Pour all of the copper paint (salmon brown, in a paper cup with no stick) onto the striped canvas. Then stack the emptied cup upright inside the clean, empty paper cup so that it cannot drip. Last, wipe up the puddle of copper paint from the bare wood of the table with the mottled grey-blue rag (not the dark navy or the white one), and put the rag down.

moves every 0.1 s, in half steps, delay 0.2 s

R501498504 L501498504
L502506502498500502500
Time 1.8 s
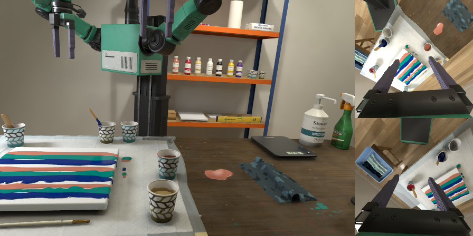C514 R399511488500600500582500443080e360462548 L485491438500600500582500443080e524451498

L506516497493502505500
L513534490487504510500
L518554485482506517500
L520568481477508521500e557562530
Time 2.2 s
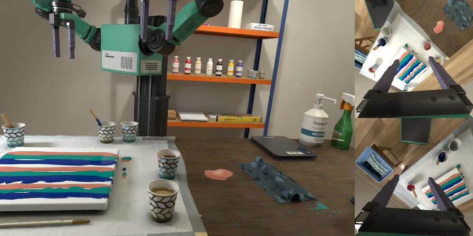C514 R399511489500600500582500443080e360462548 L486493437497600497581500442080e526452499

R500500502 L519574479475508522500e547544550
L521576479473508522500e537526559
L522576481473508524500e527516561
L522576481473508524500
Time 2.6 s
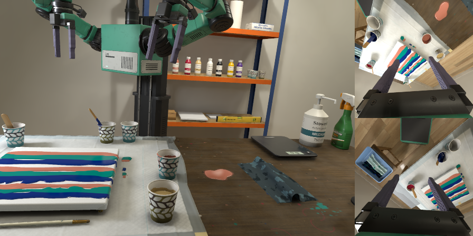C514 R400511488500600500582500443080e360463548 L490509432481596481578503437080e537464505

L525576478473508522500
R500498502 L527574478473508522500
L527574478473508524500
L527574478473508524500
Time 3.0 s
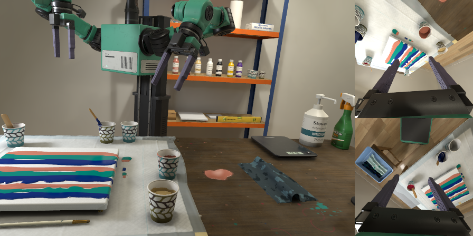C514 R399512489500600500582500443080e360463548 L495525427462586465573503431080e542468517

L527574480473506522500
L528572482475506522500
L526566482477506521500
L520554485480506517500
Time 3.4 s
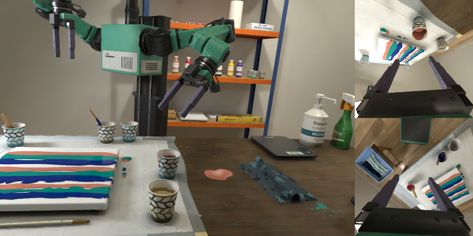C514 R399511488500600500582500443080e360463548 L500542422446569452568502426080e545476520

L513538492485504510500
L508520499493502505500
hold
hold
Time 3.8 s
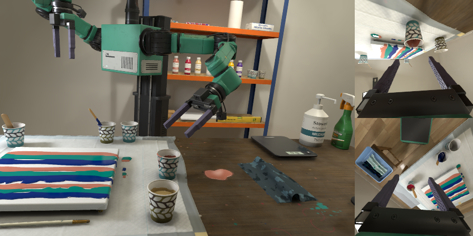C514 R399511488500600500582500443080e360463548 L504552418436555447564500423080e547490519

hold
L500498502
hold
hold
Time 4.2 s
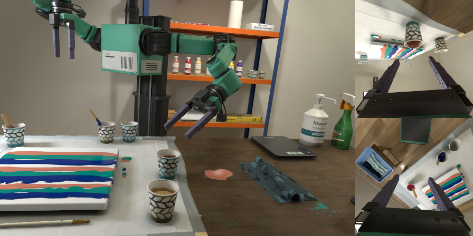C514 R399511489500600500582500443080e360463548 L504553418436555447564500423080e547491519

L501496504
hold
hold
L498500502
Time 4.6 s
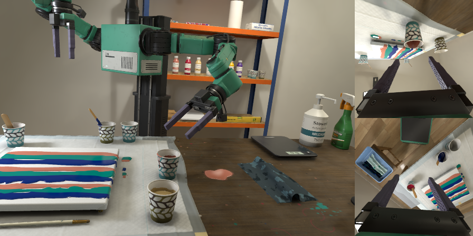C514 R399511488500600500582500443080e360463548 L504553419436555447564500423080e547491519

L496512499
L489528493
L484548486
L481564482
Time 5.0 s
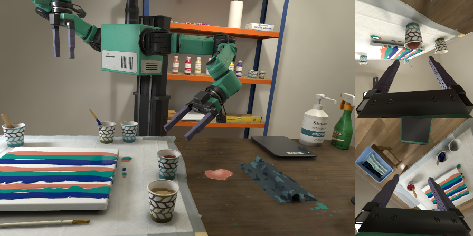C514 R399511489500600500582500443080e360463548 L503555418436555447564500423080e547491519

L481560482
L484548488
L491530495
L494518499
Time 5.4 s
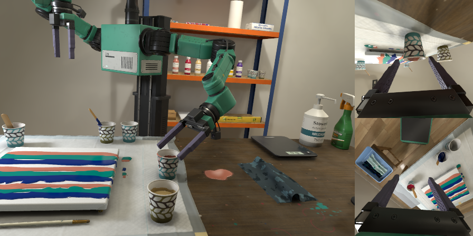C514 R399512488500600500582500443080e360463548 L499567414436555447564501423080e545496511

hold
hold
L500498502
L500498502498500500496
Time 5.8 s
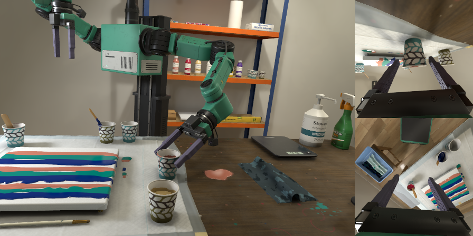C514 R399511489500600500582500443080e360463548 L498571413436555447564500423080e544498507

hold
hold
L500498502500500500496
hold
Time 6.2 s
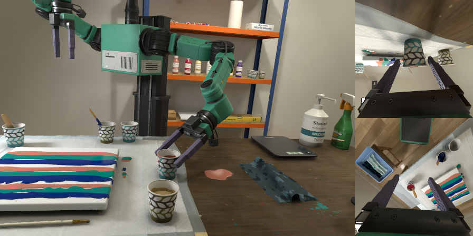C514 R399511488500600500582500443080e360463548 L498571413436555446564500423076e544498508

L498496502500500500496
hold
L501498504500500498496
hold
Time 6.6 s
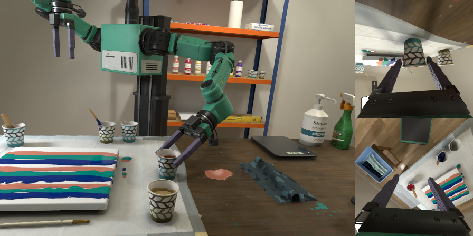C514 R399511488500600500582500443080e360463548 L498571413436555446564500423068e544498508

L498498502500500500496
hold
L498496502500500500496
hold
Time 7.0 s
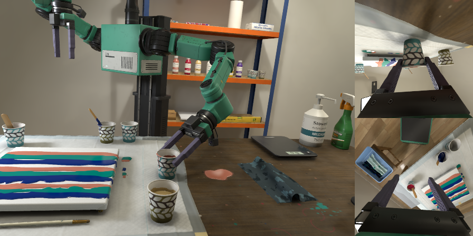C514 R399511489500600500582500443080e360463548 L498571413436555446564500423060e544498508

hold
L500498502500500500496
hold
L500498502500500500496
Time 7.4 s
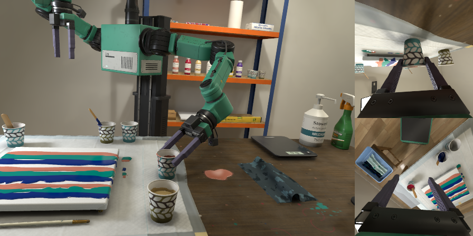C514 R399511488500600500582500443080e360463548 L498571413436555446564500423058e544498507

hold
L500498502500500500496
hold
hold
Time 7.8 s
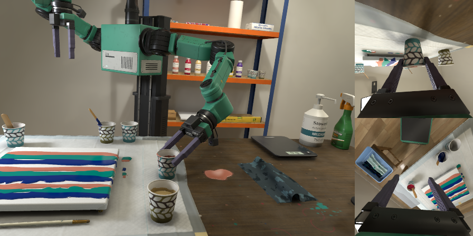C514 R399511489500600500582500443080e360463548 L498571413436555447564500423055e544498507

L500488502498498500496
L498478502
L497462505500500500500
L494450503500502500506
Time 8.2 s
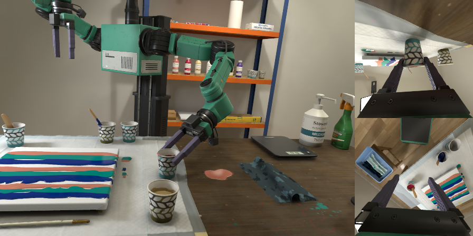C514 R399512488500600500582500443080e360463548 L498570413437555446565500424054e544497508

L480446499500506498500
L463448495499512494500
L442458488497516492500
L425472484497520490506
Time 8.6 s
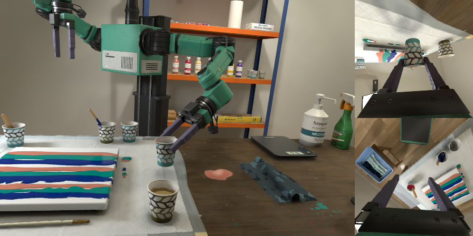C514 R399511489500600500582500443080e360463548 L497562413436556447563499423053e545493510

L412482480496524486500
L404490479496526486500
L402492477496528486500
L402492477496528484500
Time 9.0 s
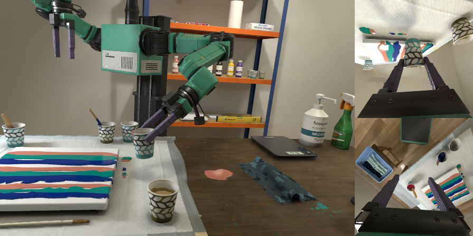C514 R399511488500600500582500443080e360463548 L479555409433561458548492413052e542490502

L402492479496528484500
L402492479496526484500
L402492477496526484500
L406492479496526484500
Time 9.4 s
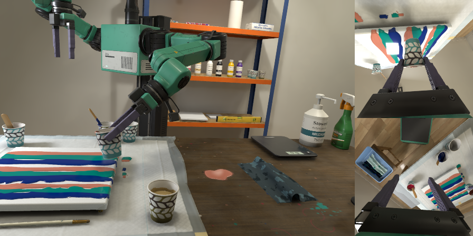C514 R399511488500600500582500443080e360463548 L458554403432568471527486405052e533492486

L419492481496522486500
L433494485497518490500
L452494491497514494500
L469494494497508496500
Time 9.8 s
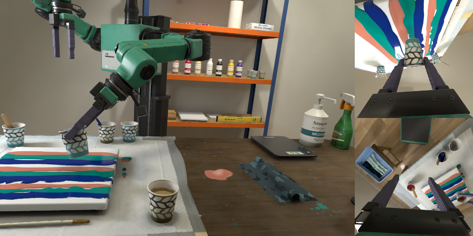C514 R399512488500600500582500443080e360462548 L439554398435574482508483402052e518493473

L486494500498504498500
L496496503
hold
hold
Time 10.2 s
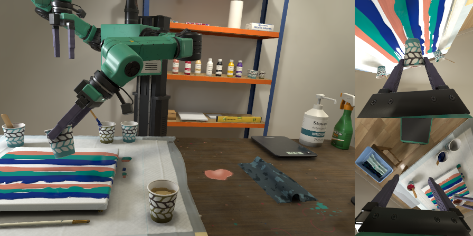C514 R399511488500600500582500443080e360462548 L433553397436576485502481402052e510494469

hold
hold
hold
L499496504
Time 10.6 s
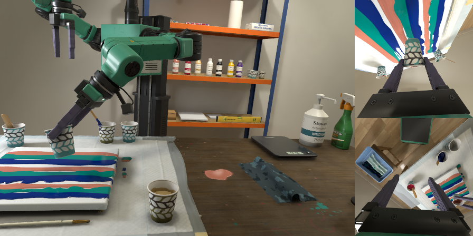C514 R399511488500600500582500443080e360462548 L433553397436575484502481402052e510494469

L499496504500500498500
hold
L499498504500500500500
hold
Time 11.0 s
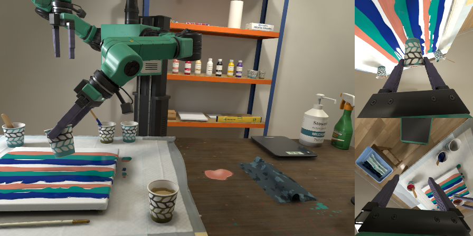C514 R399511488500600500582500443080e360462548 L433553397437576484502481402052e510494469

L500498502500500498500
L500496502495500493500
L501498504490502485500
L501500504486502476500e493484495
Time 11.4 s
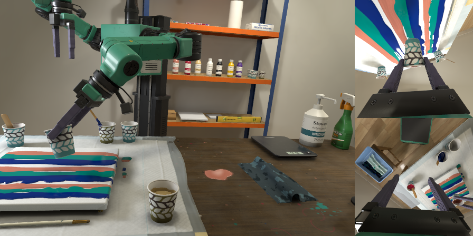C514 R399511488500600500582500443080e360462548 L433553397438577484501481402052e510494469

L498500502484502470500
L498496502481502468500
L500498502479502469500
L498500502479502469500
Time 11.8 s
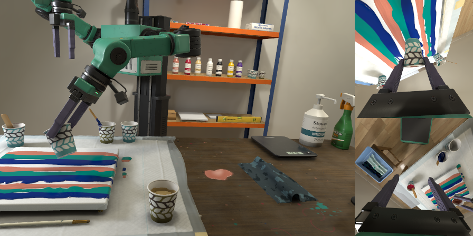C514 R399511489500600500582500443080e360463548 L433553397452585477495471404052e509491469

L498500502479502467500
L499500504479502467500
L495500505479502467500
L497500505479502469500
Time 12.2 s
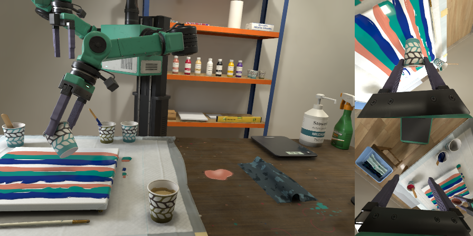C514 R399511488500600500582500443080e360463548 L433554397473589464485459410052e506490467

L497500505479502469500
L497498505479502467500
L495498505479502467500
L495498505477504469500e458496492
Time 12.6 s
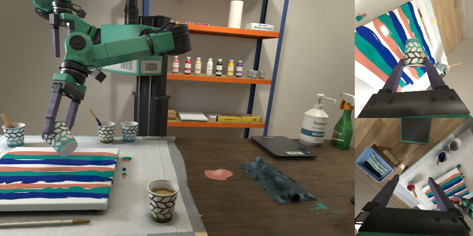C514 R399511488500600500582500443080e360463548 L432554397494587451473451417052e500490466

L495496507477504469500
L495496507477502467500
L495498507479502467500
L493496507479502469500
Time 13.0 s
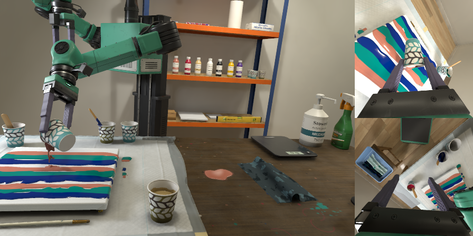C514 R399511489500600500582500443080e359462548 L431554398512577437458447426052e491489464

L493496507477502469500
L495496507477502469500
L495494507477502469500
L493494507477502469500
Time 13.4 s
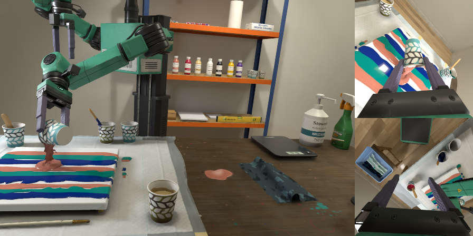C514 R399512488500600500582500443080e359462548 L430554399526563427446447435052e481491464

L493496507477502469500
L493496507480502473500
L495496507483502478500
L497496506488502486500
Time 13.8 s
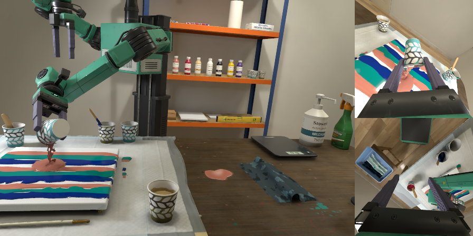C514 R399511489500600500582500443080e359462548 L428553400539540417432452445052e471495466

L499496504495502493500
hold
hold
hold
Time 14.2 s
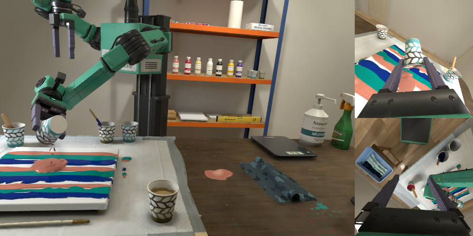C514 R399511489500600500582500443080e359462548 L427553400541531414427455449052e466498467

hold
hold
hold
hold
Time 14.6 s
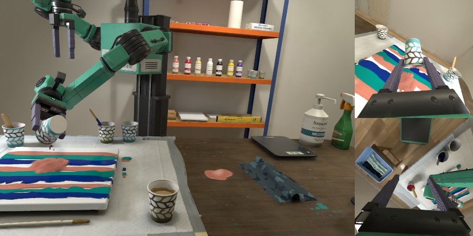C514 R399511489500600500582500443080e359462548 L427553400541531414427455449052e466498467

hold
hold
hold
hold
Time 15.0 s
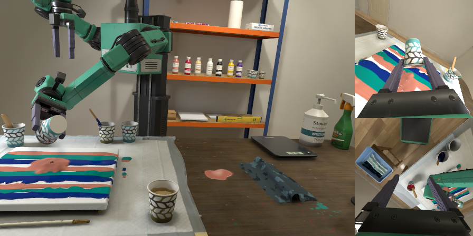C514 R399511489500600500582500443080e359462548 L427553400541531414427455449052e466498467

hold
hold
hold
hold
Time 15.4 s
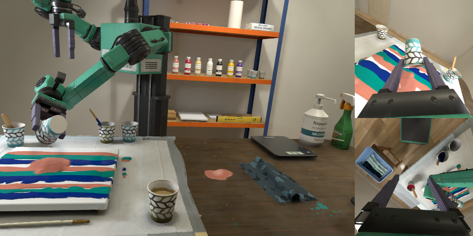C514 R399511489500600500582500443080e359462548 L427553400541531414427455449052e466498467

hold
hold
hold
hold
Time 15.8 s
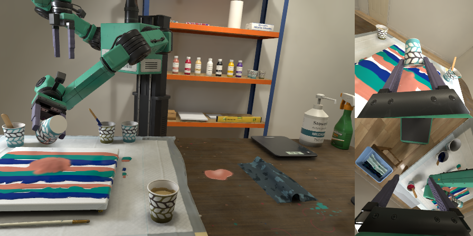C514 R399511489500600500582500443080e359462548 L427553400541531414427455449052e466498467

hold
hold
hold
hold
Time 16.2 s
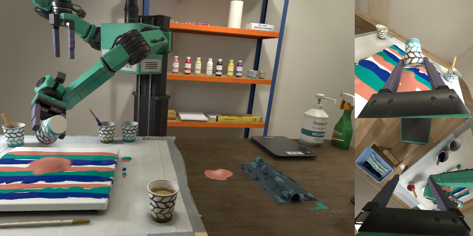C514 R399511489500600500582500443080e359462548 L427553400541531414427455449052e466498467

hold
hold
hold
hold
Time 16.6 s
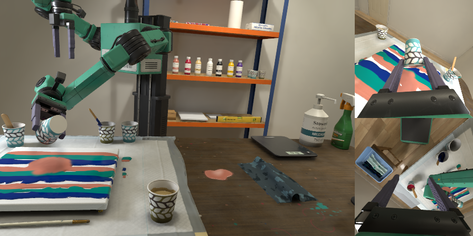C514 R399511489500600500582500443080e359462548 L427553400541531414427455449052e466498467

hold
hold
hold
hold
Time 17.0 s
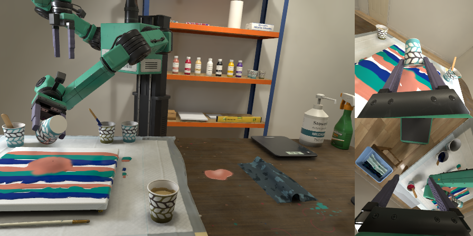C514 R399511489500600500582500443080e359462548 L427553400541531414427455449052e466498467

hold
hold
L502500502
L504500501
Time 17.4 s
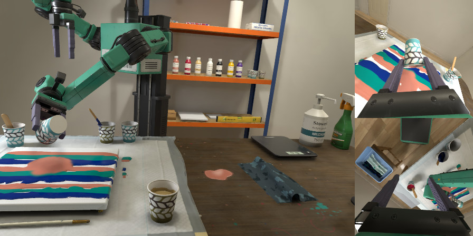C514 R399511489500600500582500443080e359462548 L427553400541531414427455449052e466498467

hold
hold
hold
hold
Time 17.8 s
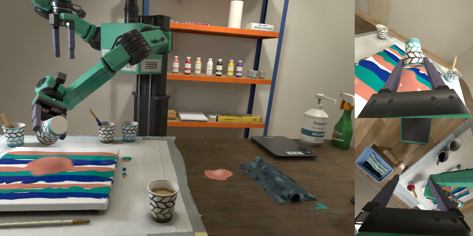C514 R399511489500600500582500443080e359462548 L427553400541531414427455449052e466498467

hold
hold
hold
hold
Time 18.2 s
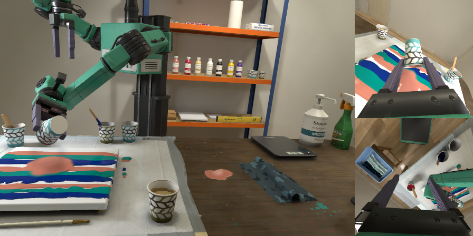C514 R399511489500600500582500443080e359462548 L427553400541531414427455449052e466498467

hold
hold
hold
hold
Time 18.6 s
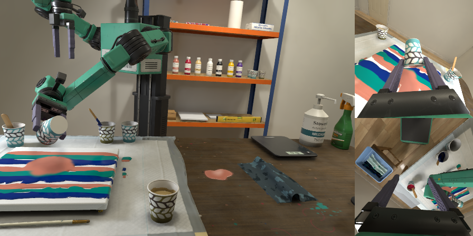C514 R399511489500600500582500443080e359462548 L427553400541531414427455449052e466498467

hold
hold
hold
hold
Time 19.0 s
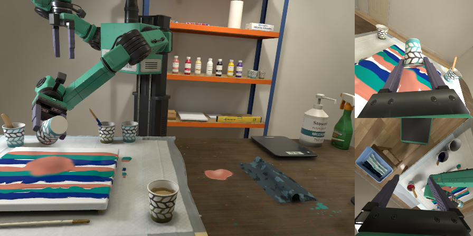C514 R399511489500600500582500443080e359462548 L427553400541531414427455449052e466498467

L502498502503498504500
L502498500507498509500
L506500499513498518500
L508500499518498526500
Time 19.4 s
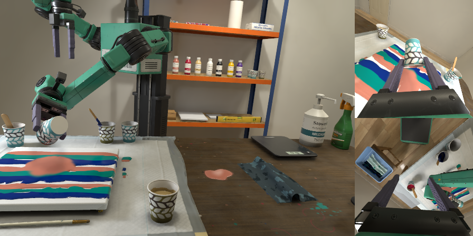C514 R399511489500600500582500443080e359462548 L428553400541533415428454448052e466498467

L510500497520498529500
L508500497520498529500
L508500497521498531500
L508500497523498531500
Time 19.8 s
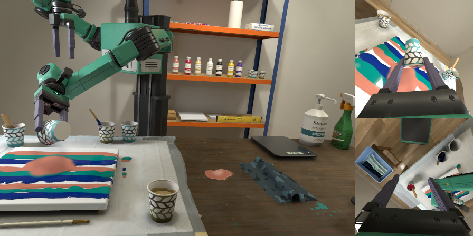C514 R399511489500600500582500443080e359462548 L429553399534551421438449441052e474495465

L508500497523498531500
L506500499523498531500
L506500499521498531500e540490500
L506500499521498531500
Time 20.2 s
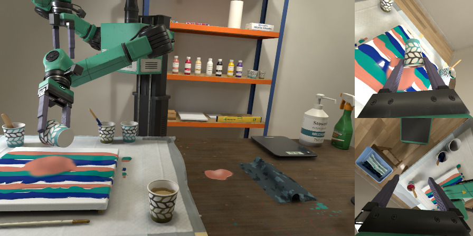C514 R399511489500600500582500443080e359462548 L430554398521569431452446431052e484492464

L506498499521498531500
L506496499521498531500
L506494499521498533500
L504492501521498533500
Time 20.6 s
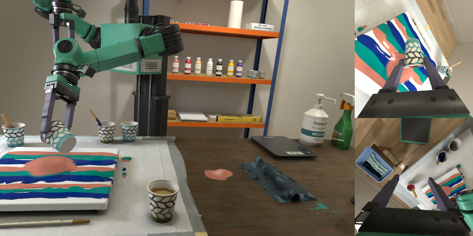C514 R399511489500600500582500443080e359462548 L431554397504582443465448422052e493491464

L504490501521498531500
L504490501521498531500
L505488507521498531500
L506488517520502529500
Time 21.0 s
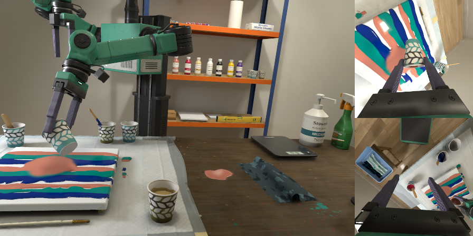C514 R399511488500600500582500443080e359462548 L432553397484589457479454414052e502490466

L512488541522508527500
L517490564524514525500
L522490586523520521500e561494530
L526490597523522519500e560494536
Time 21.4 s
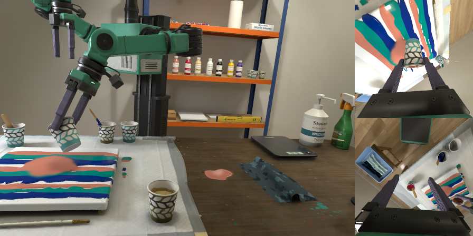C514 R399512488500600500582500443080e359462548 L435551402464589472485464408052e510490469

L527492603525524519500e556498539
L527492605525526519500e550500539
L527492605525526521500
L529492607525526521500
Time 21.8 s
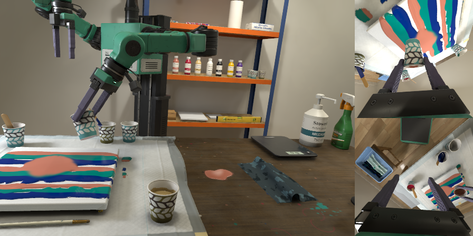C514 R399511489500600500582500443080e359462548 L440549422448585493475477406052e523490477

L531490607525526519500
L531488607525526519500
L529488607525526519500
L531488607525528519500
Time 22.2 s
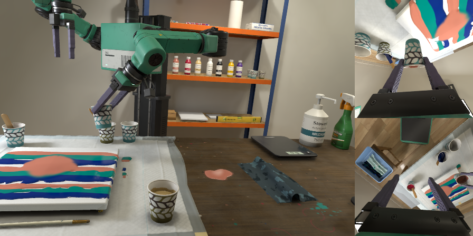C514 R399511488500600500582500443080e359462548 L446547444436575517461487409052e533490487

L531490607525528519500e521506533
L533490604525526519500e519508536
L532488600525526519500e516508530
L529488593523524517500
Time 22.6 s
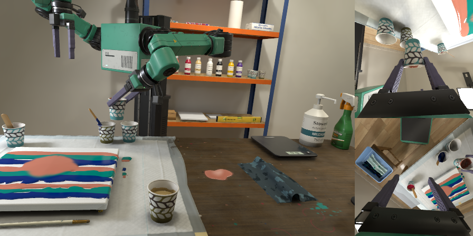C514 R399512489500600500582500443080e359462548 L452545463432563537448494415052e539490496

L522492572516518514500
L517494548511514509500
L510498527
hold
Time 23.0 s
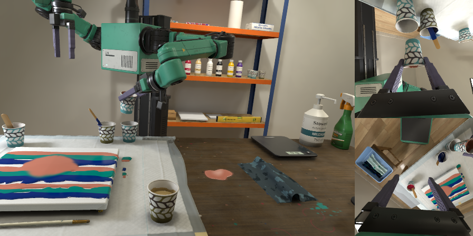C514 R399511489500600500582500443080e359462548 L458543482432546557436499423052e543491503

hold
hold
hold
hold
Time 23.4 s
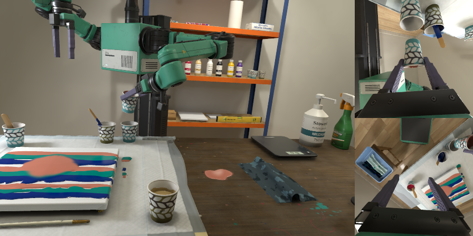C514 R399511488500600500582500443080e359462548 L459543484433544559434500425052e543491503

hold
hold
L498504502495500497500
L498514500491500491500
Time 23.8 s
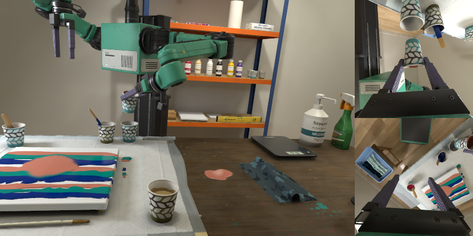C514 R399511488500600500582500443080e359462548 L459543484433544559434500425052e543491503

L500526500486500484500
L500536500483500480500
L500542500486500484500
L500546500490500489500
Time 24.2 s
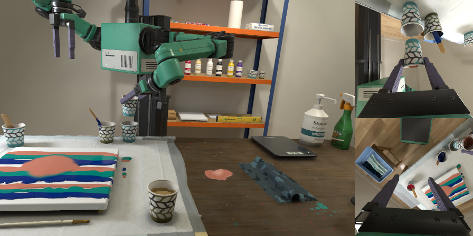C514 R399511488500600500582500443080e359462548 L459547484437554556434500425052e543490503

L500548500
L500548500
L500542502498498498500
L500532502
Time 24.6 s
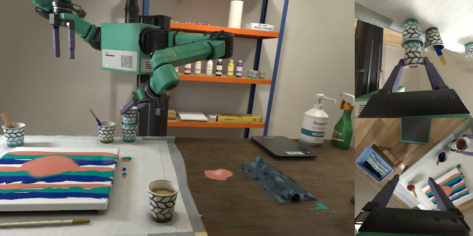C514 R399511489500600500582500443080e359462548 L459556483441561553433500426052e542490501

L500522502
L501514504
hold
hold
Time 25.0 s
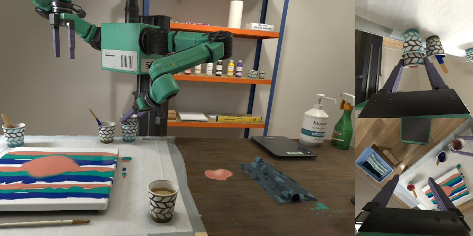C514 R399511489500600500582500443080e359462548 L459564483441562552434500425052e540490498

hold
hold
hold
hold
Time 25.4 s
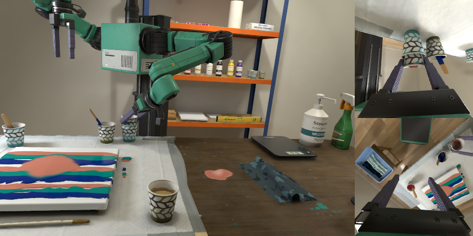C514 R399511489500600500582500443080e359462548 L459565483441562552434500425052e540490498

hold
hold
L498500502500500500528
hold
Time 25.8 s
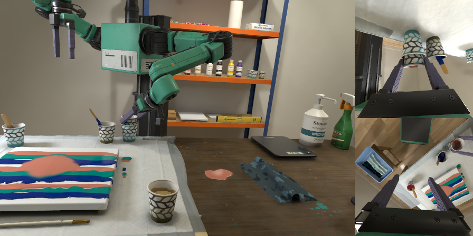C514 R399511489500600500582500443080e359462548 L459565483441562552434500425052e540490498

hold
hold
L500494502
L502482500
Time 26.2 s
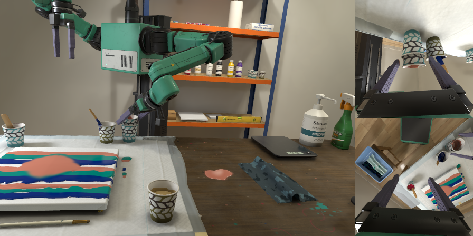C514 R399511488500600500582500443080e359462548 L459565483441562552434500425080e540490497

L506466497
L509444495
L513428492
L509436495
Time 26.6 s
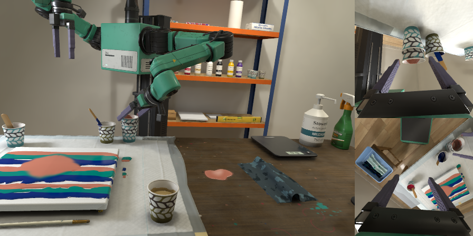C514 R399511488500600500582500443080e359462548 L460560482441562552434500425080e541490499

L506454497e506506513
L502476500
hold
L500498502
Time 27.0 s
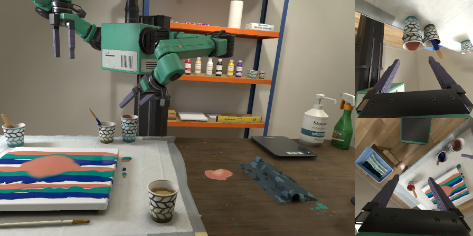C514 R399511489500600500582500443080e359462548 L462548481441562552434500425080e543489504

hold
L502498502
L514502496495502497500
L531504488489504493500
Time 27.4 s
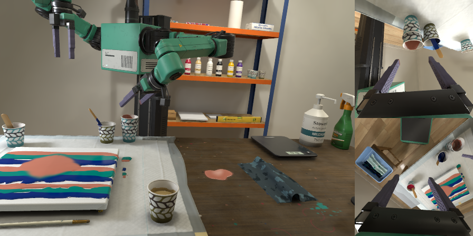C514 R399511488500600500582500443080e359462548 L462548480441562552434500425080e543490504

L555508474482506490500
L580512463478510485496
L593514457473512482500
L599516454471512482500
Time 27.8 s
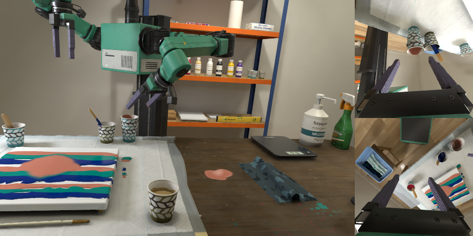C514 R399511489500600500582500443080e359462548 L471550476446569548431497427080e544489506

L602516451471512480497e507502519
L604514451471512480500
L602514449471512480500
L602514449471512478496
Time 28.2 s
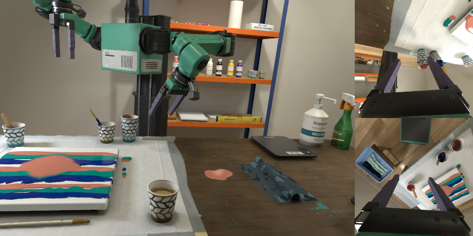C514 R399511488500600500582500443080e359462548 L490553467458583538426493434073e545489511

L604514449471512478500
L604512449469512480500
L602512449469512480500e504504514
L602512449469512478496
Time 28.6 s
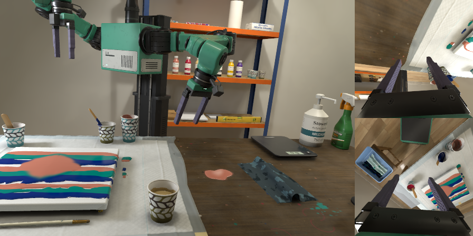C514 R399511488500600500582500443080e359462548 L515556454475595520418491443069e546487514

L604510447469512478500
L604510447469512480500
L602510447469512480500
L602508447469510478496e501504506
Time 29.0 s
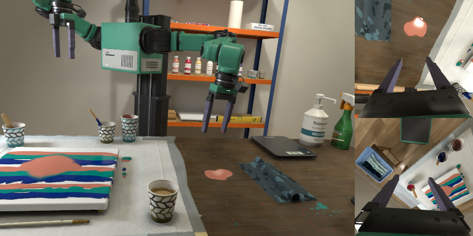C514 R399511489500600500582500443080e359461548 L537559443490600500412491453065e546487517

L604508447469510478500e500508502
L602506447469512480500e502512498
L596506448469512480500
L586504454471510482497
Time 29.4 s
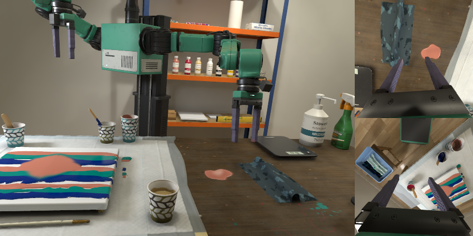C514 R399511489500600500582500443080e359462548 L559561431503598479408495461061e546488517

L566502466478508485500
L543500478484506490500
L520498487
hold
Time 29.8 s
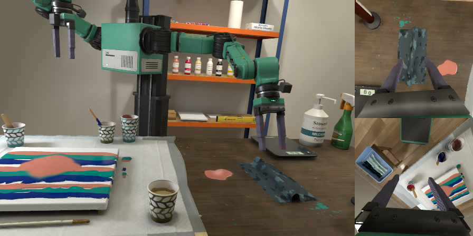C514 R399511488500600500582500443080e359462548 L574563423511593464405499468058e546490515

L500498502
hold
hold
hold
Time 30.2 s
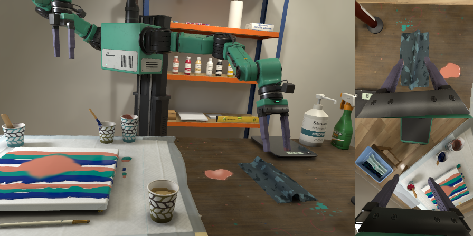C514 R399511488500600500582500443080e359462548 L577563421512591461405500469058e546490514

hold
L496496503
hold
hold
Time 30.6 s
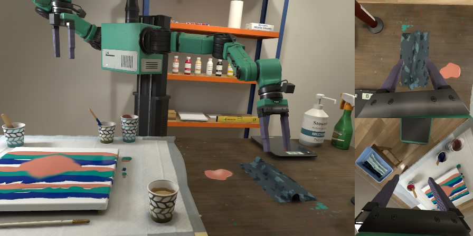C514 R399511488500600500582500443080e359462548 L577563421512591461405500469058e546490514

hold
L502514502
L502530500
L501552496
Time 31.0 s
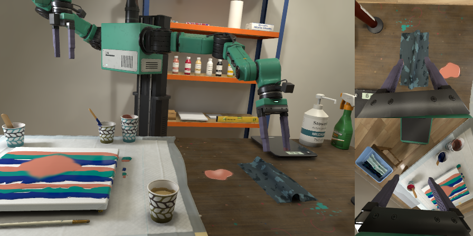C514 R399511489500600500582500443080e359462548 L576563421512591461405500469058e546490514

L503568494
L503566495
L502556498
L500538502e493516479
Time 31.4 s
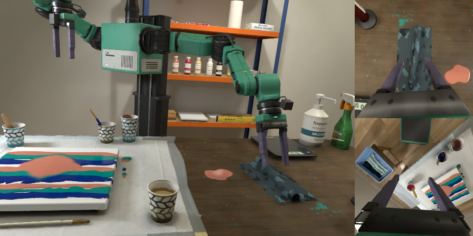C514 R399511488500600500582500443080e359462548 L577576420512591461405500469058e545492509

L500518502
L500506502
L500500502500500498500
hold
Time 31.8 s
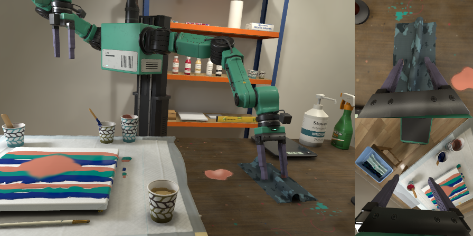C514 R399511488500600500582500443080e359462548 L578583420512591461405499469058e543494505

L499496504500500500490
L499496504500500500490
L500498502500500500460
L498498502500500500460
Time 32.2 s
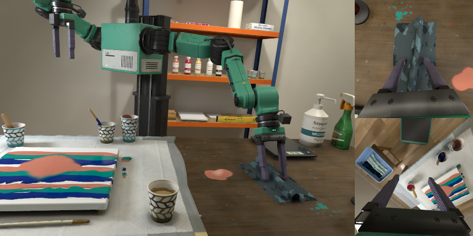C514 R399511488500600500582500443080e359462548 L578583420513591461405500469053e543494505

L498496502498500500460
L501496504500500500492
L498498502500500500495
hold
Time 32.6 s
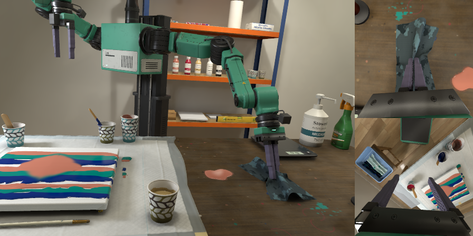C514 R399511488500600500582500443080e359462548 L578583420513591460405500469003e543494505

hold
hold
hold
hold
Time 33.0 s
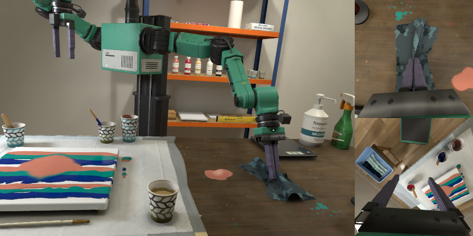C514 R399511488500600500582500443080e359462548 L577583420513591461405500469002e543494505

L501484504
L499466504
L495446505
L490430503
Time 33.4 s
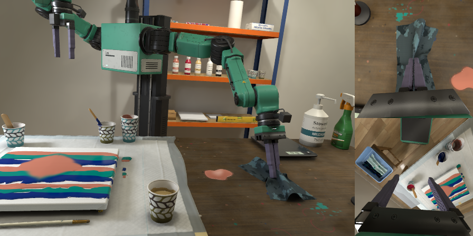C514 R399511488500600500582500443080e359462548 L578581420513591461405500469002e543494505

L474430504502498502500
L452444503504498501500
L427468500506498501500
L409488499508496503500
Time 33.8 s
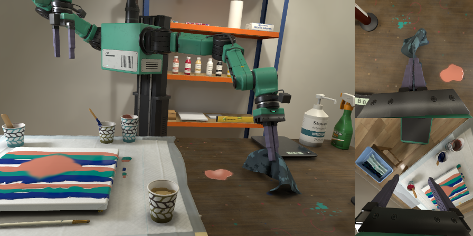C514 R399511489500600500582500443080e359462548 L574568420513591461405500468002e545491511

L399496498509496505500e498500488
L397500500509496505500e497504482
L401502500507496505500e495504478
L409510501506498503500
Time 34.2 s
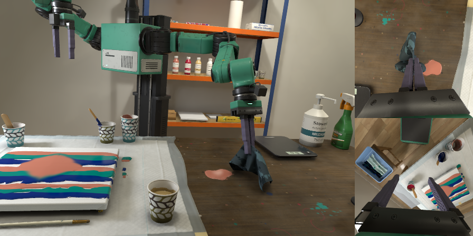C514 R399512488500600500582500443080e359462548 L554565419512594467406500466002e545489512

L429526500506498503500
L454544500
L476556501
L492560501
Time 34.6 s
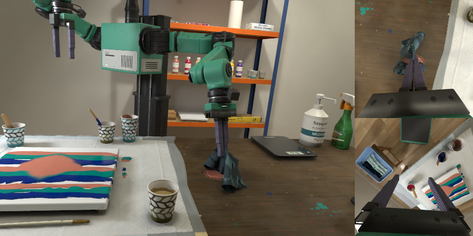C514 R399511489500600500582500443080e359462548 L537569419511595472407500464002e544490507

L498550502
L501536504
L501522504
L500512502
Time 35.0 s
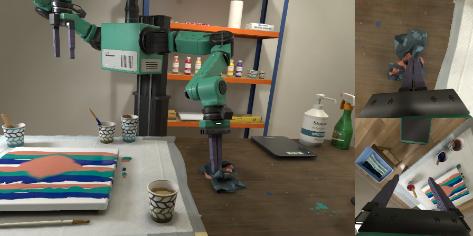C514 R399511488500600500582500443080e359462548 L535581419511595472407500464002e542490501

L498506502
hold
hold
hold
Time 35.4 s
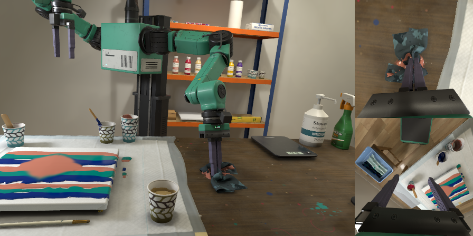C514 R399511489500600500582500443080e359462548 L535583419511595471407500464002e541490500

hold
hold
hold
hold
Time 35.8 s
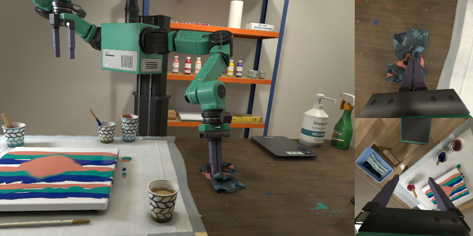C514 R399511489500600500582500443080e359462548 L535583419511595471407500464002e541490500

hold
hold
hold
hold
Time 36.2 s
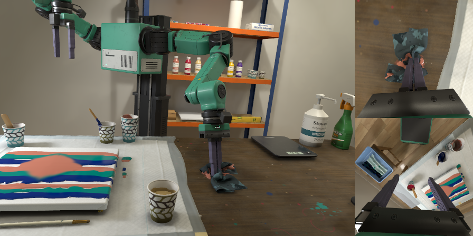C514 R399511489500600500582500443080e359462548 L535583419511595471407500464002e541490500

hold
hold
hold
hold
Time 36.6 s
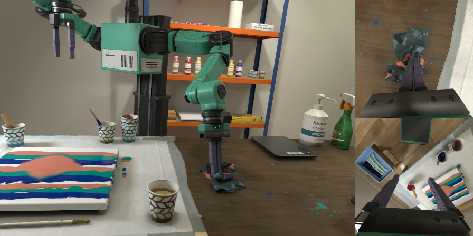C514 R399511489500600500582500443080e359462548 L535583419511595471407500464002e541490500

hold
hold
hold
hold
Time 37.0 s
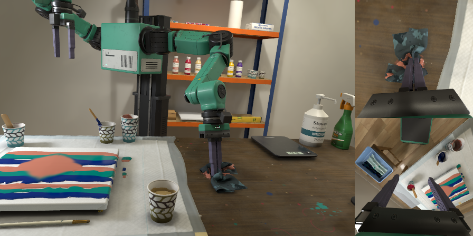C514 R399511489500600500582500443080e359462548 L535583419511595471407500464002e541490500

hold
hold
hold
hold
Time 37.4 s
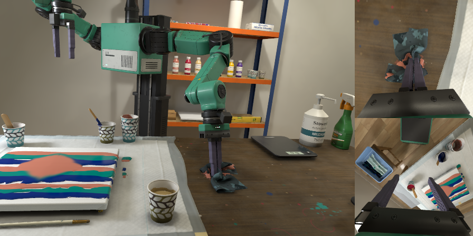C514 R399511489500600500582500443080e359462548 L535583419511595471407500464002e541490500

hold
hold
hold
hold
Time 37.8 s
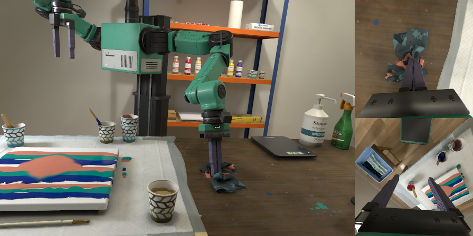C514 R399511489500600500582500443080e359462548 L535583419511595471407500464002e541490500

hold
hold
hold
hold
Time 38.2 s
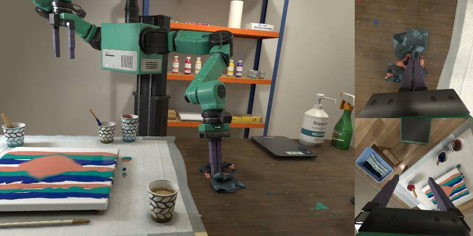C514 R399511489500600500582500443080e359462548 L535583419511595471407500464002e541490500

hold
hold
hold
hold
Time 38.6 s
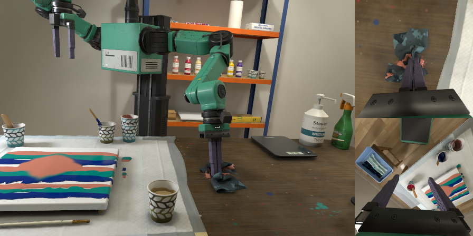C514 R399511489500600500582500443080e359462548 L535583419511595471407500464002e541490500

hold
hold
hold
hold
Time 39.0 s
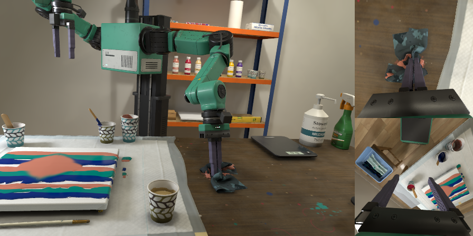C514 R399511489500600500582500443080e359462548 L535583419511595471407500464002e541490500

hold
hold
hold
hold
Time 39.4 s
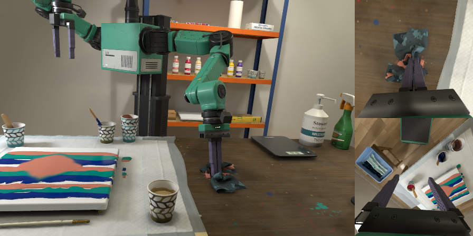C514 R399511489500600500582500443080e359462548 L535583419511595471407500464002e541490500

hold
hold
hold
hold
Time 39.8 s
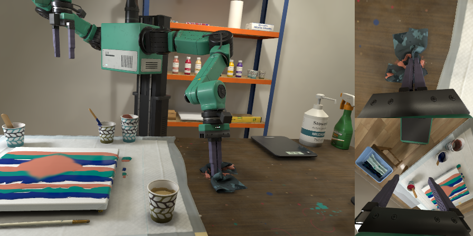C514 R399511489500600500582500443080e359462548 L535583419511595471407500464002e541490500

hold
hold
L491504509
L482504519
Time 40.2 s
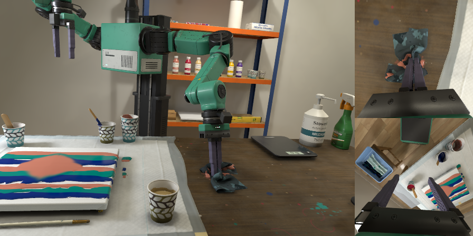C514 R399511489500600500582500443080e359462548 L535583419511595471407500464002e541490500

L480502533
L484502547e510502531
L503502550
L521502548
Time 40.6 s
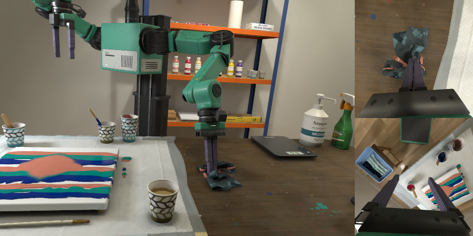C514 R399511488500600500582500443080e359462548 L532583422511595471407500464002e542490502

L539502535
L549502517
L550502497
L545502477
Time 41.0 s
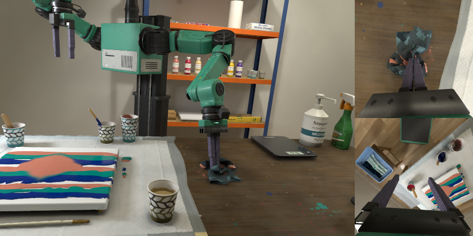C514 R399511489500600500582500443080e359462548 L537583431510595471407499464002e545489510

L535498463
L520490455
L503472449
L491452449
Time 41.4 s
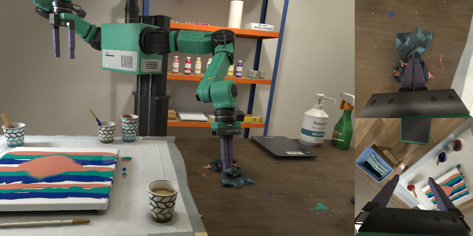C514 R399511489500600500582500443080e359462548 L545583425510595472407500464002e544489508

L485442448
L480444444
L475462439
L471486437
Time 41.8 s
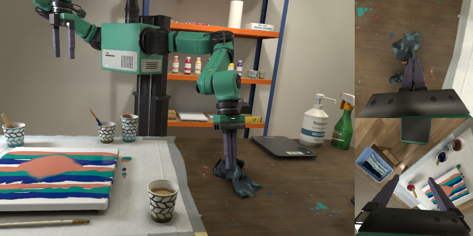C514 R399511489500600500582500443080e359462548 L543574413510595472407500464002e542490501

L474512457
L476530489
L479524525
L477510552
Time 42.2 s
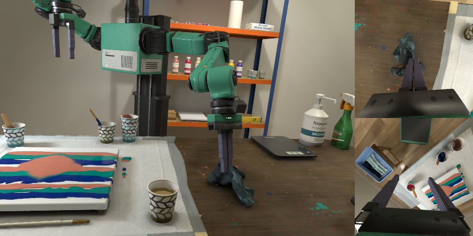C514 R399512488500600500582500443080e359462548 L538573402511596472407500464002e536491490

L477500564e526496545
L475498566e525498545
L473498564e520498542
L475500566e520496542
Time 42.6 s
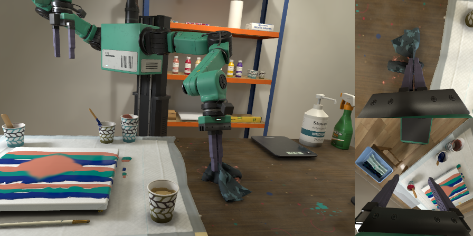C514 R399511489500600500582500443080e359462548 L534576411511595471407500464002e539490496

L475500566
L475498566
L481492563
L488482556
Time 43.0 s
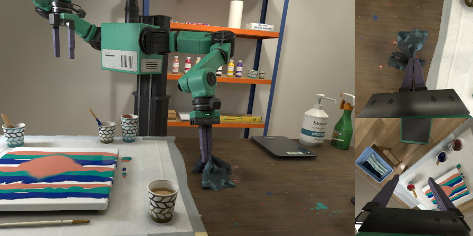C514 R399511488500600500582500443080e359462548 L528576424511595471407500464002e544489507

L507460535
L530442510e505498534
L549452475
L563474445
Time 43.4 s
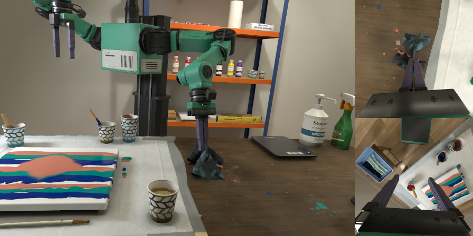C514 R399511489500600500582500443080e359462548 L527570435511595471407500464002e546486516

L568490426
L569498420
L566504422
L561510431
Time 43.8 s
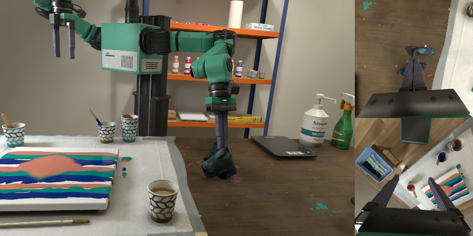C514 R399511488500600500582500443080e359462548 L540565423510596473407499464002e546487512

L546532453
L529552478
L510544511
L493524539
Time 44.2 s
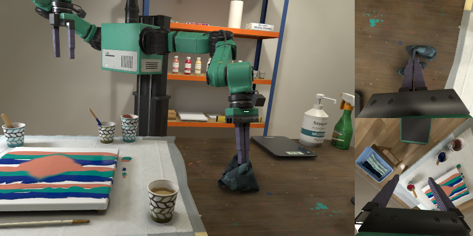C514 R399511488500600500582500443080e359462548 L551571410510596473407499464002e541489499

L480508559e523496545
L475500566e521494552
L475500566e517492550
L475500564e515492550
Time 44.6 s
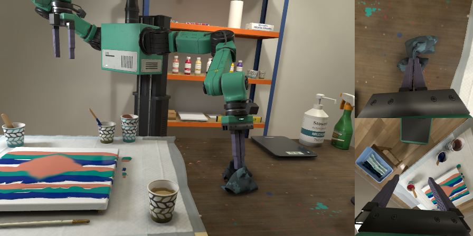C514 R399511489500600500582500443080e359462548 L550576418511595471407500464002e542489503

L475500564
L475498564
L479496566
L484486561
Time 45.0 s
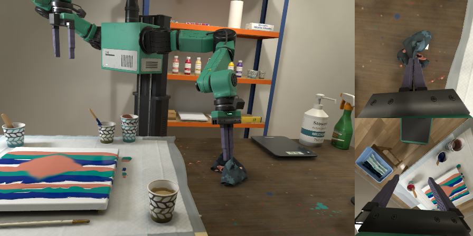C514 R399511488500600500582500443080e359461548 L545576430511595471407500464002e546487515

L502466546
L526448527
L552448495498500498500e499496520
L570458464494502497500e501510492
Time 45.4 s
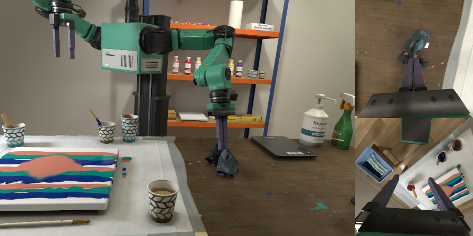C514 R399511489500600500582500443080e359462548 L543571443511595471407500464002e547483526

L583470444492504497500e501512476
L588476437492504497500e500512458
L590476435489504495500e499516450
L586474435489504493500e496516446
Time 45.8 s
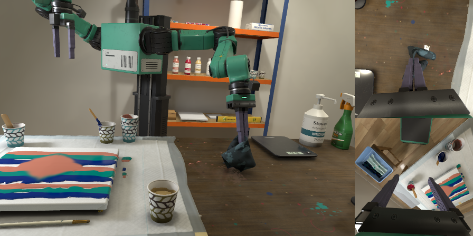C514 R399511489500600500582500443080e359462548 L556564436511594468406499466002e547483526

L570478450491504495500
L552484464494502497500
L528490482495500497500
hold
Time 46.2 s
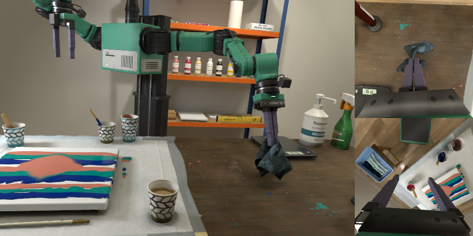C514 R399511488500600500582500443080e359462548 L575559422512592462405499469002e546487515

L500496502
hold
hold
hold
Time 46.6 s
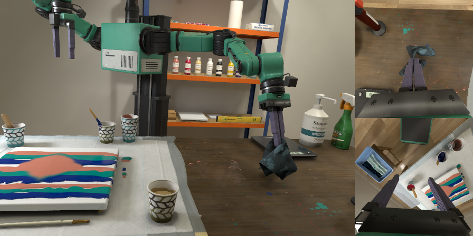C514 R399511489500600500582500443080e359462548 L577558420513591461405500469002e546487513

hold
hold
hold
hold
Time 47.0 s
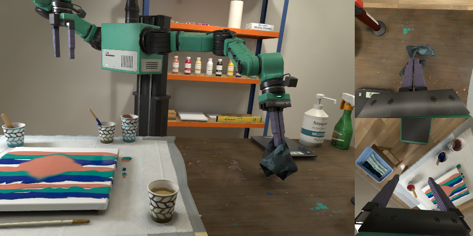C514 R399511488500600500582500443080e359462548 L577558420513591461405500469002e546487513

hold
hold
hold
hold
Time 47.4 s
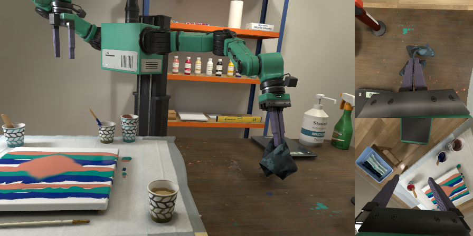C514 R399511488500600500582500443080e359462548 L577558420513591461405500469002e546487513

hold
hold
hold
hold
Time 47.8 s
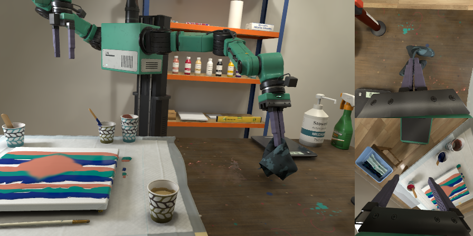C514 R399511488500600500582500443080e359462548 L577558420513591461405500469002e546487513

hold
hold
hold
hold
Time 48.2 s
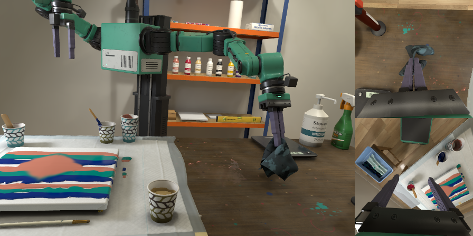C514 R399511488500600500582500443080e359462548 L577558420513591461405500469002e546487513

hold
hold
hold
hold
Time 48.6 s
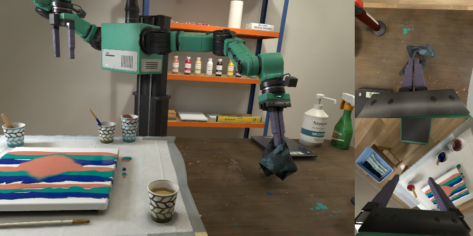C514 R399511488500600500582500443080e359462548 L577558420513591461405500469002e546487513

hold
L477500507
L451504511502498502500
L423508515506498501500
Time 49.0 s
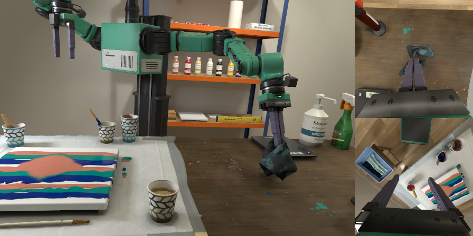C514 R399511488500600500582500443080e359462548 L577558420513591461405500469002e546487513

L401510516506498503500
L391512517506496503500
L392512519509496505500e500500498
L392512519509498505500e499506490
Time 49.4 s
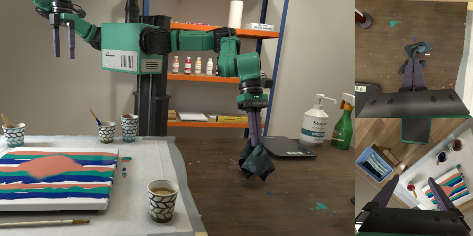C514 R399511489500600500582500443080e359462548 L559561423513592464406500467002e546485516

L391514517506498503500e498506484
L400518518506496503500
L411526516506496503500
L440542517
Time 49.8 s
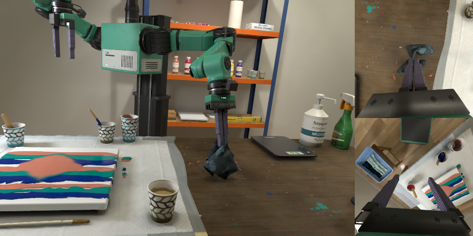C514 R399511488500600500582500443080e359462548 L536564426512595469406500465002e546485515

L464554519
L480544531
L486524544
L489508554
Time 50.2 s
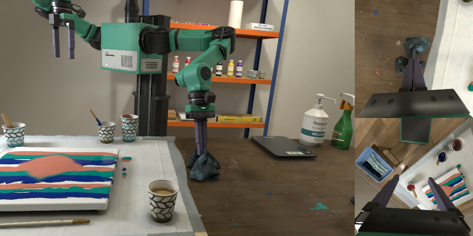C514 R399512488500600500582500443080e359462548 L524574430511595472407500463002e545485509

L490500560e508496539
L489500562e508492543
L488500560
L490498560
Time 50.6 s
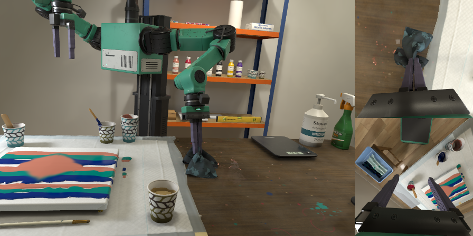C514 R399512489500600500582500443080e359462548 L522576441511595471407500464002e546484515

L492494556
L498476543
L508456527e496484543
L523446503e497486539
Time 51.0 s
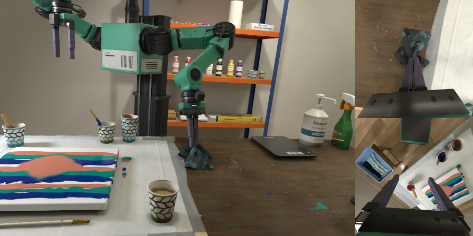C514 R399511488500600500582500443080e359462548 L520575453511595472407500464002e546480524

L541450478e496490517
L562470455e501498494
L576490441e502508471
L586498433500500500500e502510459
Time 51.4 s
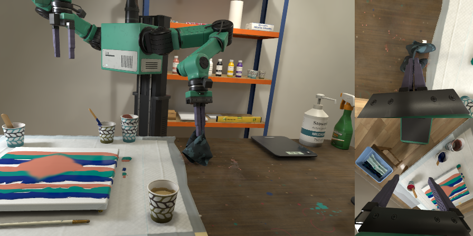C514 R399511489500600500582500443080e359462548 L527565452511595472407500464002e546477531

L586500433e502514455
L584500434e501520451
L578506440
L562528455
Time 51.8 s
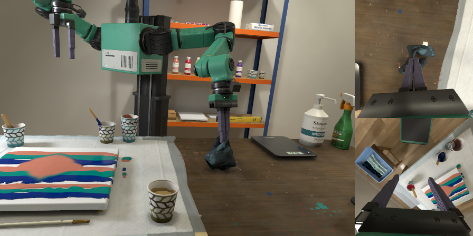C514 R399511488500600500582500443080e359462548 L545565437510596473407499464002e546479524

L543548474
L518546499
L500534526
L486518546
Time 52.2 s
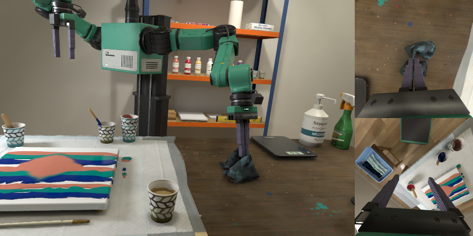C514 R399512488500600500582500443080e359462548 L556572428510596473407500464002e545483513

L480504557
L478498562
L478500562e502488546
L476500558e500490546
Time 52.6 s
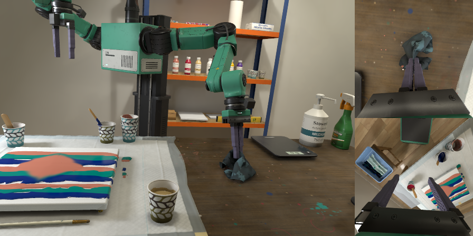C514 R399511489500600500582500443080e359462548 L553576438511595472407500464002e546481518

L476500558e498488545
L478498560e496486543
L478498560
L480492555e491474536
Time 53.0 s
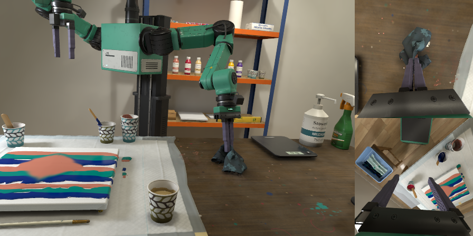C514 R399511488500600500582500443080e359462548 L548576450511595472407500464002e546478528

L485482549e486458526
L498458531e479438511
L513440506e476434501
L531444473498502500500
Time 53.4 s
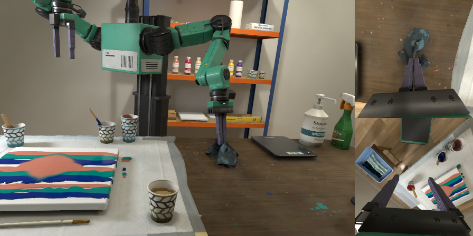C514 R399512489500600500582500443080e359462548 L545573461511595472407500464002e544472536

L547460445496502499500
L558476425494502497500
L567484416492504497500
L569486414492504497500e515536449
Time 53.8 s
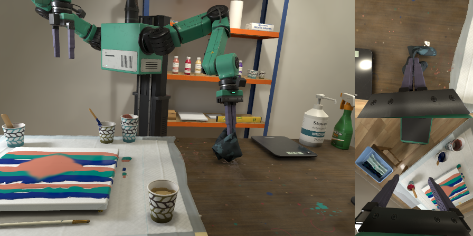C514 R399511489500600500582500443080e359462548 L553563453511595470406500465002e541463534

L567484414491502495500e515544447
L567484414491502495500e510548444
L565484416491504495500e506552441
L553488432491502495500
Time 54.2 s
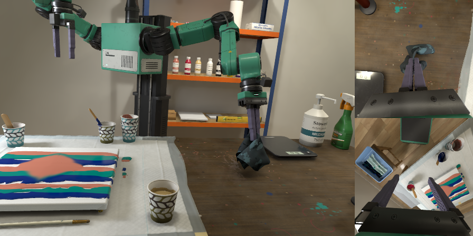C514 R399511488500600500582500443080e359462548 L567560434511593465406499467002e544470522

L540490452
L523492477495500497500
hold
hold
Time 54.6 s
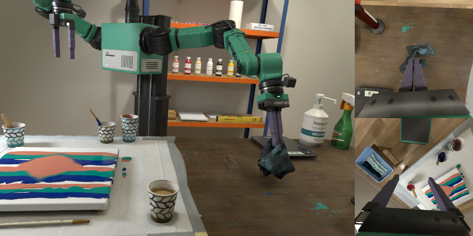C514 R399512488500600500582500443080e359462548 L577559420512591461405499469002e544479511

hold
hold
hold
L500498500
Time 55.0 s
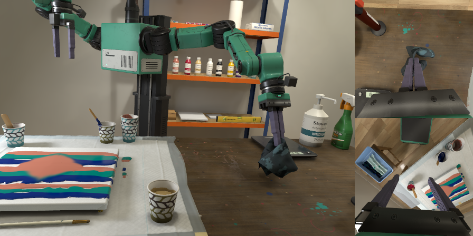C514 R399511489500600500582500443080e359462548 L577558420513591460405500469002e544479510

L500498500
L500498502
hold
hold
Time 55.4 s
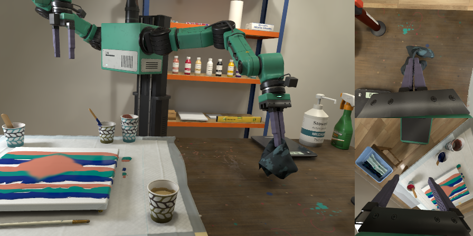C514 R399511488500600500582500443080e359462548 L577559420513591460405500469002e544480510

hold
hold
hold
hold
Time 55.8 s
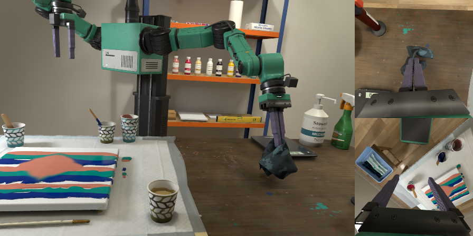C514 R399511488500600500582500443080e359462548 L577559420513591460405500469002e544480510

hold
hold
hold
hold
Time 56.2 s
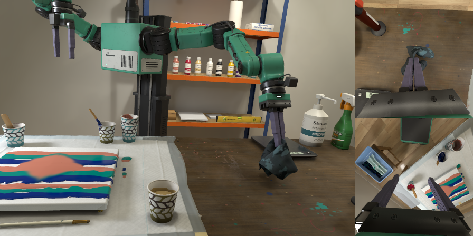C514 R399511488500600500582500443080e359462548 L577559420513591460405500469002e544480510

hold
hold
hold
hold
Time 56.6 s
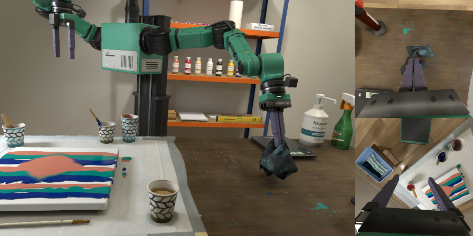C514 R399511488500600500582500443080e359462548 L577559420513591460405500469002e544480510

hold
hold
hold
hold
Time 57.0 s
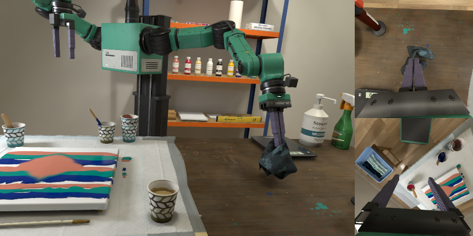C514 R399511488500600500582500443080e359462548 L577559420513591460405500469002e544480510

hold
hold
hold
hold
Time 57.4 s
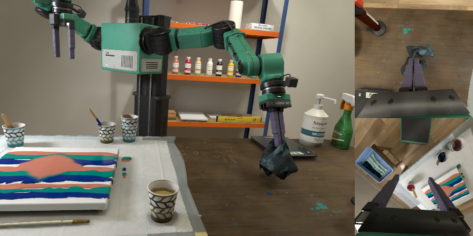C514 R399511488500600500582500443080e359462548 L577559420513591460405500469002e544480510

hold
hold
hold
hold
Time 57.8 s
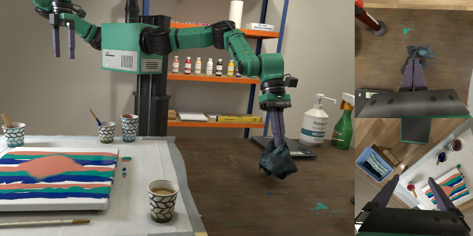C514 R399511488500600500582500443080e359462548 L577559420513591460405500469002e544480510

hold
L500514502
L500536502
L498560502
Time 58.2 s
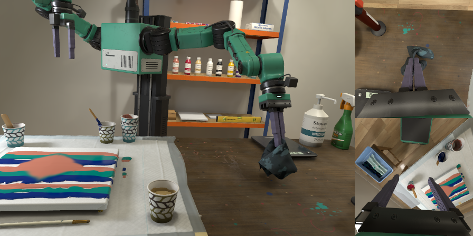C514 R399511488500600500582500443080e359462548 L578559420513591460405500469002e544480510

L498574502
L500572502
L500558502
L501538504
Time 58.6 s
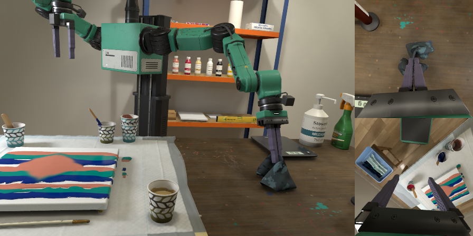C514 R399511488500600500582500443080e359462548 L577573420512591460405499469002e543483505

L501522504500500498500
hold
hold
L498498502
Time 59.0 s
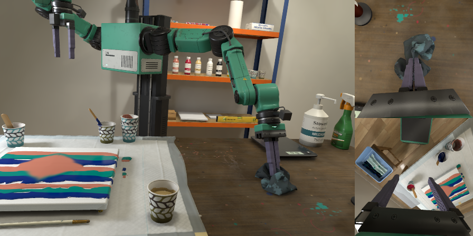C514 R399511488500600500582500443080e359462548 L578581420513591460405500469002e542486501

hold
hold
hold
hold
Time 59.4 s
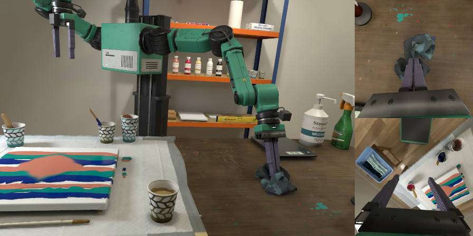C514 R399511488500600500582500443080e359462548 L578581420513591460405500469002e541486500

L497496505
hold
hold
hold
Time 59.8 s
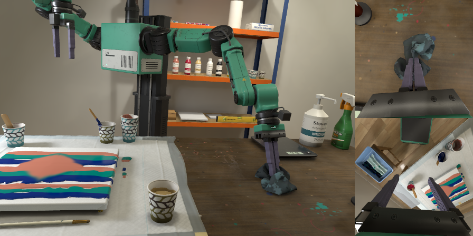C514 R399511488500600500582500443080e359462548 L577581420513591460405500469002e542486501

L500498502
L500498502500500500540
L498498502500500500540
L498498502500500500540
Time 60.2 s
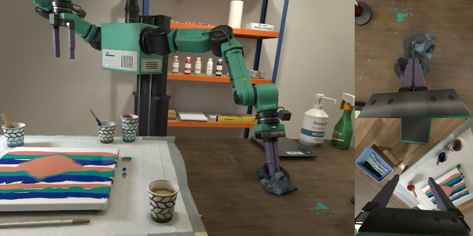C514 R399511488500600500582500443080e359462548 L577581420513591460405500469002e542486501

L498496502500500500528
hold
hold
hold
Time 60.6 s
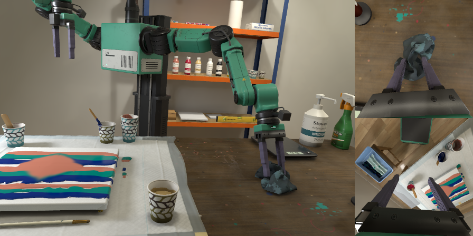C514 R399511488500600500582500443080e359462548 L577581420513591461405500469053e542486501

hold
L501494504500500500520
L499480504
L497460506
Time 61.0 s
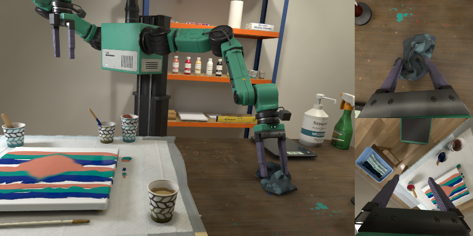C514 R399511488500600500582500443080e359462548 L577581420513591461405500469074e542486501

L497434510
L498416512
L496408513
L495412511
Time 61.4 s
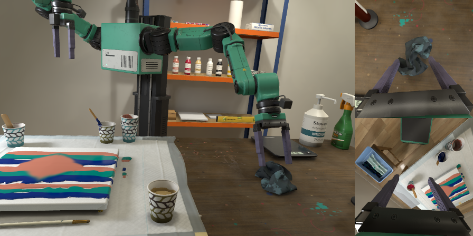C514 R399511488500600500582500443080e359462548 L577571421513591461405500469080e543483505

L497432508
L499454506
L498476502
hold
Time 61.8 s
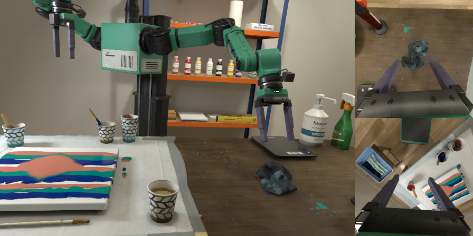C514 R399511489500600500582500443080e359462548 L576554423513591461405501469080e545477513

L498498502
hold
hold
hold
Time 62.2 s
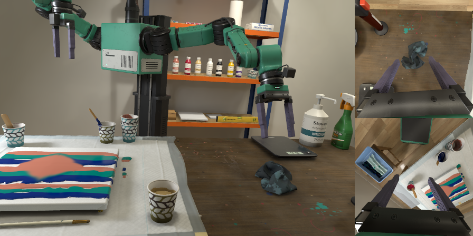C514 R399511488500600500582500443080e359462548 L576553423513591461405500469080e545476514

hold
hold
hold
hold
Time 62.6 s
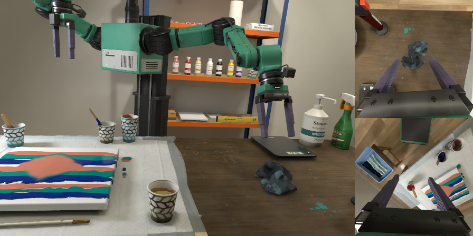C514 R399511489500600500582500443080e359462548 L576553423513591461405500469080e545476514

hold
hold
hold
hold
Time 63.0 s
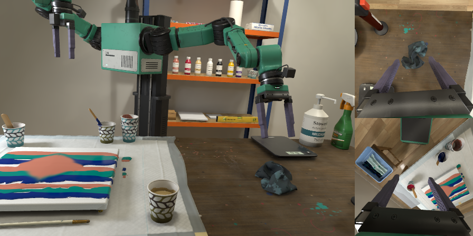C514 R399511488500600500582500443080e359462548 L576553423513591461405500469080e545476514

hold
hold
hold
hold
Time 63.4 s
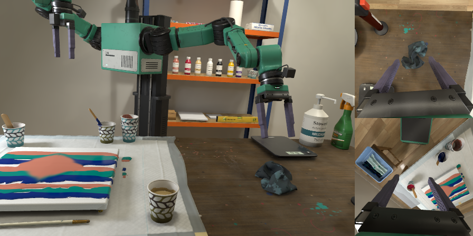C514 R399511488500600500582500443080e359462548 L576553423513591461405500469080e545476514

done
